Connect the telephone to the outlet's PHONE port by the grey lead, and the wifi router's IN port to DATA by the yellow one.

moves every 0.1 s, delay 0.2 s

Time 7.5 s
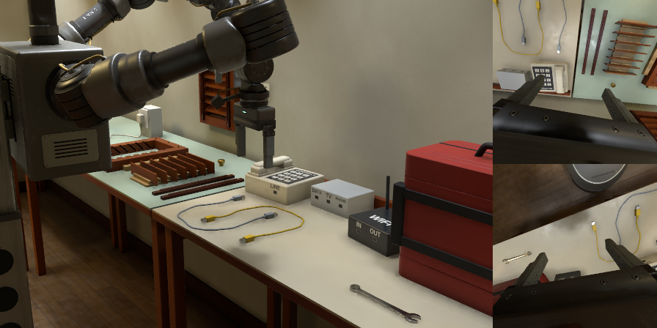C516 R504595576500600500449500586110e509518516 L485568699500600500450500586110e421495693

hold
B500500497
B500500490
B500500479
B500500468
R500500498 L501499498 B500500458
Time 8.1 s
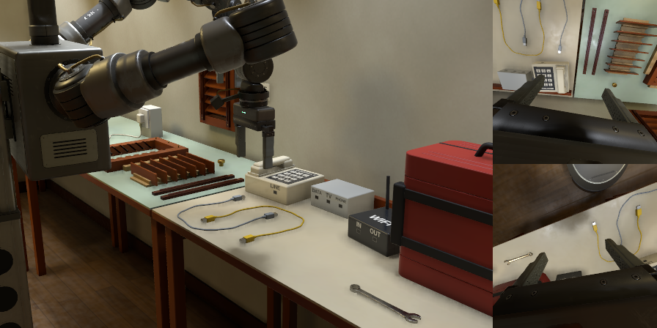C516 R503595574500600500451500587110e508518515 L487568697500600500451500587110e422495693

B500500450
R500500498 L501500498 B500500441
B500500434
B500500427
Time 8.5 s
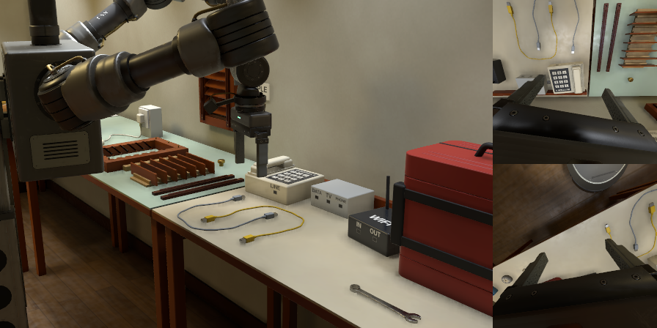C516 R501595557500600500462500593110e499518500 L501568682500600500463500593110e434495687

R499500499 B500500423
B500500419
B500500417
B500500416
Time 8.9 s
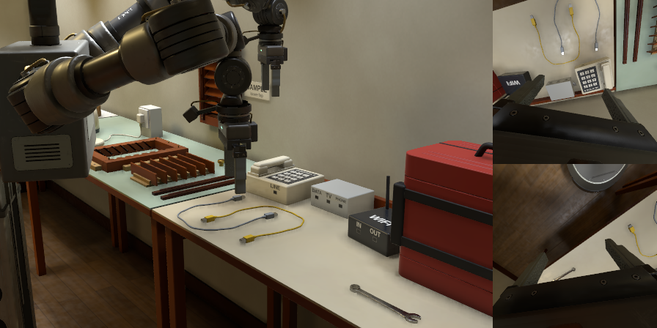C516 R492595531500600500483500599110e479518476 L518568652500600500483500599110e454495672

B500500417
B500500419
B500500423
B500500426
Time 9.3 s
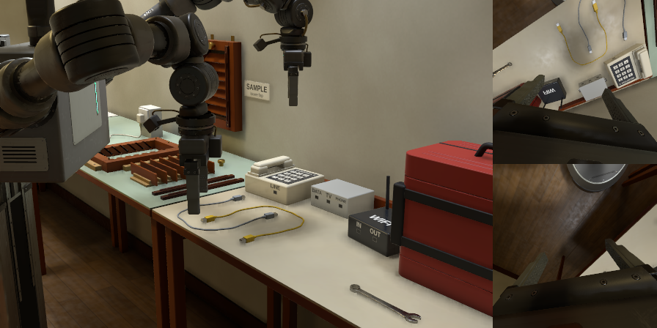C516 R475595504500600500507500600110e449518454 L530568616500600500507500600110e472495650

B500500433
B500500440
B500500450
R501499501 B500500458
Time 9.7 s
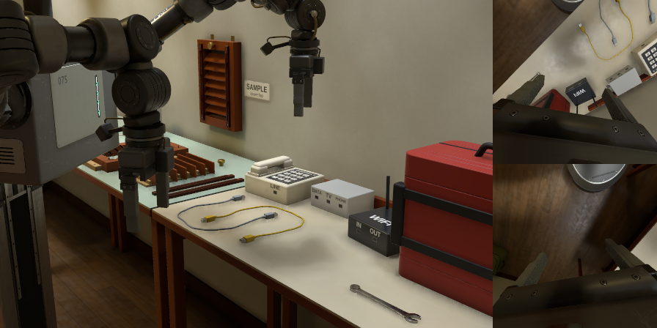C516 R456595485500600500528500596110e419518441 L532568583500600500528500596110e484495628

L500500502 B500500468
B500500478
R501500501 L501500502 B500500489
R501500502 L501500502 B505500496
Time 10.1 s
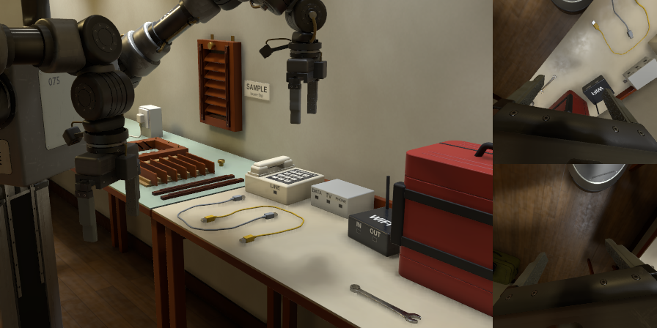C516 R444595476500600500538500592110e400518437 L531568565500600500538500592110e488495614

B516500500
B532500501
B545500501
B554500500
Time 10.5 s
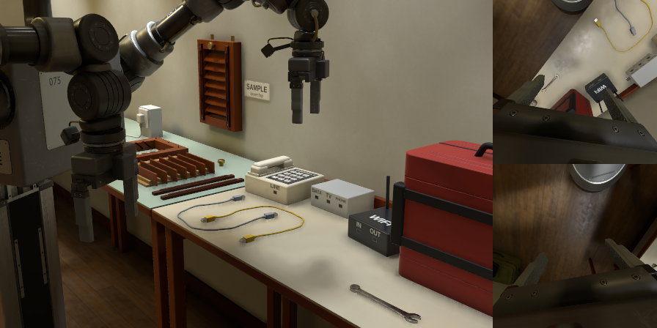C516 R446595475501600500539500592110e400518435 L534567562501600500540500592110e491495611

B558500500
B556500500
B549500500
B536500500
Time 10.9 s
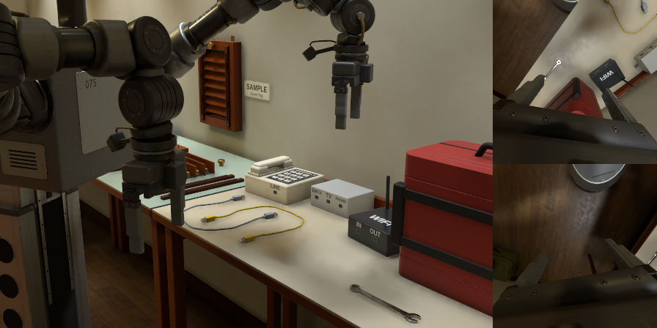C516 R468595465500600500539500592110e419518427 L556568553500600500540500592110e510495602

B522500500
B507500502
B500500510
B499500522
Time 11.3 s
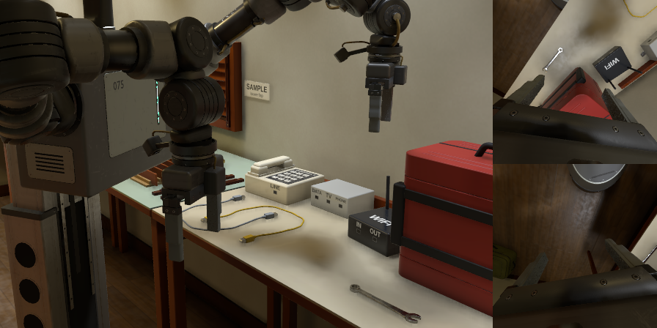C516 R481596459499600500539500592110e434518421 L569569547500600500540500592110e525495596

L500499503 B500500535
R505501501 B500500546
B500500556
L500500502 B500500565
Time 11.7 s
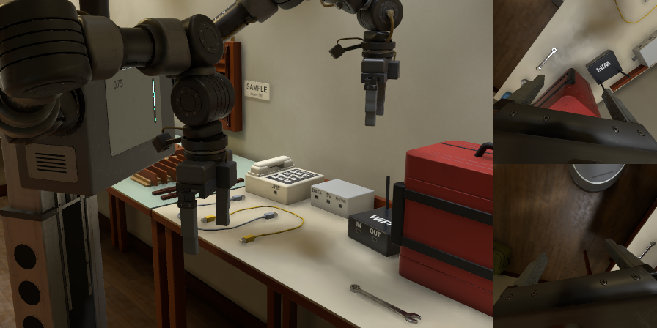C516 R485595464500600500534500594110e443518422 L568567556500600500534500594110e524495602

B500500571
L498499502 B500500577
B500500580
R501500501 B500500580
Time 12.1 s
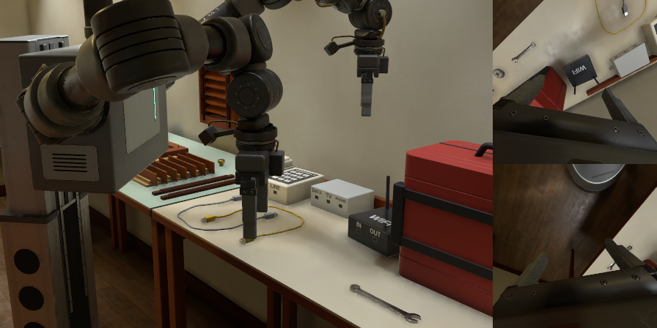C516 R506595482500600500514500599110e469518430 L568568590500600500514500599110e516495622

B500500580
B500500578
B500500572
B500500565
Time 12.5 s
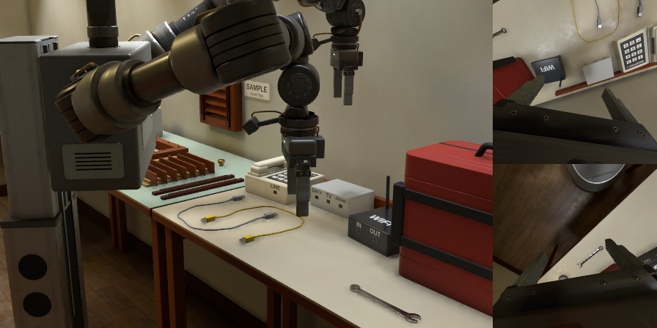C516 R525595507500600500490500600110e500518448 L559568626500600500491500600110e501495646

B500500557
B500500547
L500499498 B500500536
R499500498 B500500525
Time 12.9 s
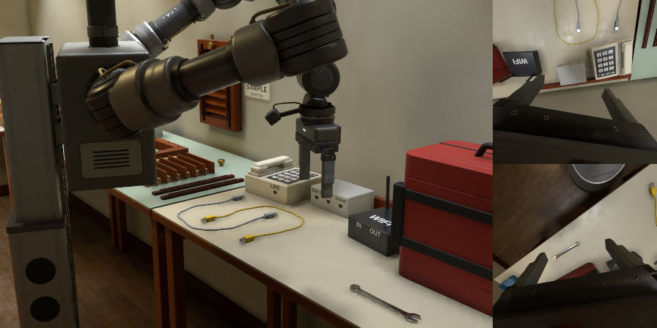C516 R533595527500600500474500597110e522518468 L548568650500600500474500597110e484495662

B500500512
R500500497 L501500498
hold
hold
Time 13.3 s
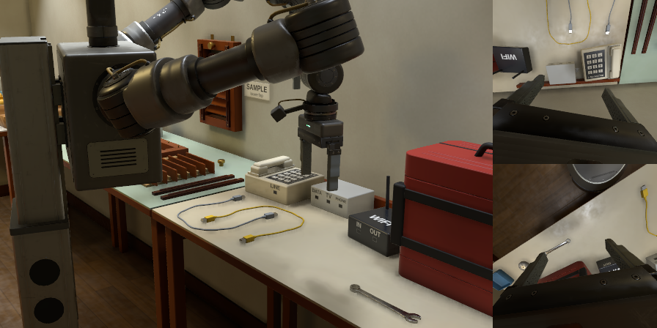C516 R536595536500600500466500594110e530518477 L541568661500600500467500594110e477495667

hold
hold
R498502504500500501460 L500501500500502500460
R495505508499499502460e503495511 L502502498500507499460
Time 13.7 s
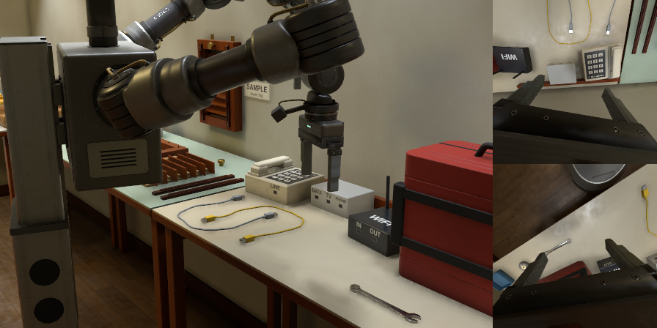C516 R536595536500600500467500594110e530518476 L541568660500600500467500594110e477495667

R488513520498497506460e507488527 L505507495499516499460
R482521532496495509460e512487544 L509511493498526498460
R476527542495494512460e525519554 L511514492498533497460
R474530546495493513464e530544556 L512515491498536496460
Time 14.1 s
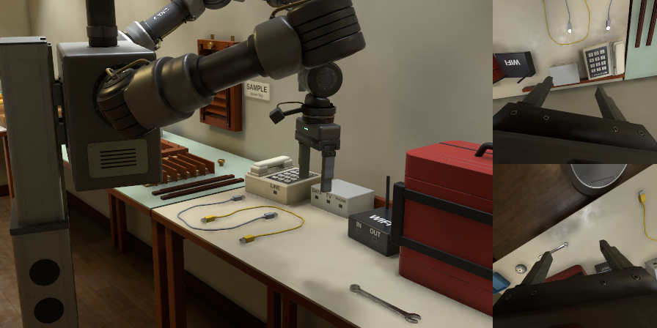C516 R533598540495600498464500593083e531517480 L542569659501600499480501598075e478496667

R472532548495493514500e524538563 L513515488498539495460e505509503
R470534550494493514500e512513576 L513516485499542495462e507513505
R469535553492493515500e502501585 L513516485499544494500e507514505
R468534556492492515500e498511586 L512516487499545493500
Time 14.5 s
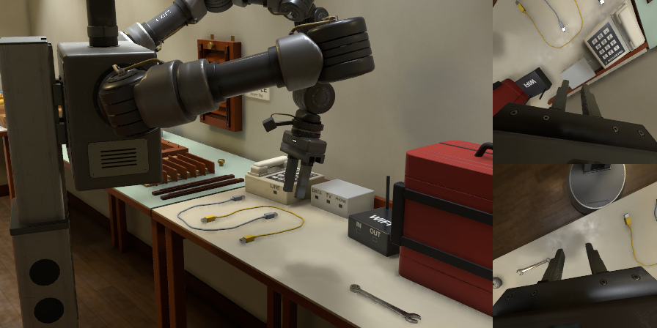C516 R523610557478597490456500590040e540526502 L547575655505600495528503596017e479498667

R469535555492492514500e493526584 L513516486499545492500
R469535554492492514500e486535585 L514516483499545491500e505510504
R471534550492493514500e478534582 L514515482500544490500
R474530546493493512500e471532575 L513515483500544490500e505512504
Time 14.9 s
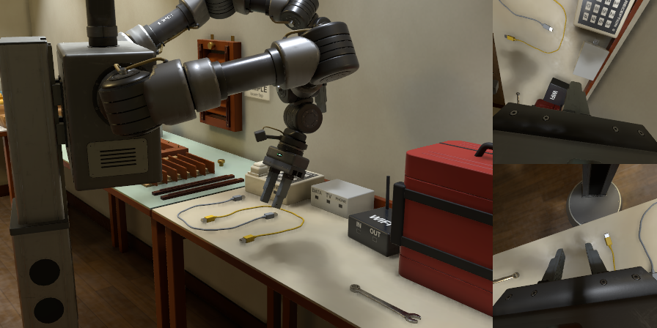C516 R511623578462589476447501585040e539531535 L552582649510599490577499563000e482502668

R479525537494495509500 L512514484501544489500e505511503
R487519523496497505500 L513513483501544488500
R495514510 L513512482502543487500e504511504
R499512502500499501500 L513512480503543486500e504511503
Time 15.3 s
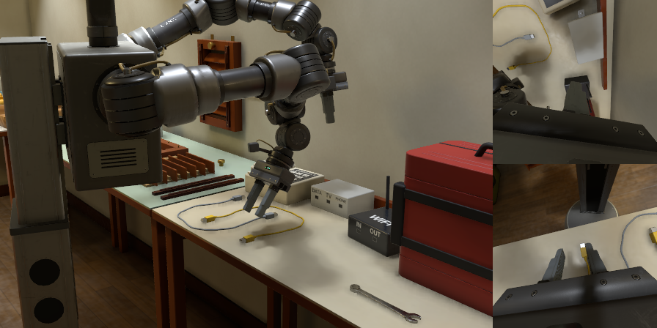C516 R501634595452580463440500580040e529543564 L557588643515597483599486510000e484506669

R500508500 L513512480503543485500e504512504
R500504500 L513512483503543484500e504512504
L513511483504542483500e504511503
L512510483505541482500e504512504
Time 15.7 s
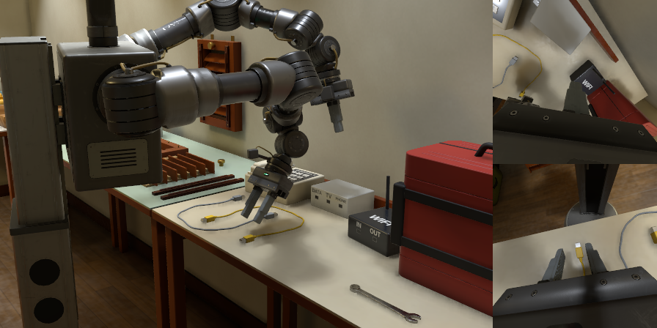C516 R501638596451578462439500579040e526547570 L562592636521595476584470455000e486510669

R500500500 L512509482505541481500
L512509482506541480500
L513508483507540479500e504511501
L512507483507539478500e504514504
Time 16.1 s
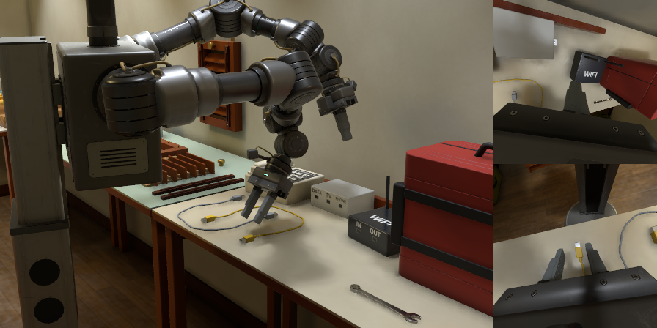C516 R501639596451579462439500579040e526548570 L567596629528591468539459418000e487515670

L512506483508538477500e504515505
L512505484509538476500e503513504
L512505485510537476500e504514502
L512505486510535475500e503513503
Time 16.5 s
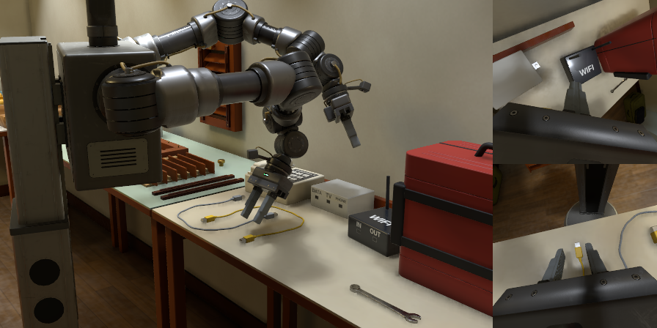C516 R501639596451579462439500579040e526548570 L572599623535585461482466408000e489519671

L511504488509530477500e503512503
L508503491508524481500e502508502
L506501494506516487500
L503500497504509492500
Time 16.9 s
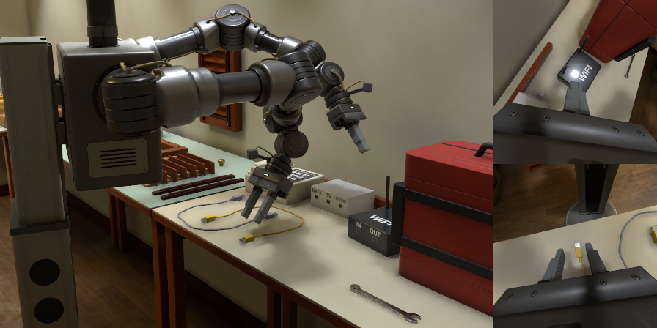C516 R501639596451579462439500579040e526548570 L577601618542579455436490423000e490524672

hold
L500500499500501499500
hold
hold
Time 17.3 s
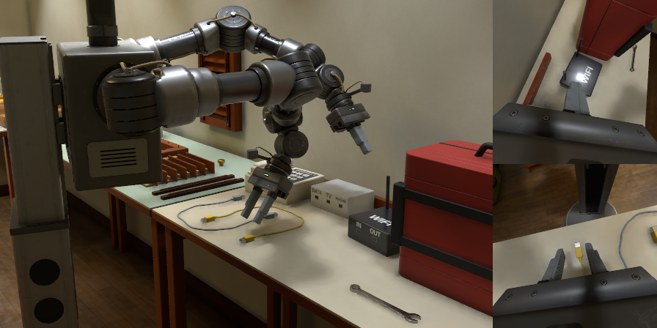C516 R501639596451579462439500579040e526548570 L578601616545577454428500431000e491525672

L500499500
hold
hold
hold
L500499500
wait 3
R500501500
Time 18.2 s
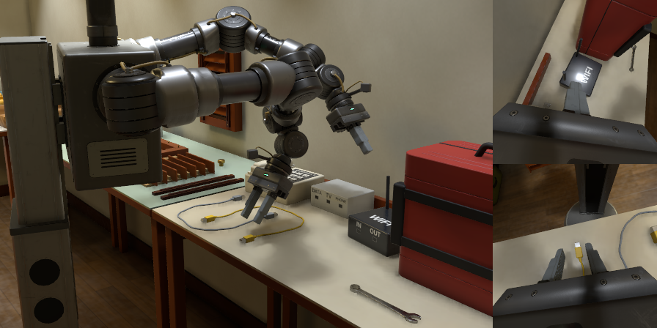C516 R501639596451579462439500579040e526548570 L578601616544576453428500431000e491525672

R499503500
R499508501
R498513501
R498519501
R499523501
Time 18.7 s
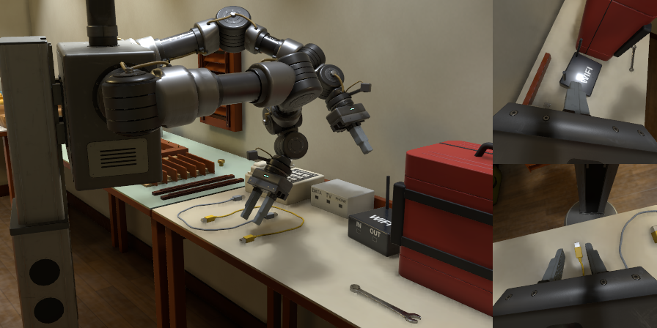C516 R501640596451579462439500579040e526549570 L578601616544576453428500431000e491525672

R499522500
R500518500
R500512500
R500506500
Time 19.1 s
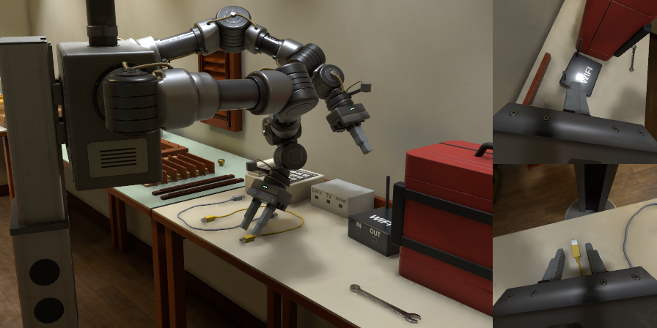C516 R500648597451578462439500579040e524555572 L578601616544576453428500431000e491525672

hold
hold
R500500500
R500500500500500499460
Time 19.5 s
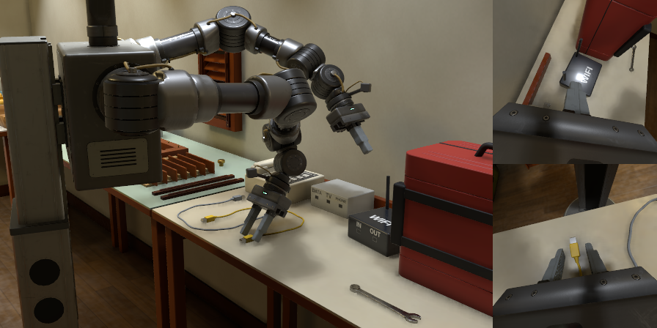C516 R500651597451579462439500579040e524557573 L578601616544576453428500431000e491525672

hold
hold
hold
hold
hold
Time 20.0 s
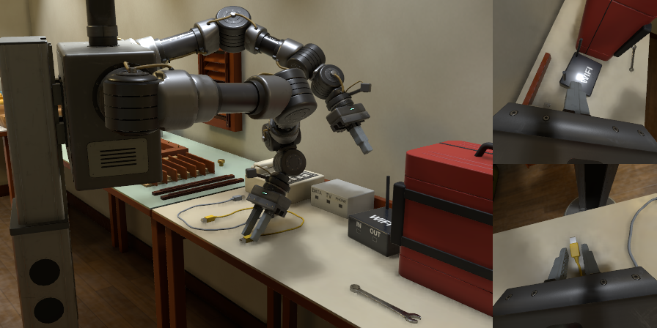C516 R500651597452579462439501579019e524557573 L578601616544576453428500431000e491525672

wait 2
R500495500 L500503498
R500489500 L501508495
R501483500501499500500 L504521488
R502481499503496500500 L507534481
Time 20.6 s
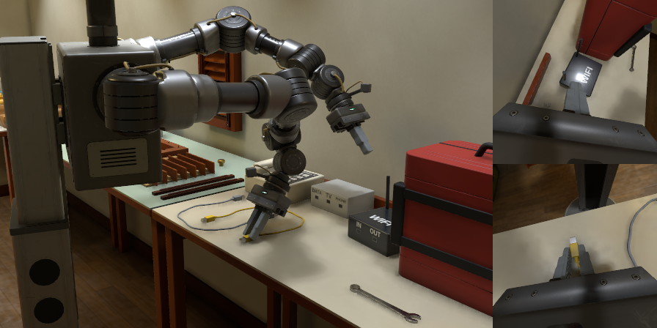C516 R500650597452579462439501579015e524557572 L578601616544576453428500431000e491525672

R506483497507489500500 L509548473e516543478
R511487495511481500500 L511554469
R516489494515472499500e504470493 L509552471
R519488494518466498500e504465490 L508544477
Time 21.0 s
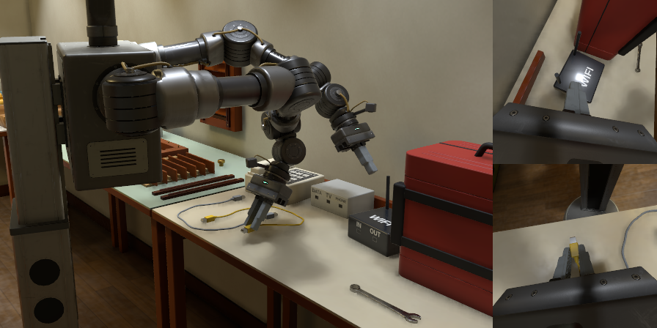C516 R501644596455581463432496573015e526551570 L581615608544576453427500431000e495535666

R520487495519463497500e504464488 L505532486
R520488497519462497500e504466486 L502523492
R520489499518461497500e503468486 L501515497
R520490501517461496500e502471486 L500512500
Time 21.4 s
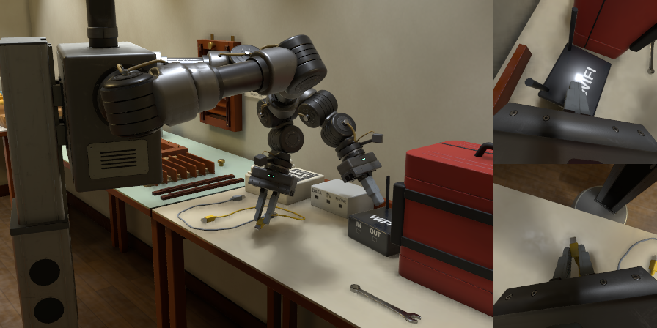C516 R509639594473591467407485534015e527539567 L584631600544577453427500431000e499550656

R520491502516461495500e502473485 L500507501
R520491503516461495500 L499504500
R520492504515460494500e507486479 L499503500e499506501
R521492506514460492500 L499503500e499507503
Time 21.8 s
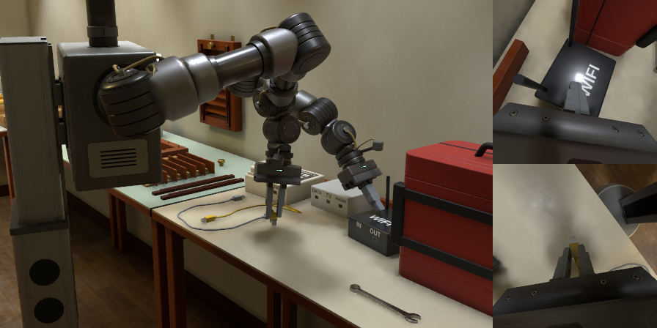C516 R516636594492598480403488481015e528528562 L584635600544576453428500431000e499554654

R521494506513461490500 L500505501
R521494506512461489500 L500505501
R522496505510461487500e511502476 L500506501
R524498504509461486500e514507472 L499508501
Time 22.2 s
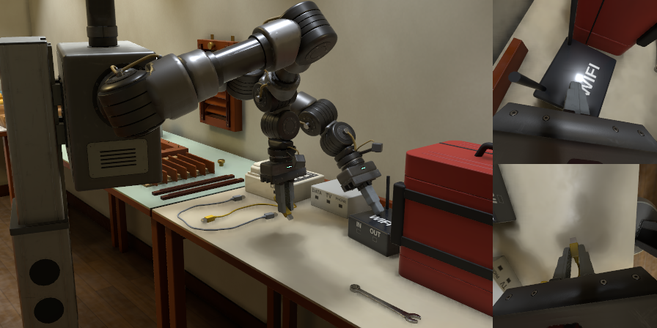C516 R523633596507600496421503438015e530522554 L584636600544576453427500431000e499556655

R526501502507461483500e516516470 L499510501501500501500
R528502500505462481500e514516471 L499512502
R530506496502464479500e515524469 L499513502
R532510492499466478500e515529466 L499514502
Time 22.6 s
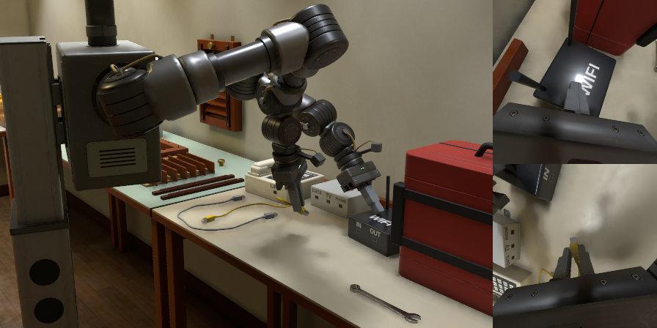C516 R533632598524595519471525408015e535524544 L583636600545576453427500431000e499557655

R534516485495469477500e515537463 L499515502
R534519479492472476500e512539463
R532522475490477477500e508538466 L499516502
R529524473488481480500e506536471
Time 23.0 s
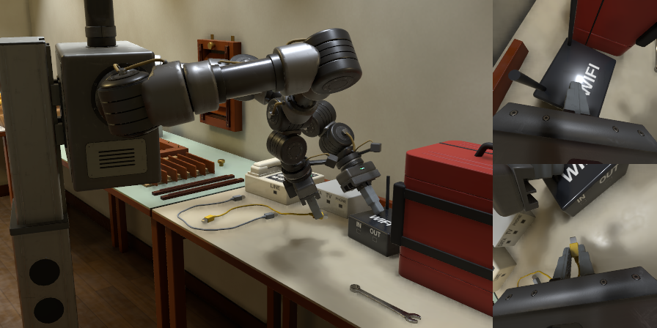C516 R545636594540587530520524405015e541534532 L583636600546575452427501431000e499557656

R523520478490487485500e503527478
R518514487493492491500e501522482
R515508496496496496500e501516487
R513504502e499511492
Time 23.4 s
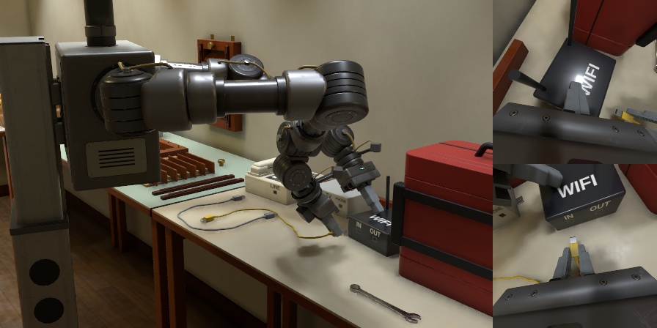C516 R554643585553579530545504411015e544548521 L583636600546575452427501431000e499557656

R510502503
R506501503500500500500
R504501502
hold
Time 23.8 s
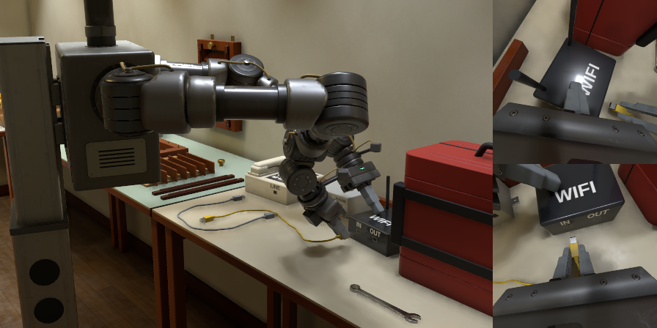C516 R558645585554579529547500412015e544552517 L583636600546575452427501431000e499557656

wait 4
R504503501
hold
R504503501
hold
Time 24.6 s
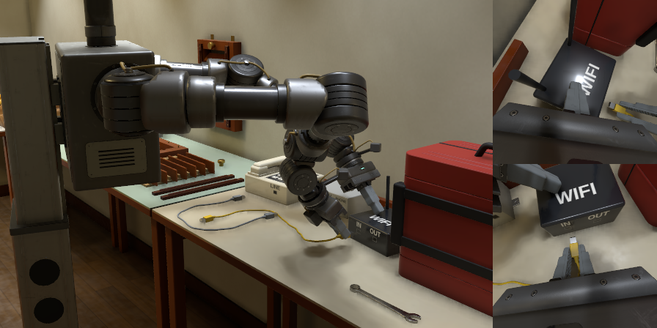C516 R559644585555578529547500412015e544553517 L583636600546575452427501431000e499557656

hold
hold
R503502502500499501500
R504501505500498501500
R506501507500497501500
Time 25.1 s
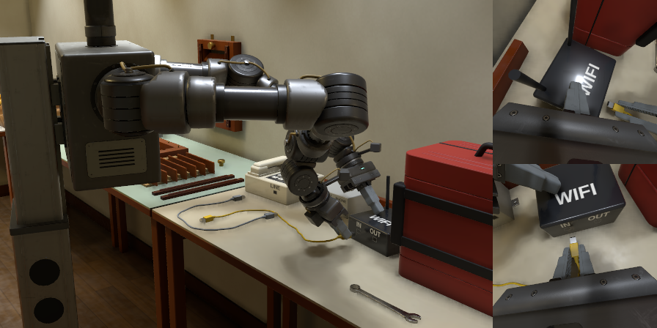C516 R559645585555578529547500412015e544553517 L583636600546575452427501431000e499557656

R507501507
R508502506
R507502505500499500500
R507502504
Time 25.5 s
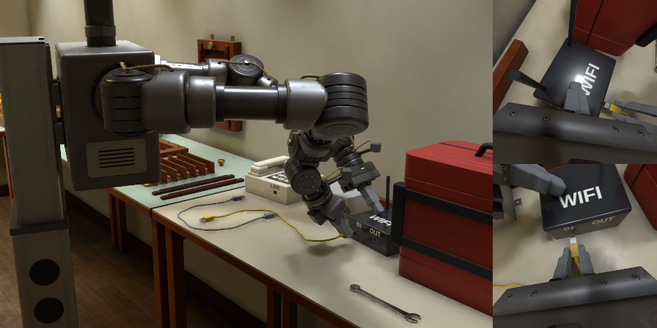C516 R561645588553579531550500413015e544553517 L583636600546575452427501431000e499557656

R507502504
R508501504
R507501504
R507501503
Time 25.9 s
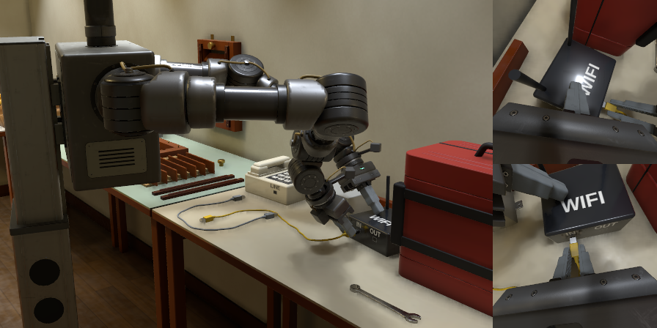C516 R562645589553579531551500414015e544553517 L583636600546575452427501431000e499557656

hold
R506501502
hold
R505501502
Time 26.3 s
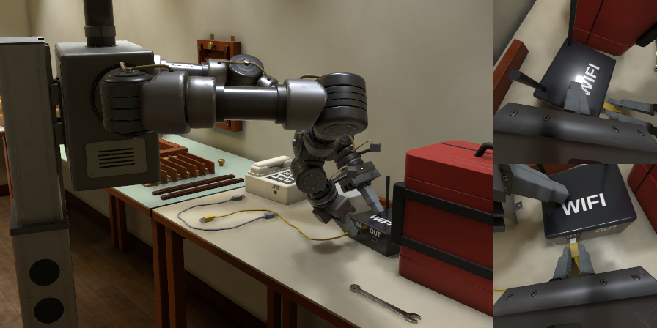C516 R563645590553579531551500414015e544553518 L583636600546575452427501431000e499557656

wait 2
R505501502 L498516502
R506501503
R508501504 L496516501
R510501505 L495517500
R511501505
R512501505
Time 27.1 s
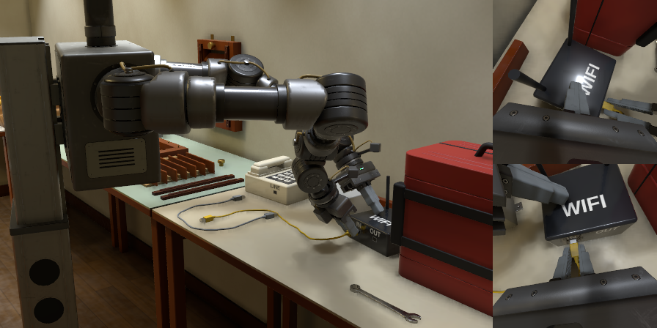C516 R564645590552579531551500414015e544553518 L583636600546575453428501431000e499557656

R513501506
R514502507501501498500
hold
R512502506 L494517499
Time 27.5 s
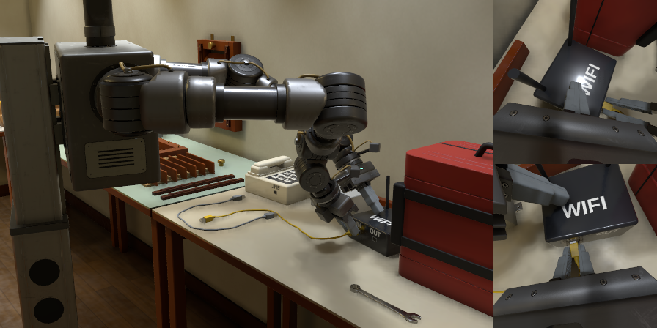C516 R565645590551580531551500414015e544553518 L583636600547575453428502431000e499557656

hold
hold
R510501504 L495517500
R508501504 L496517500
R505501502 L497517501
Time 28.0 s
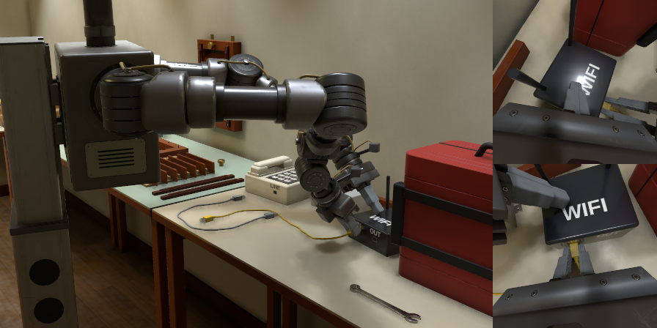C516 R566645591552580530550500414015e544553519 L583636600548574453428502431000e499557656

R503501501 L498517502
R501501500
R500501500500500500500 L499517502
hold
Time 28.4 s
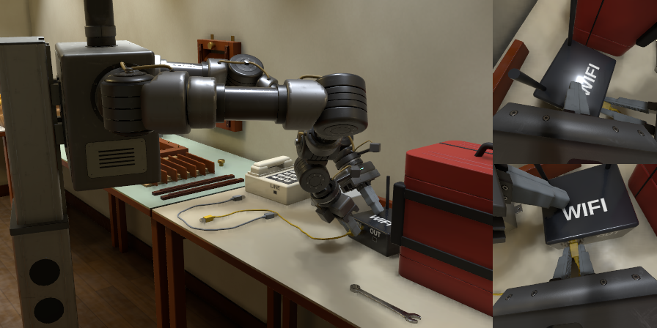C516 R566645591553579531550500414015e544553519 L583636600547575452428501431000e499557656

R500501500
hold
hold
R502502500
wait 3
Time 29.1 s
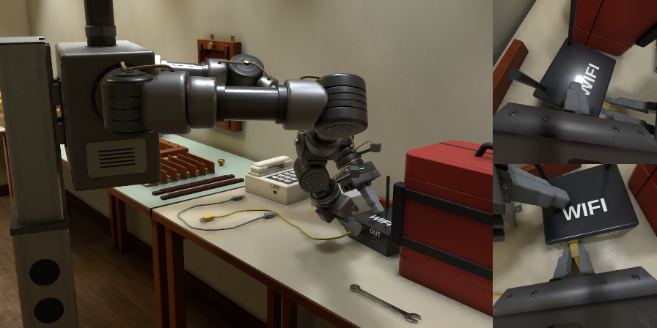C516 R566645591553579531550500414015e544553519 L583636600546575452427500431000e499557656

R502502500500500500517
hold
hold
hold
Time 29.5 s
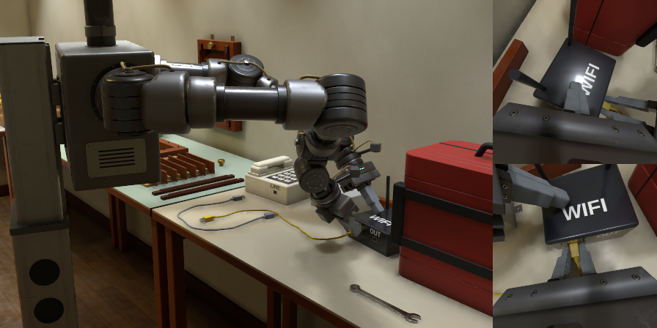C516 R566645591553579531550500414026e544553519 L583636600546575452427501431000e499557656

R501500500 L499516502
R499496499 L499511502
R496490497 L498505502
R493482496 L497495501
R489475495500500501500 L494484500
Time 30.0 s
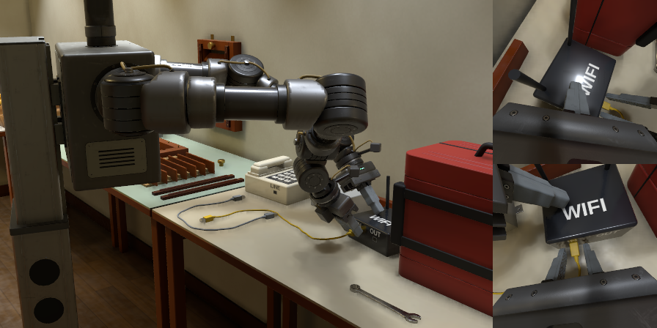C516 R565644590553579531550500414032e544553518 L583636600546575452427501431000e499557656

R483472496498498503500 L488473498500500500500
R478470494497497505500 L481467494
R472468492496496507500e497465500 L473463490
R471468491495496508500 L470460488499500499500
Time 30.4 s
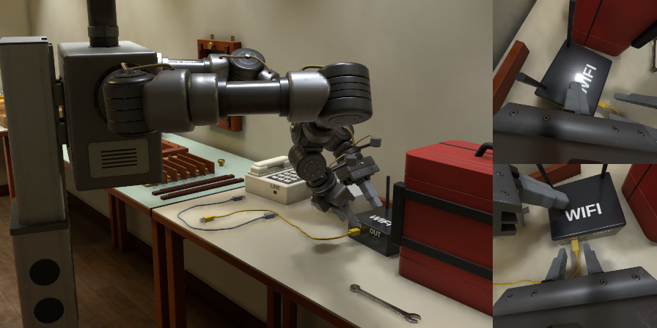C516 R561636589552580531551500414032e544546517 L582631600545576453427500431000e498552658

R474472492495496507500 L470460489
R480479495496497505500 L475468491
R489488498 L484479494
R496496499 L493491497
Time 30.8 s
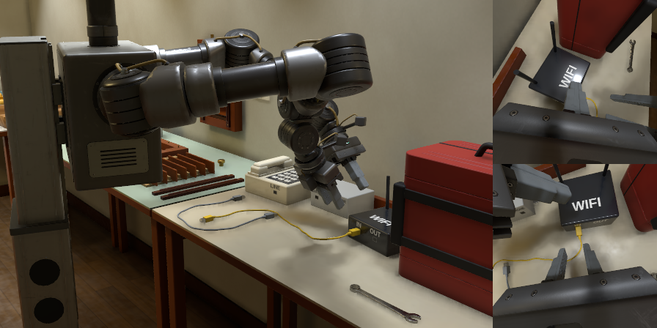C516 R552625586544585529555500417032e542533516 L572619596546575453428501431000e495539667

R499500499500500501500 L498498499
R500501500
hold
hold
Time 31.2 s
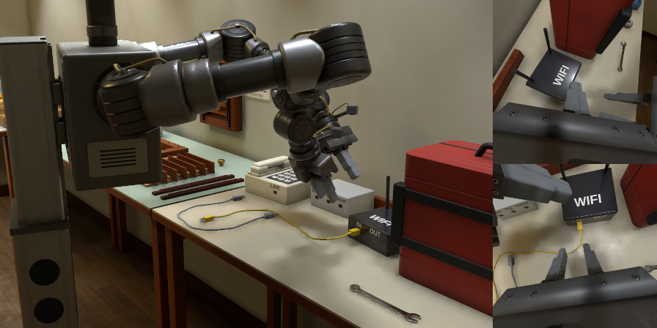C516 R548621585540587528557500418032e542530516 L567611594546575452428500431000e494534668

hold
hold
R499500500
R498499500 L500501500
L500501500
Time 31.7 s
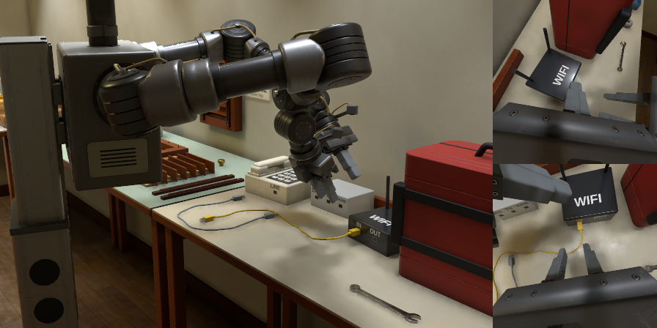C516 R548621585540587528557500418032e542530516 L567611594546575452428500431000e494534668

hold
hold
B500500503
B500500513
B500500529
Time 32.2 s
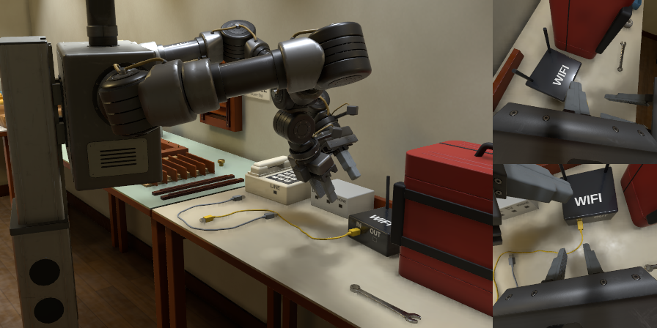C516 R548621585540587528557500418032e542530516 L567611594546575452428500431000e494534668

L500500503 B500500545
R499500503 B500500558
R499500503 L499500504 B500500567
B500500572
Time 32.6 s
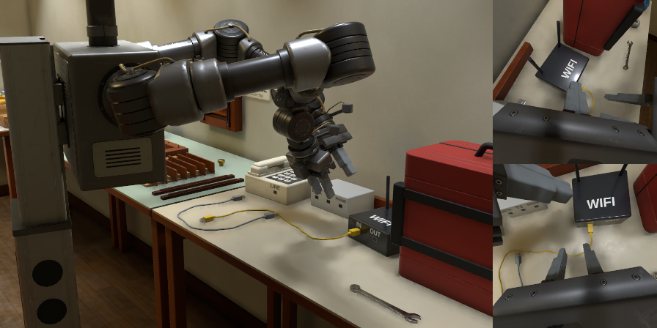C516 R547621594538587531563500422032e545530526 L565611605549575456433500426000e487534674

B500500571
B500500567
B500500558
L500500499 B500500545
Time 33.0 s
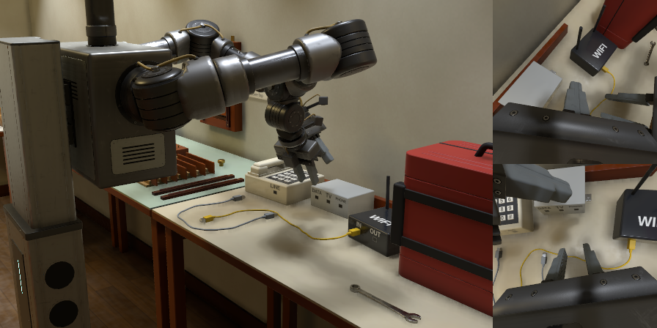C516 R539621622531587538577500436032e551530554 L554611636557575466449500414000e464534688

B500500529
R501500498 L501500498 B500500512
R501500497 L502500497
hold
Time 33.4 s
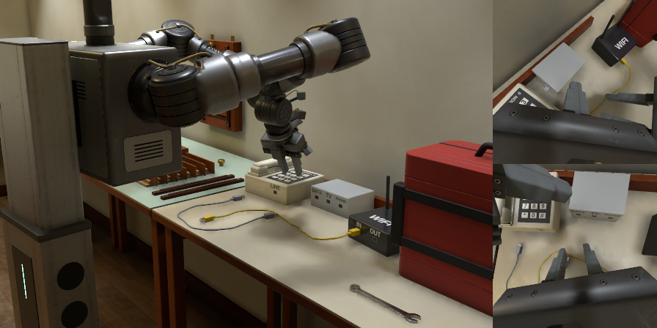C516 R530621639526587541585500447032e552530574 L543611656561575474461500408000e447534694

hold
hold
hold
R498502500499502500508 L497500503500500500540
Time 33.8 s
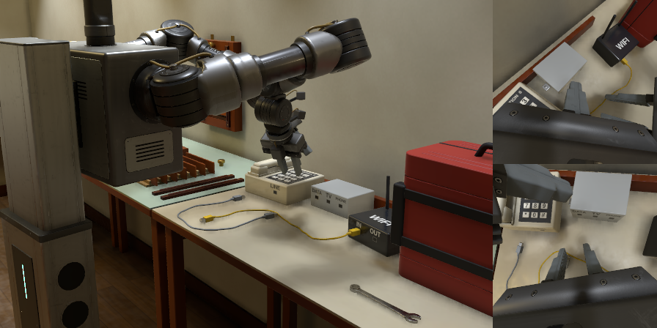C516 R530621638525587542585500448032e552530574 L544611655561575475461500408000e447534694

R494505499498505501500 L494500506
R485514498496513503500 L486500515
R476522498494520505500 L478499525
R469529498492526507500 L473499529
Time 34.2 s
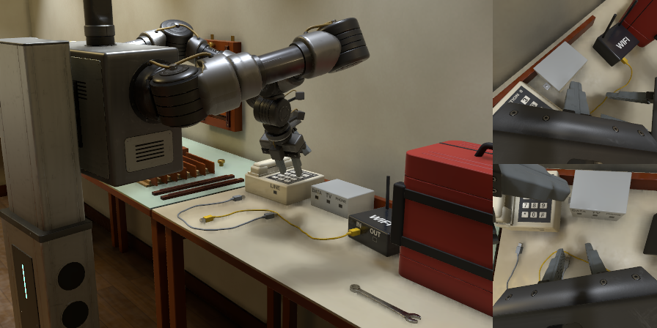C516 R529621638526588540584500445040e551530576 L543612656561575475461500408003e446534694

R467530497492528508500 L475500527
R472527497494523507500 L483500517
R481521497496516505500 L492500508
R491515498498508503500 L498500502
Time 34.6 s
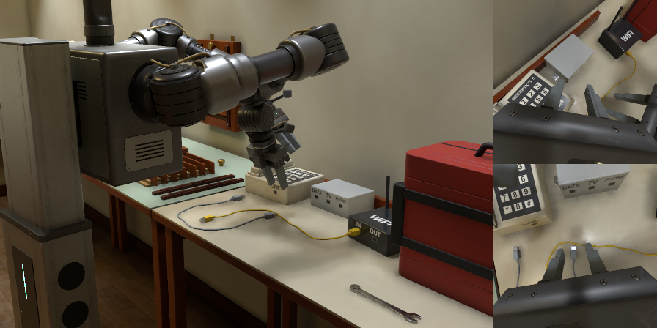C516 R519631638528593523564500423040e542534592 L534611666561575475462500408040e438533702

R497512499
R499508500
R500505500
hold
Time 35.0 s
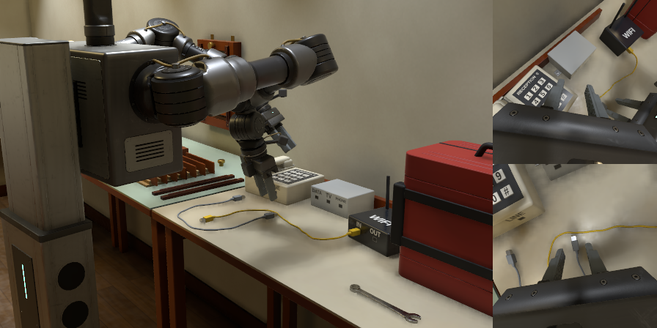C516 R514638637526595516551500414040e538540598 L532611668561575475461500408040e435533704

hold
hold
hold
hold
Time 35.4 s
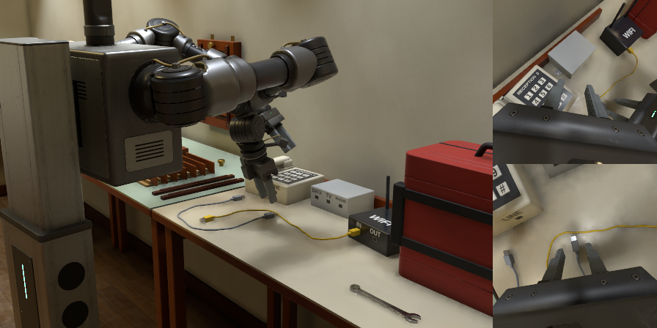C516 R514639637526595516551500414040e538541598 L532612668561575475461500408040e435533704

hold
hold
L500499499
R499499500
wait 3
R500501500
R500503500
R500508500
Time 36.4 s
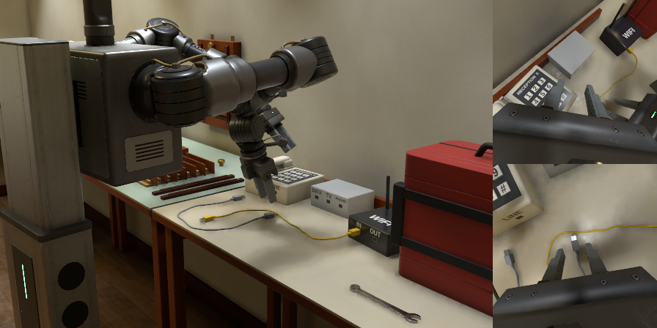C516 R514639637526595516552500414040e538541598 L532611668561575475461500408040e435533704

R500514500
R499520501e496513506
R499522501e497516505
R499521500e498516505
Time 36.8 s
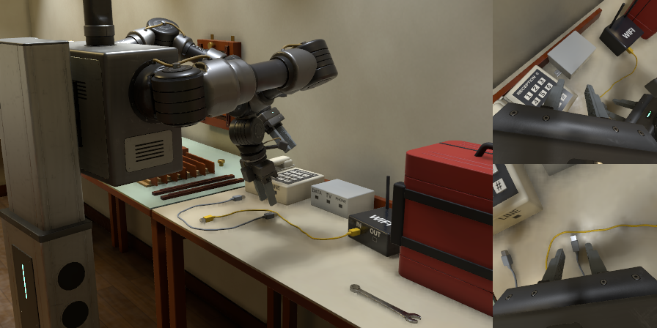C516 R514642637526595516552500414040e538543598 L532611668561575475461500408040e435533704

R501518499
R501512499 L500499499
R500506500
R499502500
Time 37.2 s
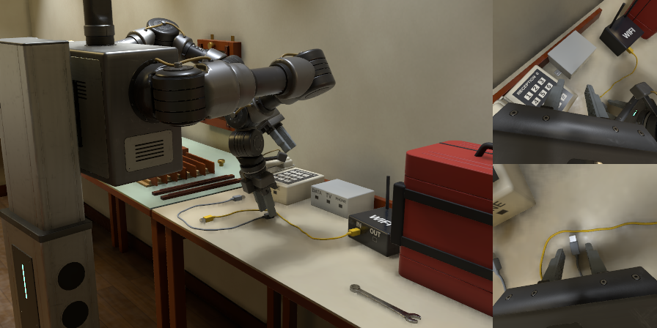C516 R514650637526595516552500414040e537549599 L532611668561575475461500408040e435533704

L499500500
hold
R500500500500500500460
hold
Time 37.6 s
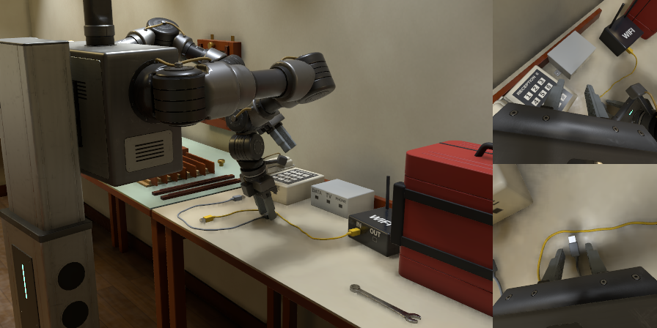C516 R514652637526595516552500414040e537551599 L532611668561575475461500408040e435533704

hold
hold
hold
hold
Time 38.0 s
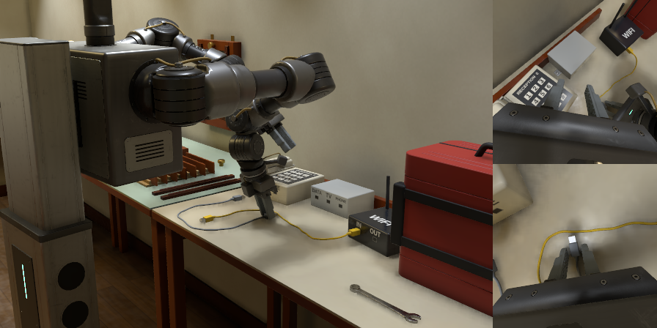C516 R514652637526595516552500414019e537551599 L532611668561575475461500408040e435533704

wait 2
R500495500
R500489500
R502483499
R507482497
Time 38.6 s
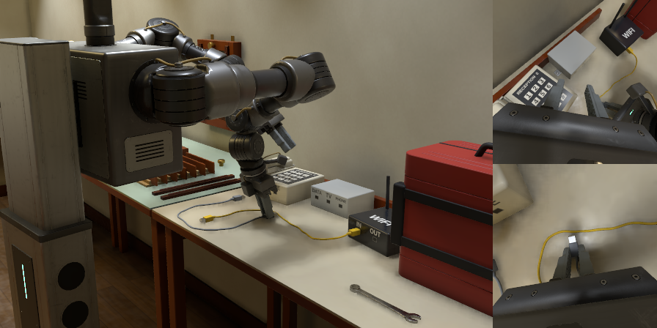C516 R514651637526595516552500414015e537550599 L532611668561575475461500408040e435533704

R518487493500498500500
R530495488500497500500
R544499482500496500500
R551501479500496500500
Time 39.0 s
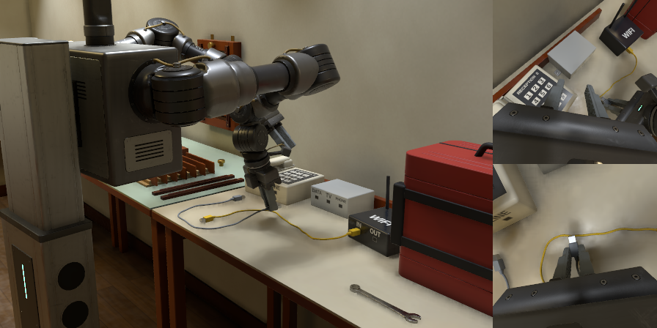C516 R518645635526595516553500415015e540545597 L532611668561575475461500408040e435533704

R553500478500495500500e529495451
R549500480500495500500
R540500485
R529500492500498500500
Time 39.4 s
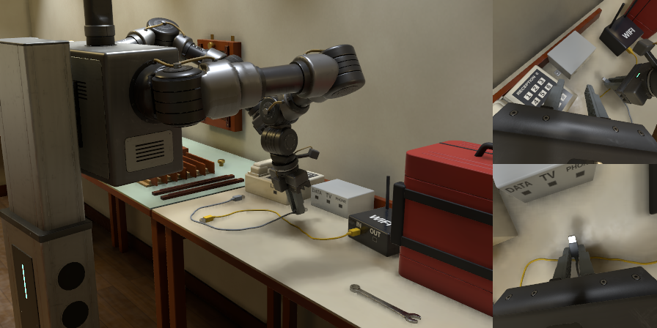C516 R537645628525595518558500418015e551545580 L532611668561575475461500408040e435533704

R519500500
R512499504500499499500
R507499505
R504500503
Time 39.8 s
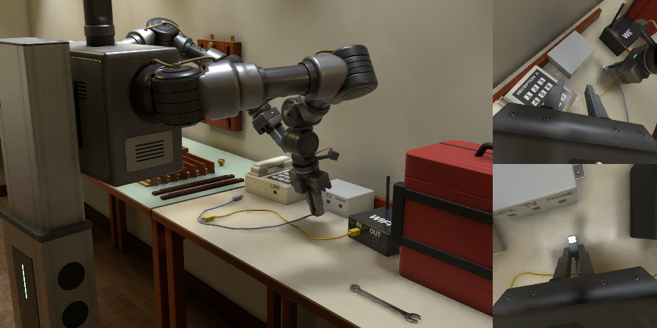C516 R547645626525595518560500420015e556544570 L532611668561575475461500408040e435533704

hold
hold
hold
hold
R501499502
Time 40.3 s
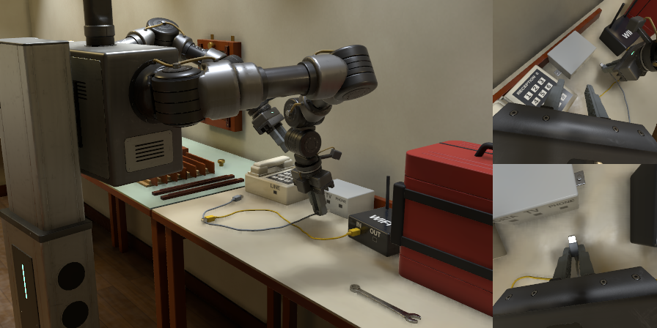C516 R549645627525595518560500420015e556544570 L532611668561575475461500408040e435533704

R504499504
R510499508
R516500512
R519500515
R519500515
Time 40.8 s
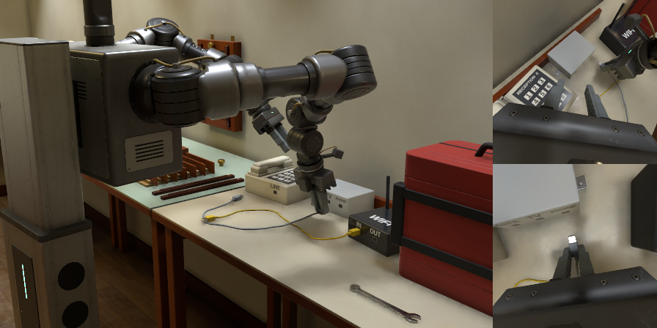C516 R551645629525595518560499420015e556544570 L532611668561575475461500408040e435533704

R515499511
R510499507
R506500505
R506500505
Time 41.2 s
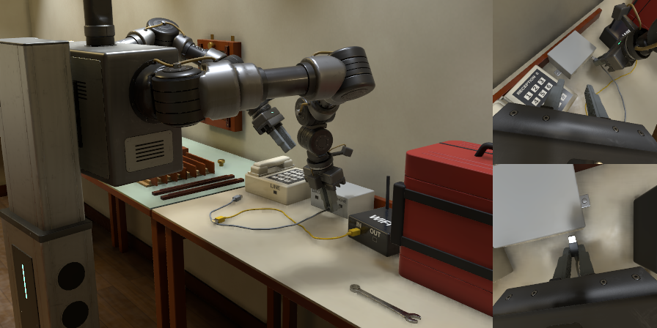C516 R558645634525595518560499420015e555545572 L532611668561575475461500408040e435533704

R506500505
R507499505
R508499505
R508499505
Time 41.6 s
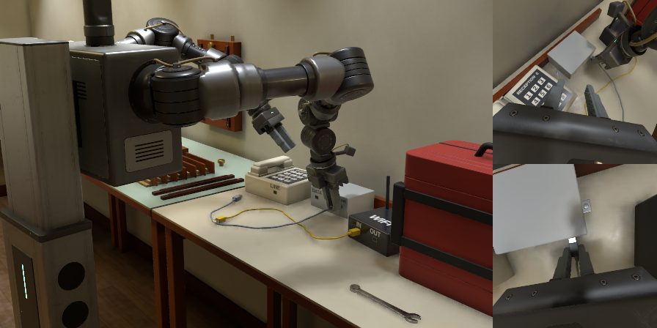C516 R560645635525595518560500420015e555546573 L532611668561575475461500408040e435533704

R510500506
R511500507502501498500
R510500507
R508500505
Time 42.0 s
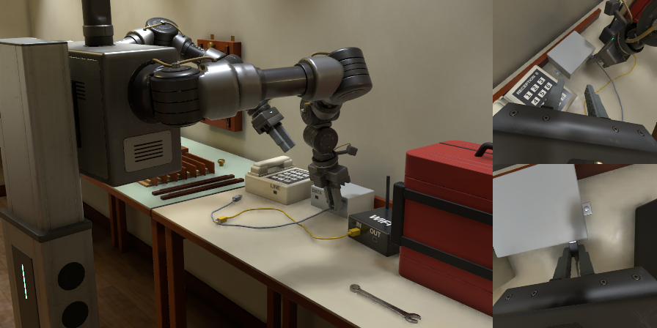C516 R561645636524596518560500420015e554546573 L531611667561575475461500408040e435533704

hold
hold
hold
R506499504e499496502
R504499502
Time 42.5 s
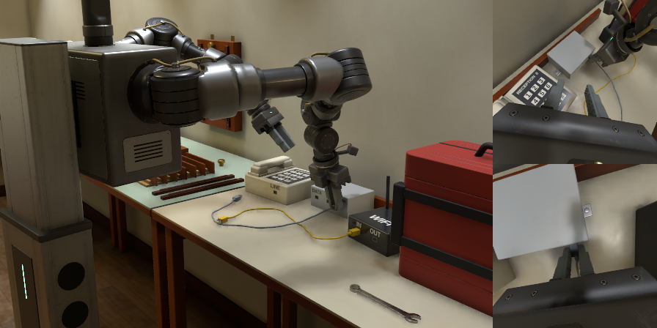C516 R561645636524595518560500420015e554546574 L531611667561575475461500408040e435533704

R501499500501500499500
R500499499
R499499499
hold
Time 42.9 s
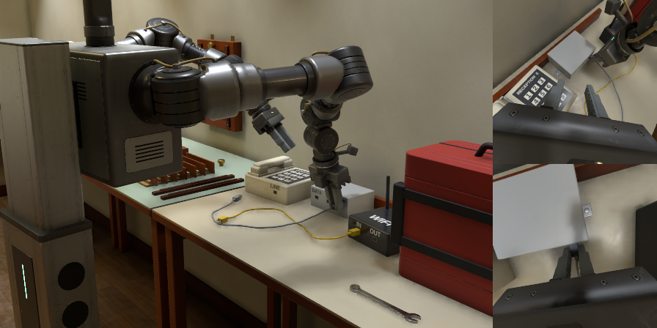C516 R561645636524595518560500420015e554545574 L532611668561575475461500408040e435533704

hold
R499499499500500500517
hold
hold
hold
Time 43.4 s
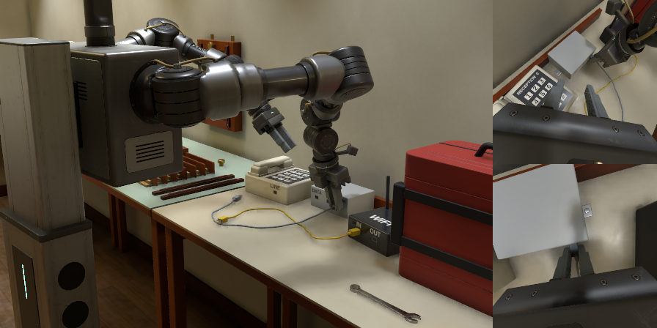C516 R561645636525595519560500420015e555545573 L532611668561575475461500408040e435533704

R500499500
R499495500 L497500503
R498489499 L493500507
R496480498 L484499518
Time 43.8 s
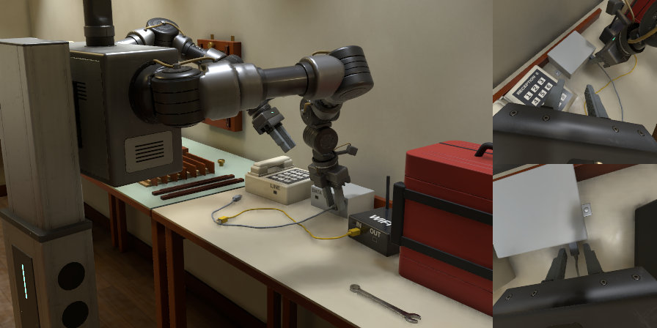C516 R561645636525595519560500420032e555545573 L532611668561575475461500408040e435533704

R493475497500497500500 L476499526e476497516
R488480498499490501500 L473499530e470494518
R482489499498481501508 L475500526
R475498499497470502500 L485500516
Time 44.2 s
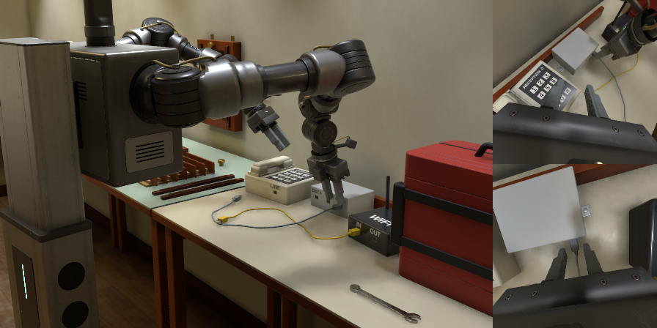C516 R560639635524595519561500421032e555540572 L527611673561575475461500408040e429533708

R469500499497463502500 L493501507
R465501499497458503500 L499500501
R463500498497457502500e499492499
R464500498496457501500
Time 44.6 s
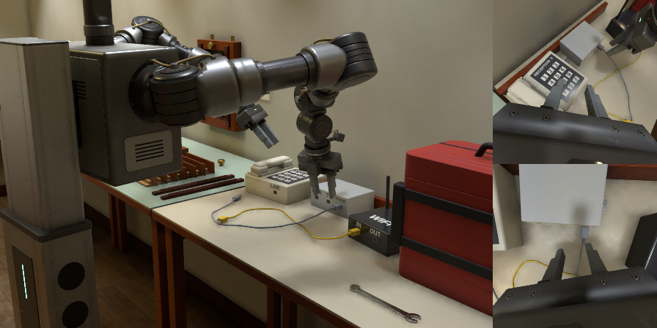C516 R551636635515596523584499446040e556537569 L520611681561575475461500408040e422532712

R464499498496457501500
R464500498496456500500
R464500496496456500500
R465500496496456499500 L500500500
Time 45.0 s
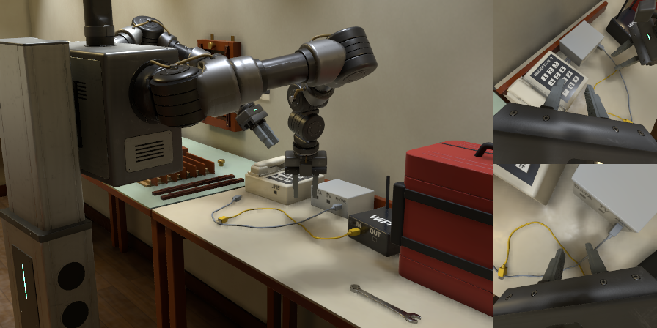C516 R537636634500597522600499500040e555535570 L520611680561575475461500408040e422532712

R466500496496457498500
R465500497496457498500e484490527
R465500496497457497500e482488528
R466499497497457497500e480489529
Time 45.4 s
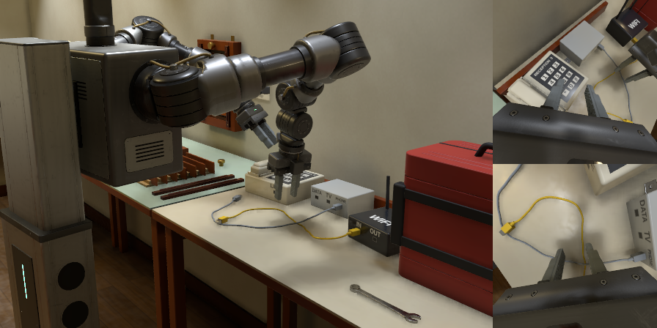C516 R524636633491598515583500555040e551532576 L520611680561575475461500408040e422532712

R467500496498457497500e479491528
R468499497498457497500e477490528
R468500496499457496500e476491528
R467499497499456496500e474490528
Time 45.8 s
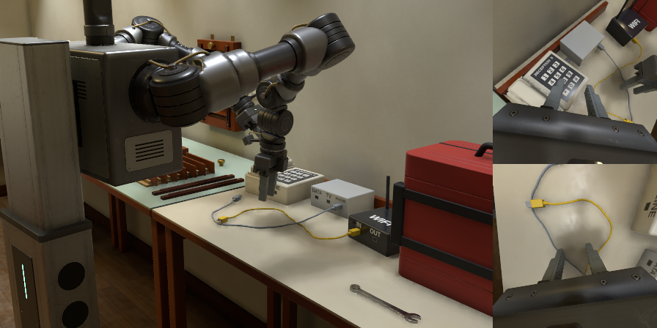C516 R511636631489599505540500592040e544528587 L520611681561575475461500408040e422532712

R467500497500456496500e472491528
R467500498501457496500e472492526
R468500498501457497500e470491525
R470499499501459497500e472492522
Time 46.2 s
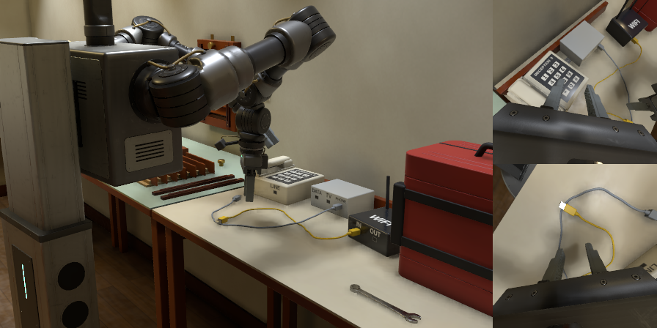C516 R498636630494600499483500599040e534524598 L520611681561575475461500408040e422532712

R472500498502462497500e473494520
R477502499502470498500
R484504499501479499500
R492507500500489500500
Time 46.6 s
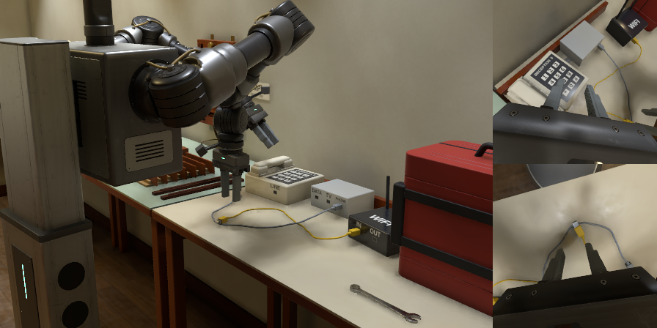C516 R487636629499600499434500575040e523522606 L520611681561575475461500408040e422532712

R497509500
R500508500
R500505500
hold
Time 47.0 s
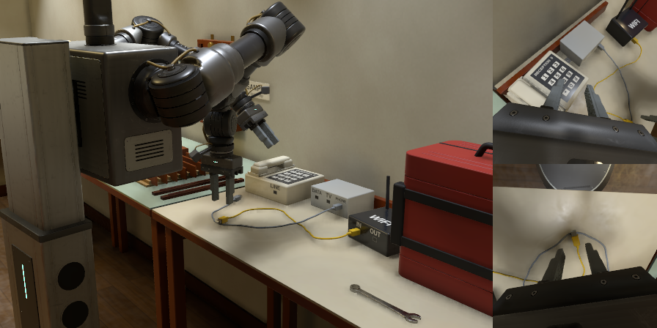C516 R482639629500600499421500561040e519523610 L520611681561575475461500408040e422532712

hold
hold
R500501500500500500484
R500503500
R500508501498499501500
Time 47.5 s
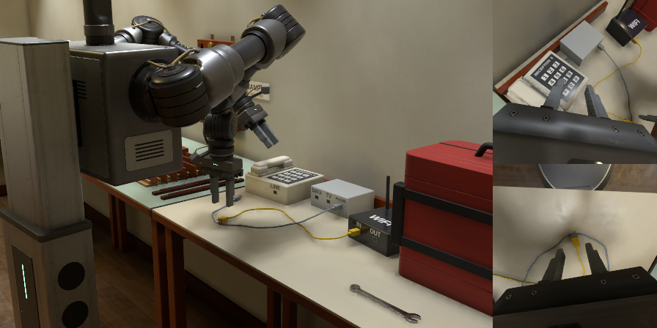C516 R482640629500600499421500561040e519524610 L520611681561575475461500408040e422531712

R500513502497499502500
R500518502497499503500
R500521502498499502500
R500520501
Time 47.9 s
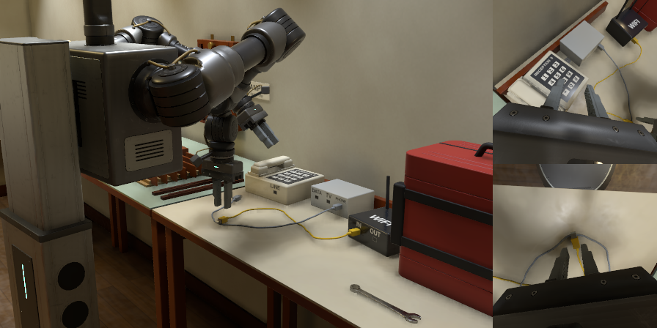C516 R482643629499600497420501560024e520527611 L520611681561575475461500408040e422531712

R500517500e503519502
R500511499e506517499
R500506499e506513498
R500502500e505506498
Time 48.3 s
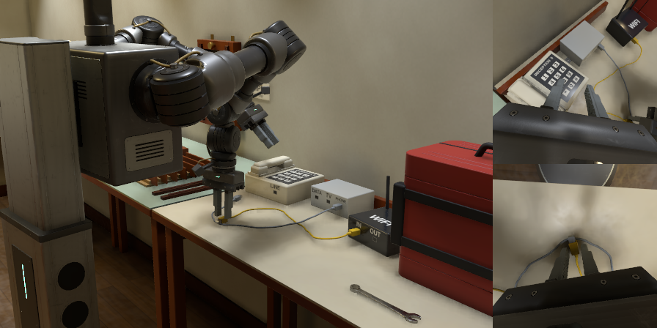C516 R482650630497600495420500560024e520534612 L520611681561575475461500408040e422532712

hold
hold
R500500500500500500476
hold
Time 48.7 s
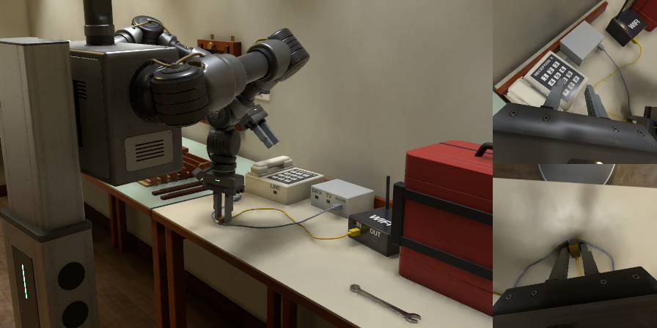C516 R482652630497600496420500560024e522538612 L520611681561575475461500408040e422531712

hold
hold
hold
hold
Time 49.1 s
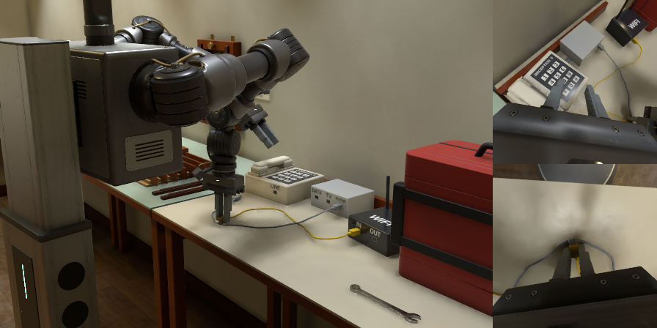C516 R482652630497600496420500560015e522538612 L520611681561575475461500408040e422532712

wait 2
R500494500
R500488500
R501483500500502500500
R502483500500505500500
R505488501500513500500
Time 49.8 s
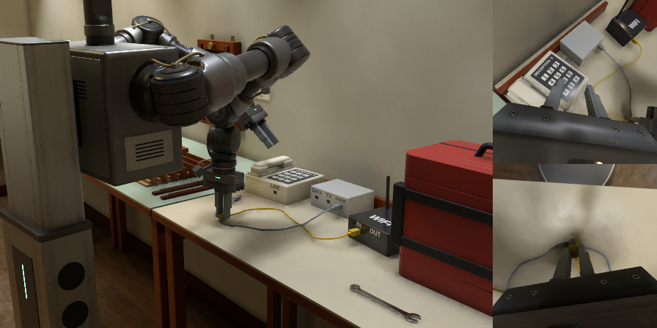C516 R482649630497600496420500560015e522536611 L520611681561575475461500408040e422531712

R508495502500522500500
R512499503500532500500
R515500503500539499500
R517501502501542499500
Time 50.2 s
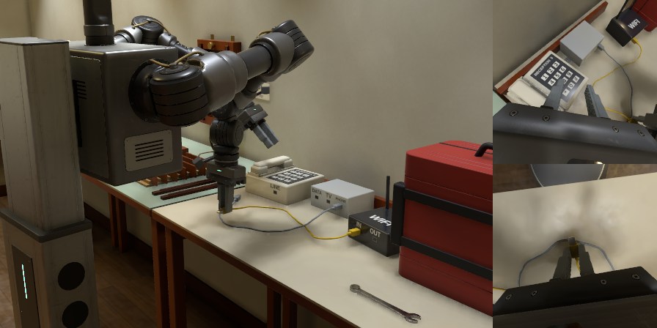C516 R485645630496600496434500575015e525533609 L520611681561575475461500408040e422532712

R518501502501543499500
R518500503501543499500e514504488
R517500503500543499500e511503490
R517500503500543499500e511504490
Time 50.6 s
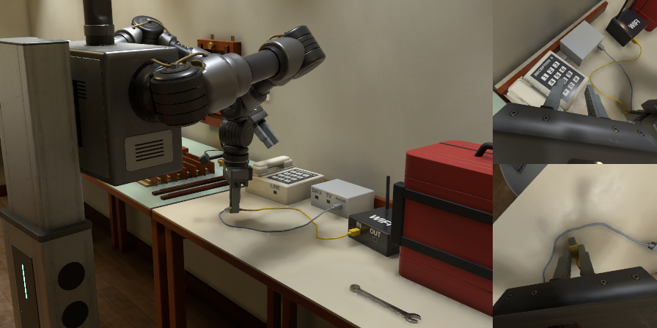C516 R491645632496600499483500599015e531536604 L520611681561575475461500408040e422531712

R517500503500543499500e511506490
R518500503500543499500e512506489
R517500502500543499500e509506491
R517500503500543499500e508506492
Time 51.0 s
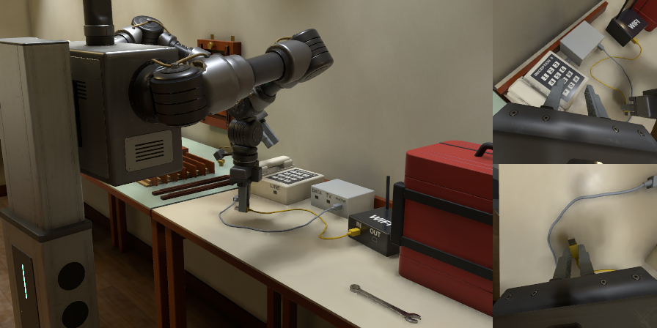C516 R498645633497600501539500592015e535538600 L520611681561575475461500408040e422531712

R517500503500543499500e508506492
R517500503500543500500e510507490
R517500502500543500500e507507492
R518500502500544500500
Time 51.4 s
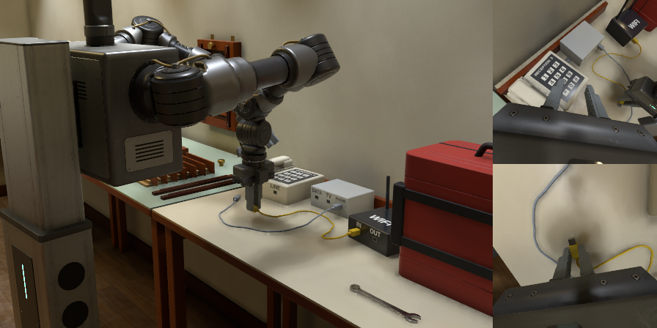C516 R504645634499600502583500556015e539540597 L520611681561575475461500408040e422532712

R518500502499543499500
R517500502499543500500
R516500502499543500500
R517500502500543500500
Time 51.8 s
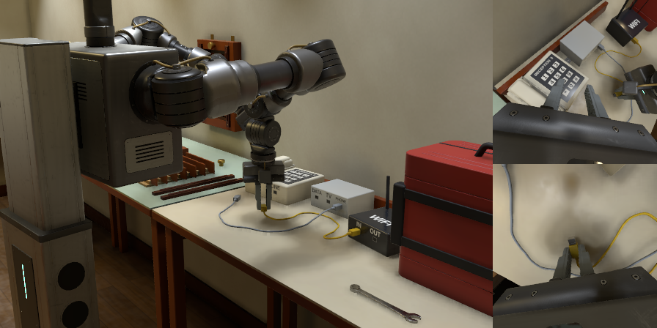C516 R511645635500600501600500502015e542543593 L520611681561575475461500408040e422532712

R517500503500543500500
R516500502499541500500
R515500502499537500500e503505496
R513500503500528500500e502501497
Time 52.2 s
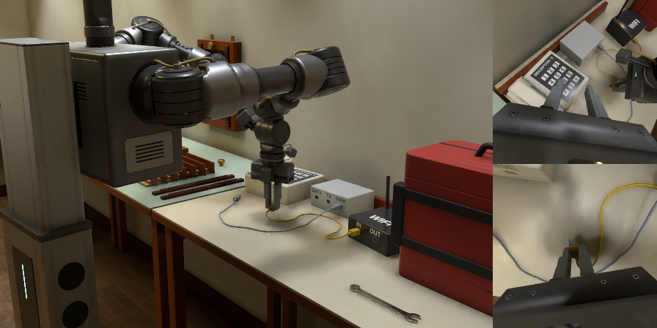C516 R517646636500600501585500447015e545546590 L520611681561575475461500408040e422532712

R511500504500519500500e502501498
R510500505500510500500
R509499505
R507500505
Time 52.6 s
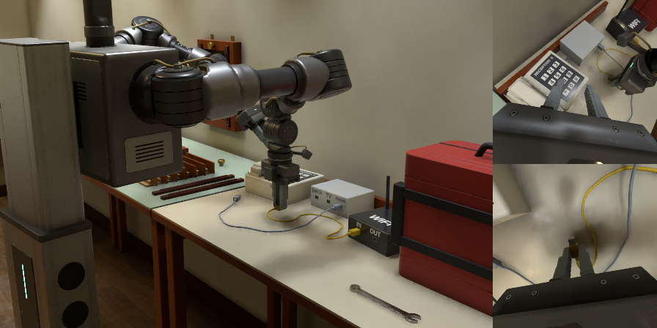C516 R522646637500600500562500421015e546547589 L520611681561575475461500408040e422532712

R504500504
hold
hold
hold
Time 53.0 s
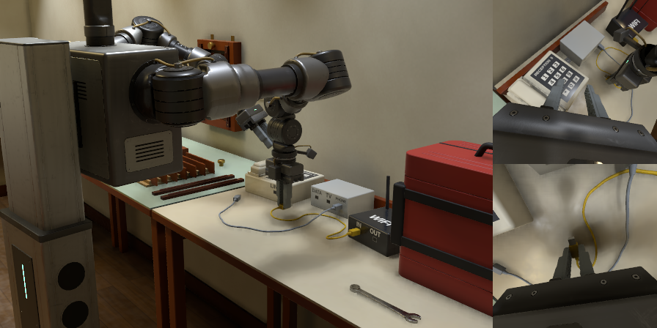C516 R525646639500600500560500420015e546548589 L520611681561575475461500408040e422532712

R502500501
R506500504500501500500
R514500511
R522500518
R531499524
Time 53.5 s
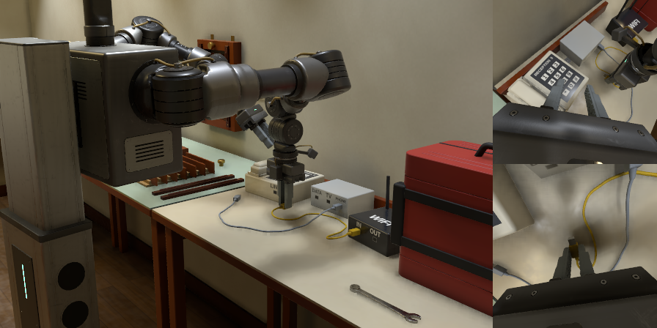C516 R526646640500600500560500420015e545548590 L520611681561575475461500408040e422532712

R535499526501501499500
R533499525
R527500520
R518500513
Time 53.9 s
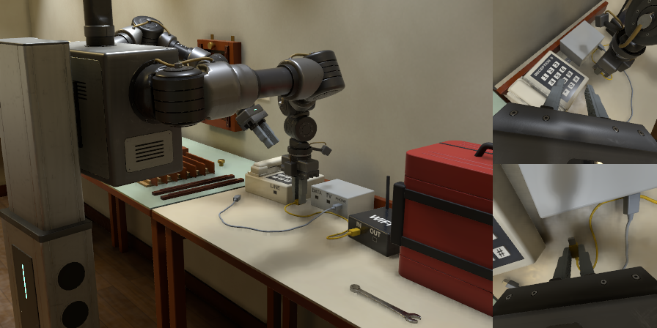C516 R538646649500600500559500419015e542548594 L520611681561575475461500408040e422532712

R511500508
R507499506
R506499505
R506499505
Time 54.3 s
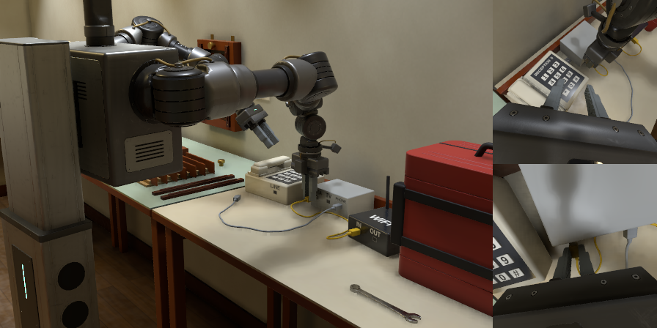C516 R544646654501600500559500419015e539550598 L520611681561575475461500408040e422532712

R507499506
R509499507
R509499507
R510499508
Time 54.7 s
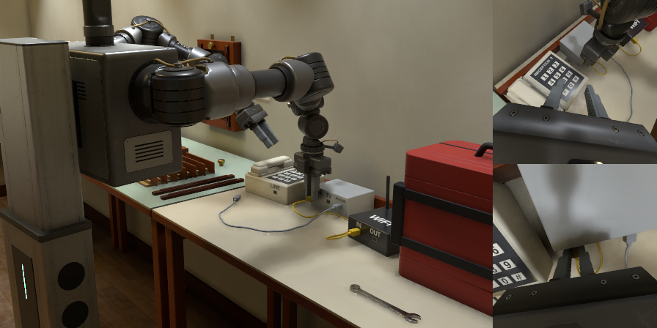C516 R546646655500600499559500419015e537551600 L520611680561575475461500408040e422532712

R511500509502500497500
R512500509
R512500509
hold
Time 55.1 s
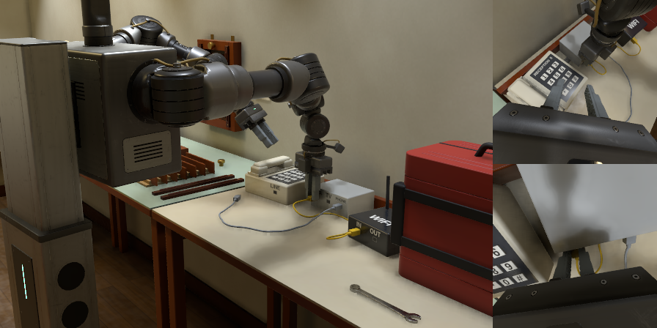C516 R547646656499600498559499419015e535552602 L519611680561575475461500408040e422532712

hold
R508500507
R506500506
R503499504
R501499502502500499500
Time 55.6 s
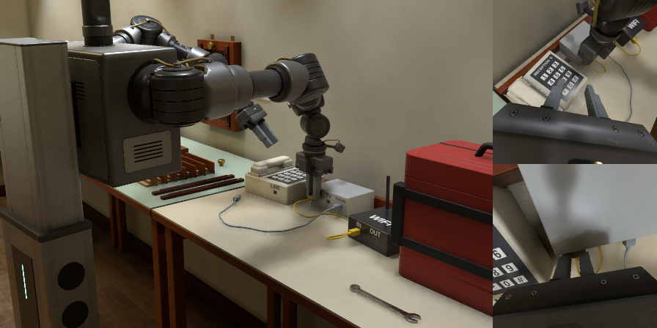C516 R547646656500600498560499420015e534552602 L519611680561575475461500408040e422532712

R499499501
R498499500
hold
hold
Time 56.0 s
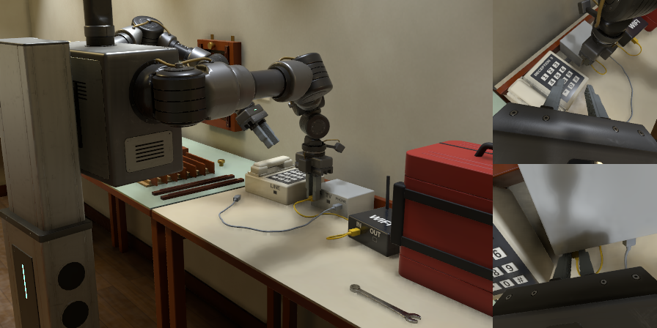C516 R547646656500600499559499420015e536551601 L520611681561575475461500408040e422532712

hold
R498499500500500500517
hold
hold
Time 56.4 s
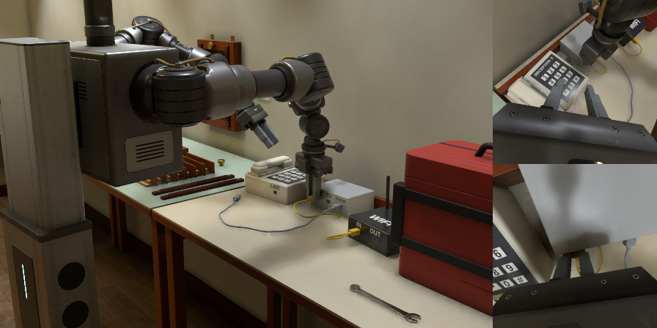C516 R547646656501600500559500419015e537551600 L520611681561575475461500408040e422532712

hold
R500494500 L500498500500500500460
R500484500 L500494500
R499471500 L500482500
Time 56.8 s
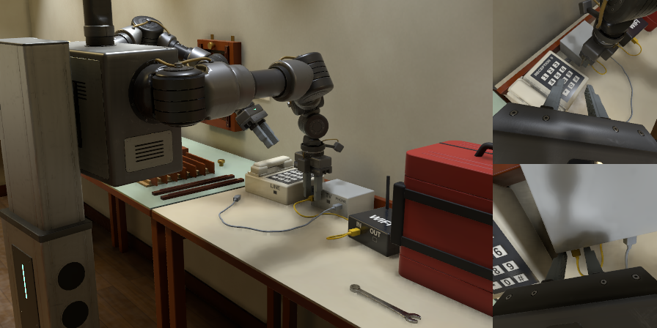C516 R546645656501600500559499419032e536551600 L520611681561575475461500408040e422532712

R498462500501499500500 L500466500
R489465503502496498500 L506451502500496501500
R477479507503492496500 L515444507501490503500
R462492512506487493508e496485502 L529452514501481506500e522463473
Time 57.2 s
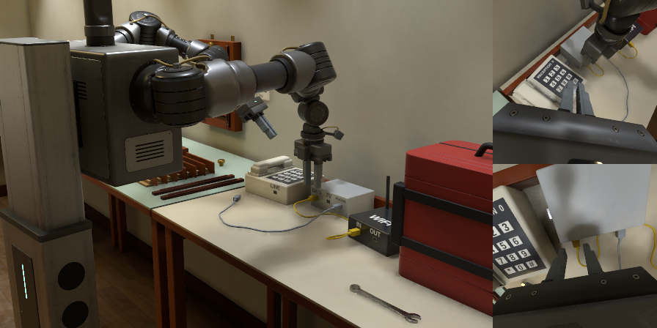C516 R546634656501600501560500420032e538544599 L520603681561575475462500408000e421528712

R448499518509483491500 L544469523502471508500e542472461
R438499521511479489500 L552497528501464510500
R433500523513478490500 L554525528501462511500
R433499523514478490500 L546549524500467509500
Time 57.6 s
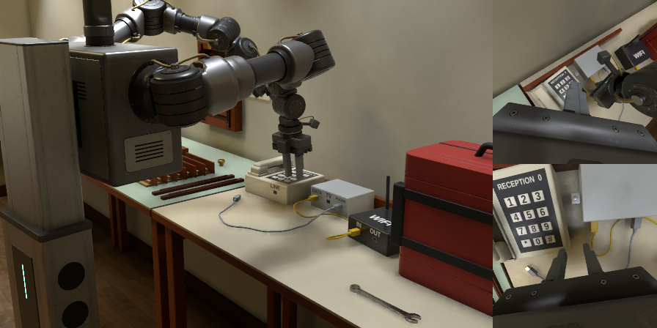C516 R530631661510599511573500432038e537538599 L532587687559580493489499401000e428515703

R432499524514478492500 L533565517500476506500
R436499522514479493500 L518570511500486503500
R443500519512482495500 L506569505
R460506513509487496500 L501557502501498500500
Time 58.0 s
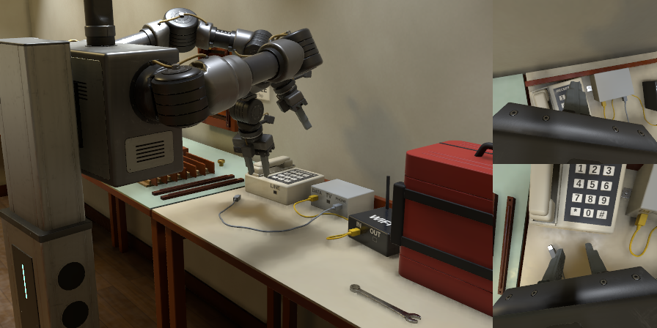C516 R505630670516593532590500456040e530537605 L548605695549586513527499404000e452526686

R477516508505493498500 L500542500
R491521503502497500500 L501524500
R498519500501499500500 L500511500
R499512500
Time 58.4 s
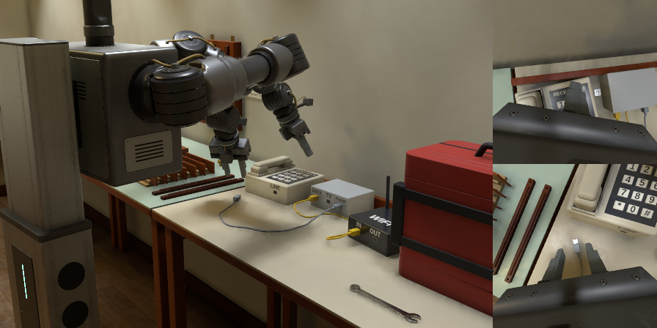C516 R490634674514589544596499471040e523540611 L549624696548587515530500405000e457542683

R499507500
R500504500
hold
hold
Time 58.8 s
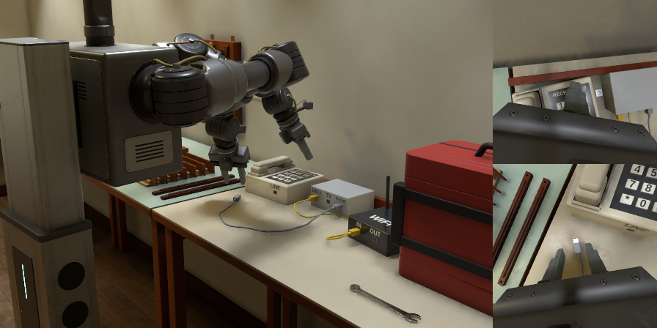C516 R490638675514588545596500471040e523545612 L549626696548587515530500405000e457544683

hold
hold
R500500500
R501503500e499498500
R501508501
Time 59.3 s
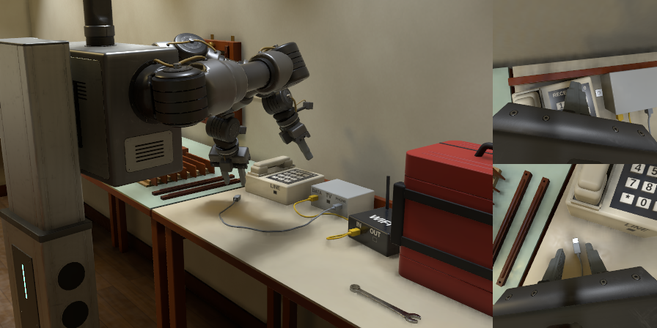C516 R490639674514588545596500471040e523545612 L549626696548587515530500405000e457544683

R501513501500501500500
R501519501
R502522501500501500500
R501522500
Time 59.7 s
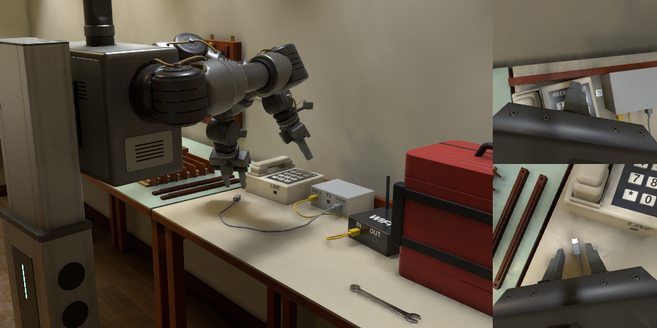C516 R491643675514588545596500471040e522546612 L549626696548587515530500405000e457544683

R500518500
R500512500
R500506500
hold
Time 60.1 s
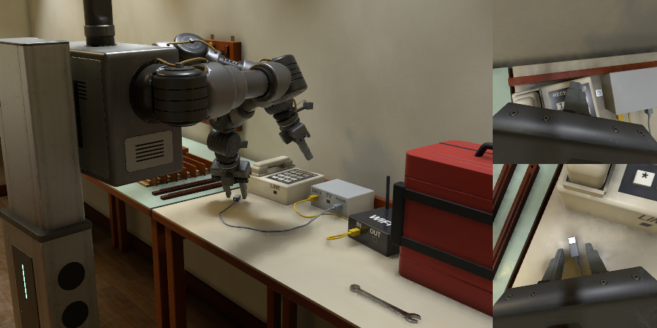C516 R491650675515588545595500470040e522553613 L549626696548587515530500405000e457544683

hold
R500500500
R500500500500500500460
hold
hold
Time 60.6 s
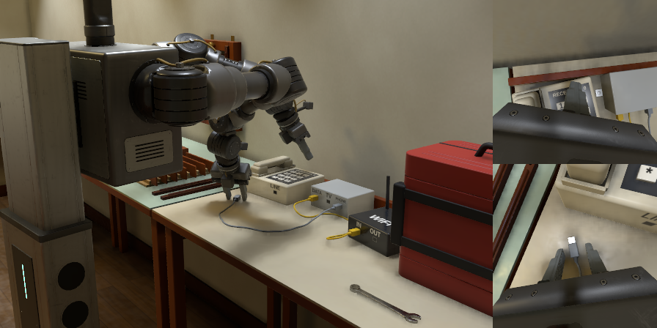C516 R491651675514588545595500470040e522554613 L549626696548587515530500405000e457544683

hold
hold
hold
hold
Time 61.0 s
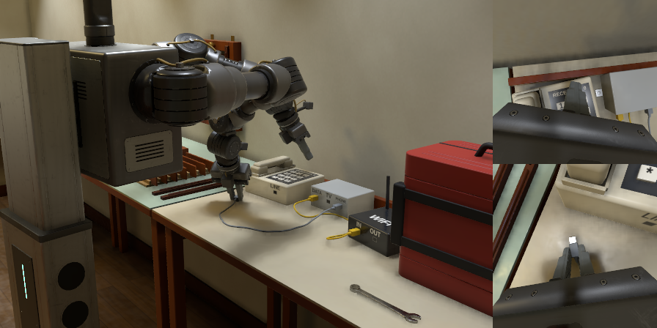C516 R491651675514588545595500470015e522554613 L549626696548587515530500405000e457544683

hold
R500497500 L500506499
R500493500 L500512499
R500487500 L500518499
R501483499500501500500 L500520500
R504485495500504500500 L499518500
R509491491500509500500 L499514500
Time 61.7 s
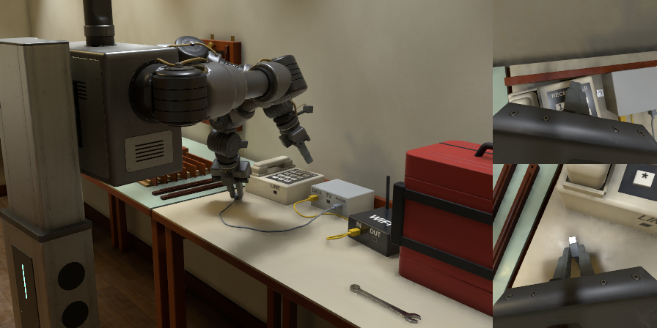C516 R491649675514588545595500470015e522553613 L549630696548587515530500405000e458546683

R515497483500515500500 L500508500
R521499477500521500500 L500505500
R525500472500525500500e503498498 L500505500
R526500471500526500500 L499506499
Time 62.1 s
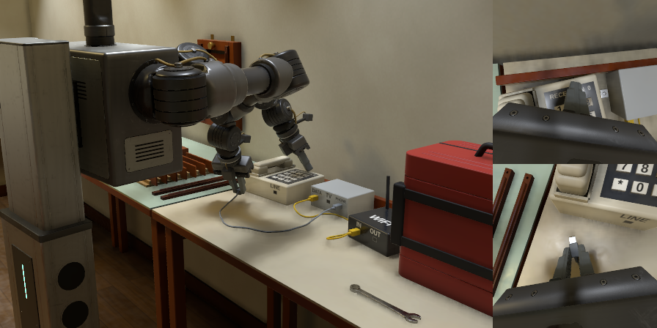C516 R494645672519588543592500460015e523550612 L549636696548587515530500405000e458551682

R523500475500522500500 L499508499
R519500482500517500500 L498510499
R515501492499510500500 L498513499
R512501500499506500500 L498515499
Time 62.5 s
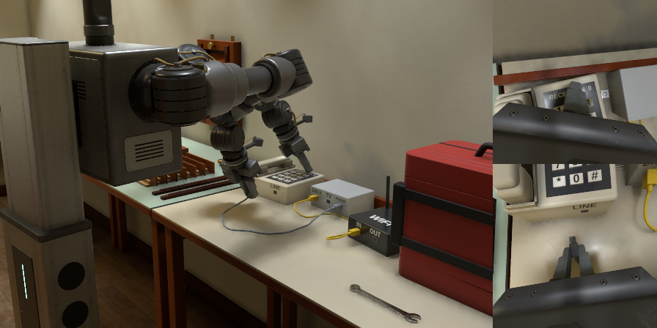C516 R504645661531588535575500433015e525549610 L549636696548586516530500405000e458552682

R509501505
R507501506 L498516499
R505502505
R503502504
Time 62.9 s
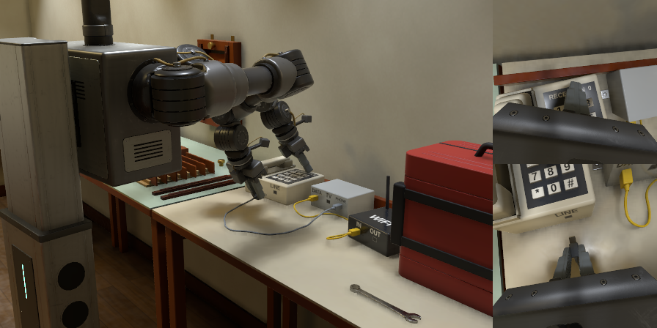C516 R508645660535588532567500426015e526550610 L549636696550585516530500405000e458552683

hold
R502501502
hold
hold
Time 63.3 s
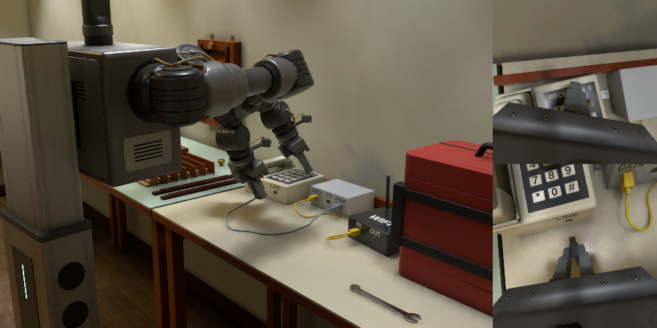C516 R509645661535588532567500426015e526550610 L549636696550585516530500405000e458552683

hold
hold
R503502503
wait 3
R503502502
R504502503
R507502506
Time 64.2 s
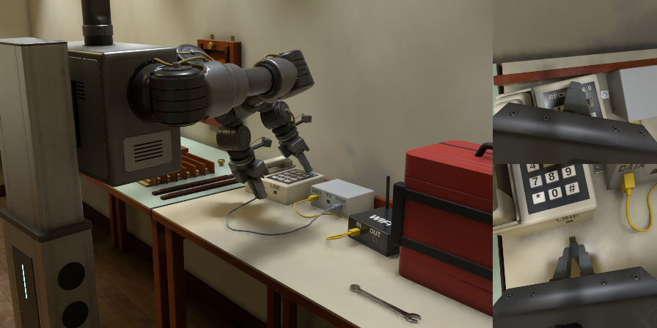C516 R509645661535588532567500426015e526550609 L549636696550585516530500405000e458552683

R510501509500501500500
R512501510
R512501511
R510502509
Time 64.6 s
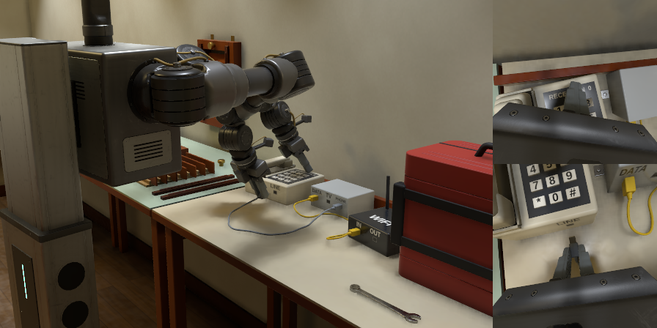C516 R511645663535588532567500426015e527550609 L549636696550585516530500405000e458552683

R508502507
R507502506
R507501506
R506501505
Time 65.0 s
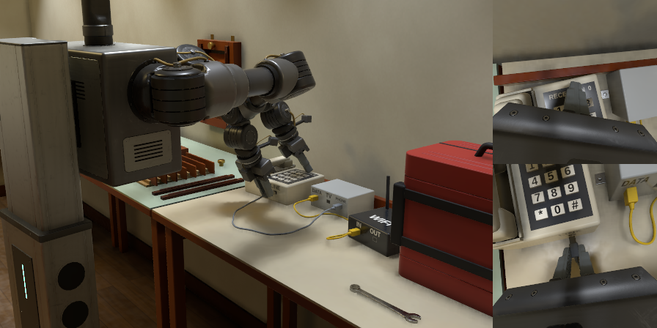C516 R515645666535588531567500426015e527551609 L549636696550585516530500405000e458552683

R506501505
R505501505
hold
hold
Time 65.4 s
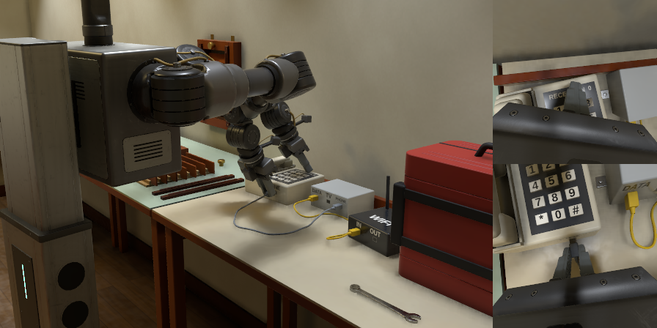C516 R516645667535588531567500426015e528551608 L549636696550585516530500405000e458552683

R504501504 L497516499
L497516498
R506501506 L496517497
R508501507 L495517496
R509502508
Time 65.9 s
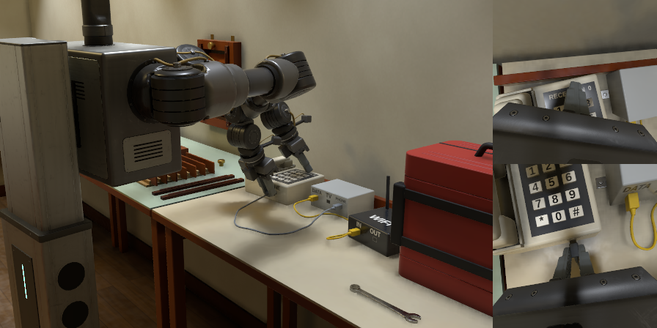C516 R516645667535589531567500426015e528551608 L549636696550585516531501405000e458552683

R510502509 L494517496
R510502509
R510502509
R511502510502501498500
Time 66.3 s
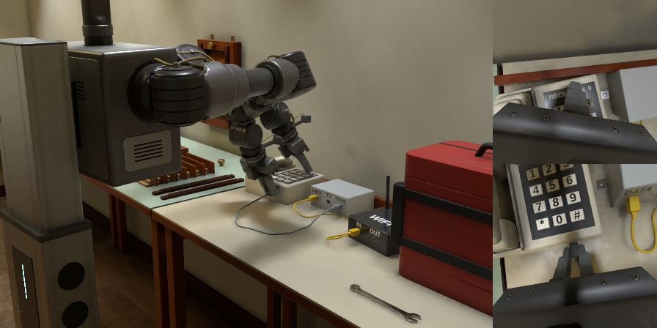C516 R517645668534589531567500426015e528551608 L549636696551584517531501405000e457552683

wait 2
R510502509
R509502508 L497517498
R506502505502501499500 L498517499
R503502503 L499517500
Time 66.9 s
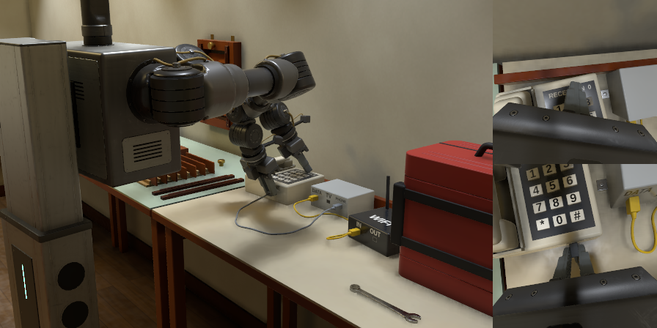C516 R517645668534589530567499426015e527551609 L548636696551584517531501405000e457552684

R502501502501500500500 L500517501
R501501501
R501501501500500500500
hold
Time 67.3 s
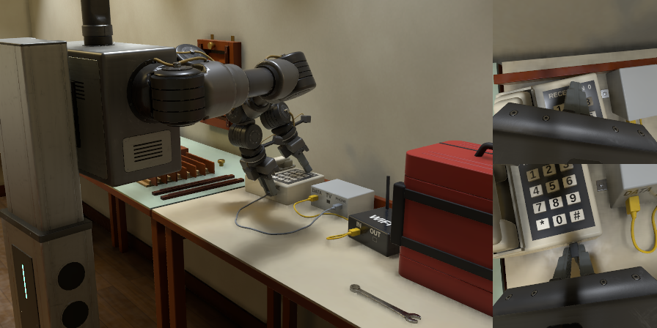C516 R517645668535588531567500426015e528551608 L548636696550585516531500405000e457552683

L500517501499500502500
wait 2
R502502501
hold
L500517501
hold
R502502502
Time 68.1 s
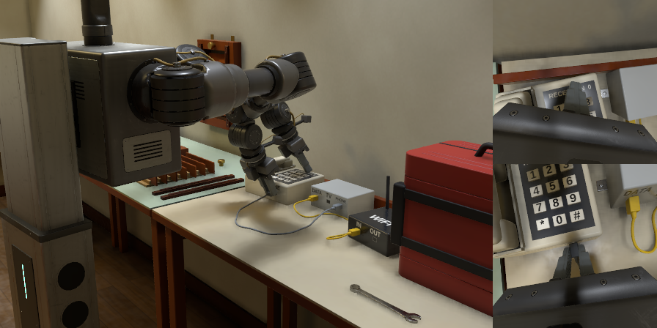C516 R517645668535588531567500426015e528551608 L548636696549586516531500405000e458552683

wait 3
R502502501500500500517
hold
hold
R502502502
R502501502 L500516501
R500498501 L500512501
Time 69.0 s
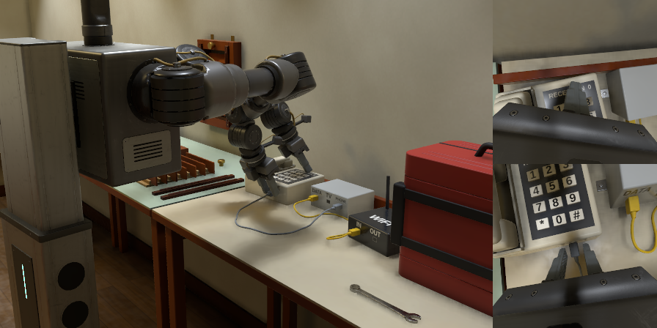C516 R517645668535588532567500426032e528551608 L548636696549586516531500405000e458552683

R498492499 L500506501
R496483497 L499496500
R493475494 L497486498
R489471491 L493475493
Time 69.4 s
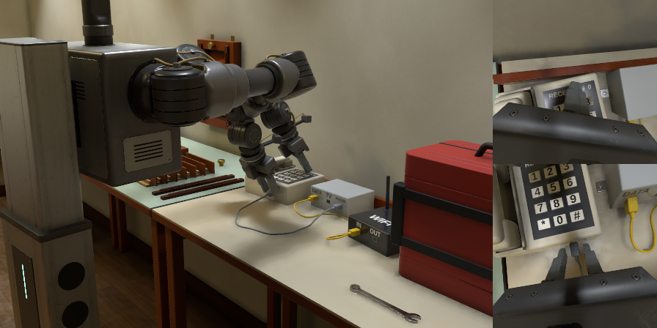C516 R517644668535588532567500426032e528550608 L548636696549586515530500405000e458552683

R484470486500500500538e497473500 L486469487500500499540
R480467482e491462502 L479463481500500499540
R478466480e485453503 L476459478500500499540
R480470482e482456503 L477460478501500500540
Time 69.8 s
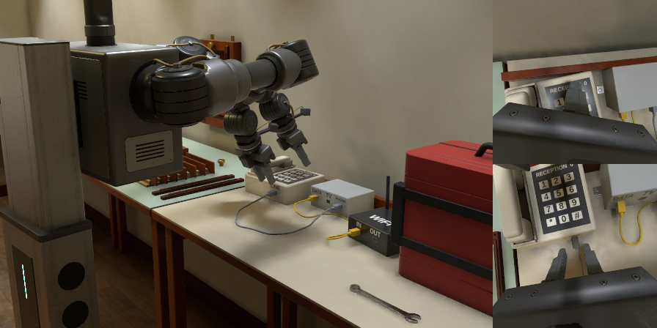C516 R513634665535588532567500426032e528542608 L546629694548586515531500405000e455544686

R484477485e487468501 L480466480500500500540
R491487491 L486477486500500500531
R496494496 L493488493
L498497498
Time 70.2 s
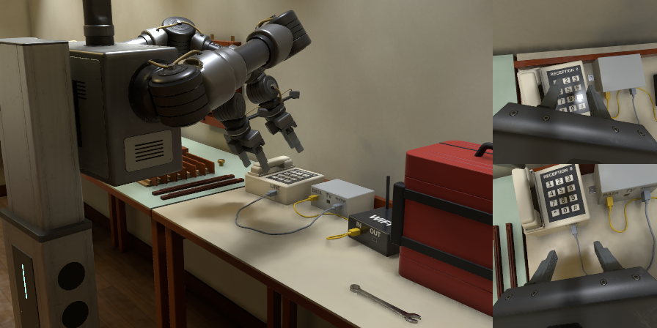C516 R506622658535588532567500426070e523526608 L537614686549586516531500405054e449531691

hold
hold
hold
hold
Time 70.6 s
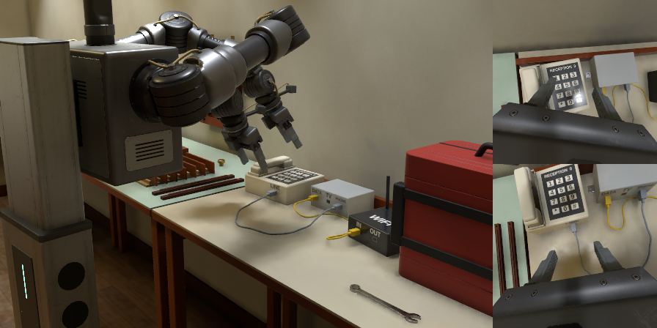C516 R505620657535588531567500426070e522524608 L535611684549586516531500405070e447528692

hold
R499500499
hold
hold
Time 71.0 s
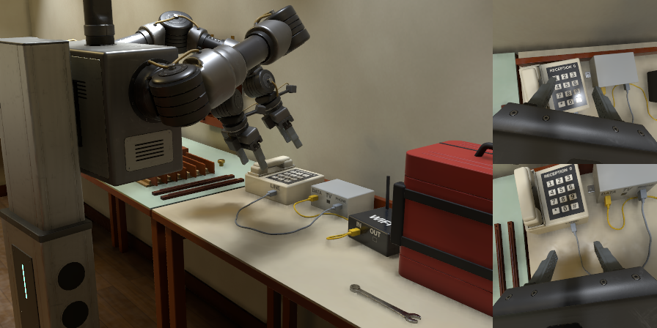C516 R505620657535588531567500426070e522524608 L536611684549586516531500405070e448528692

R499500499
hold
hold
hold
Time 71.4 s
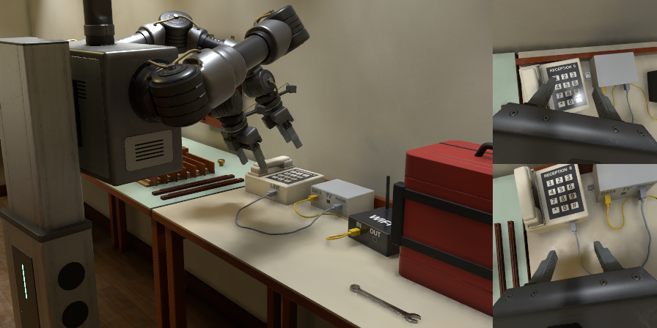C516 R505620656535588531567500426070e522524608 L535611684549586516531500405070e448528692

hold
hold
hold
hold
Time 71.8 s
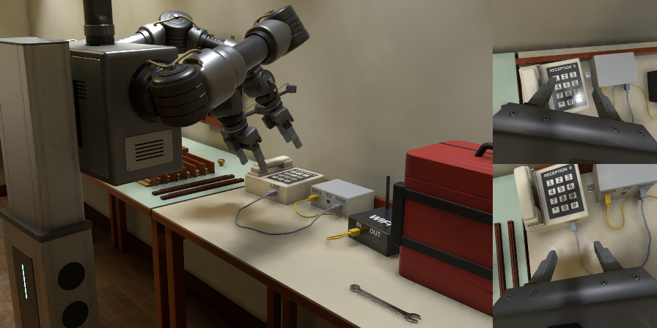C516 R504620656535588531567500426070e522524608 L535611684549586516531500405070e448528692

hold
hold
hold
hold
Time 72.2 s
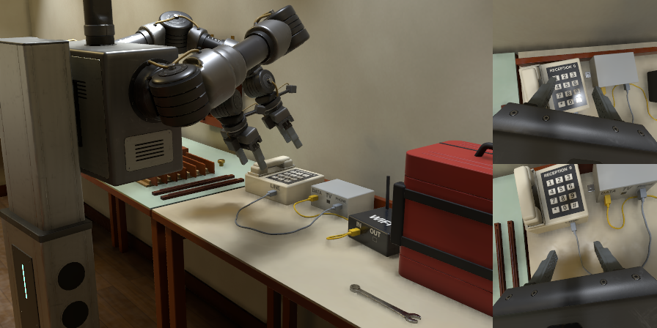C516 R504620656535588531567500426070e522524608 L536611684549586516531500405070e448528692

done
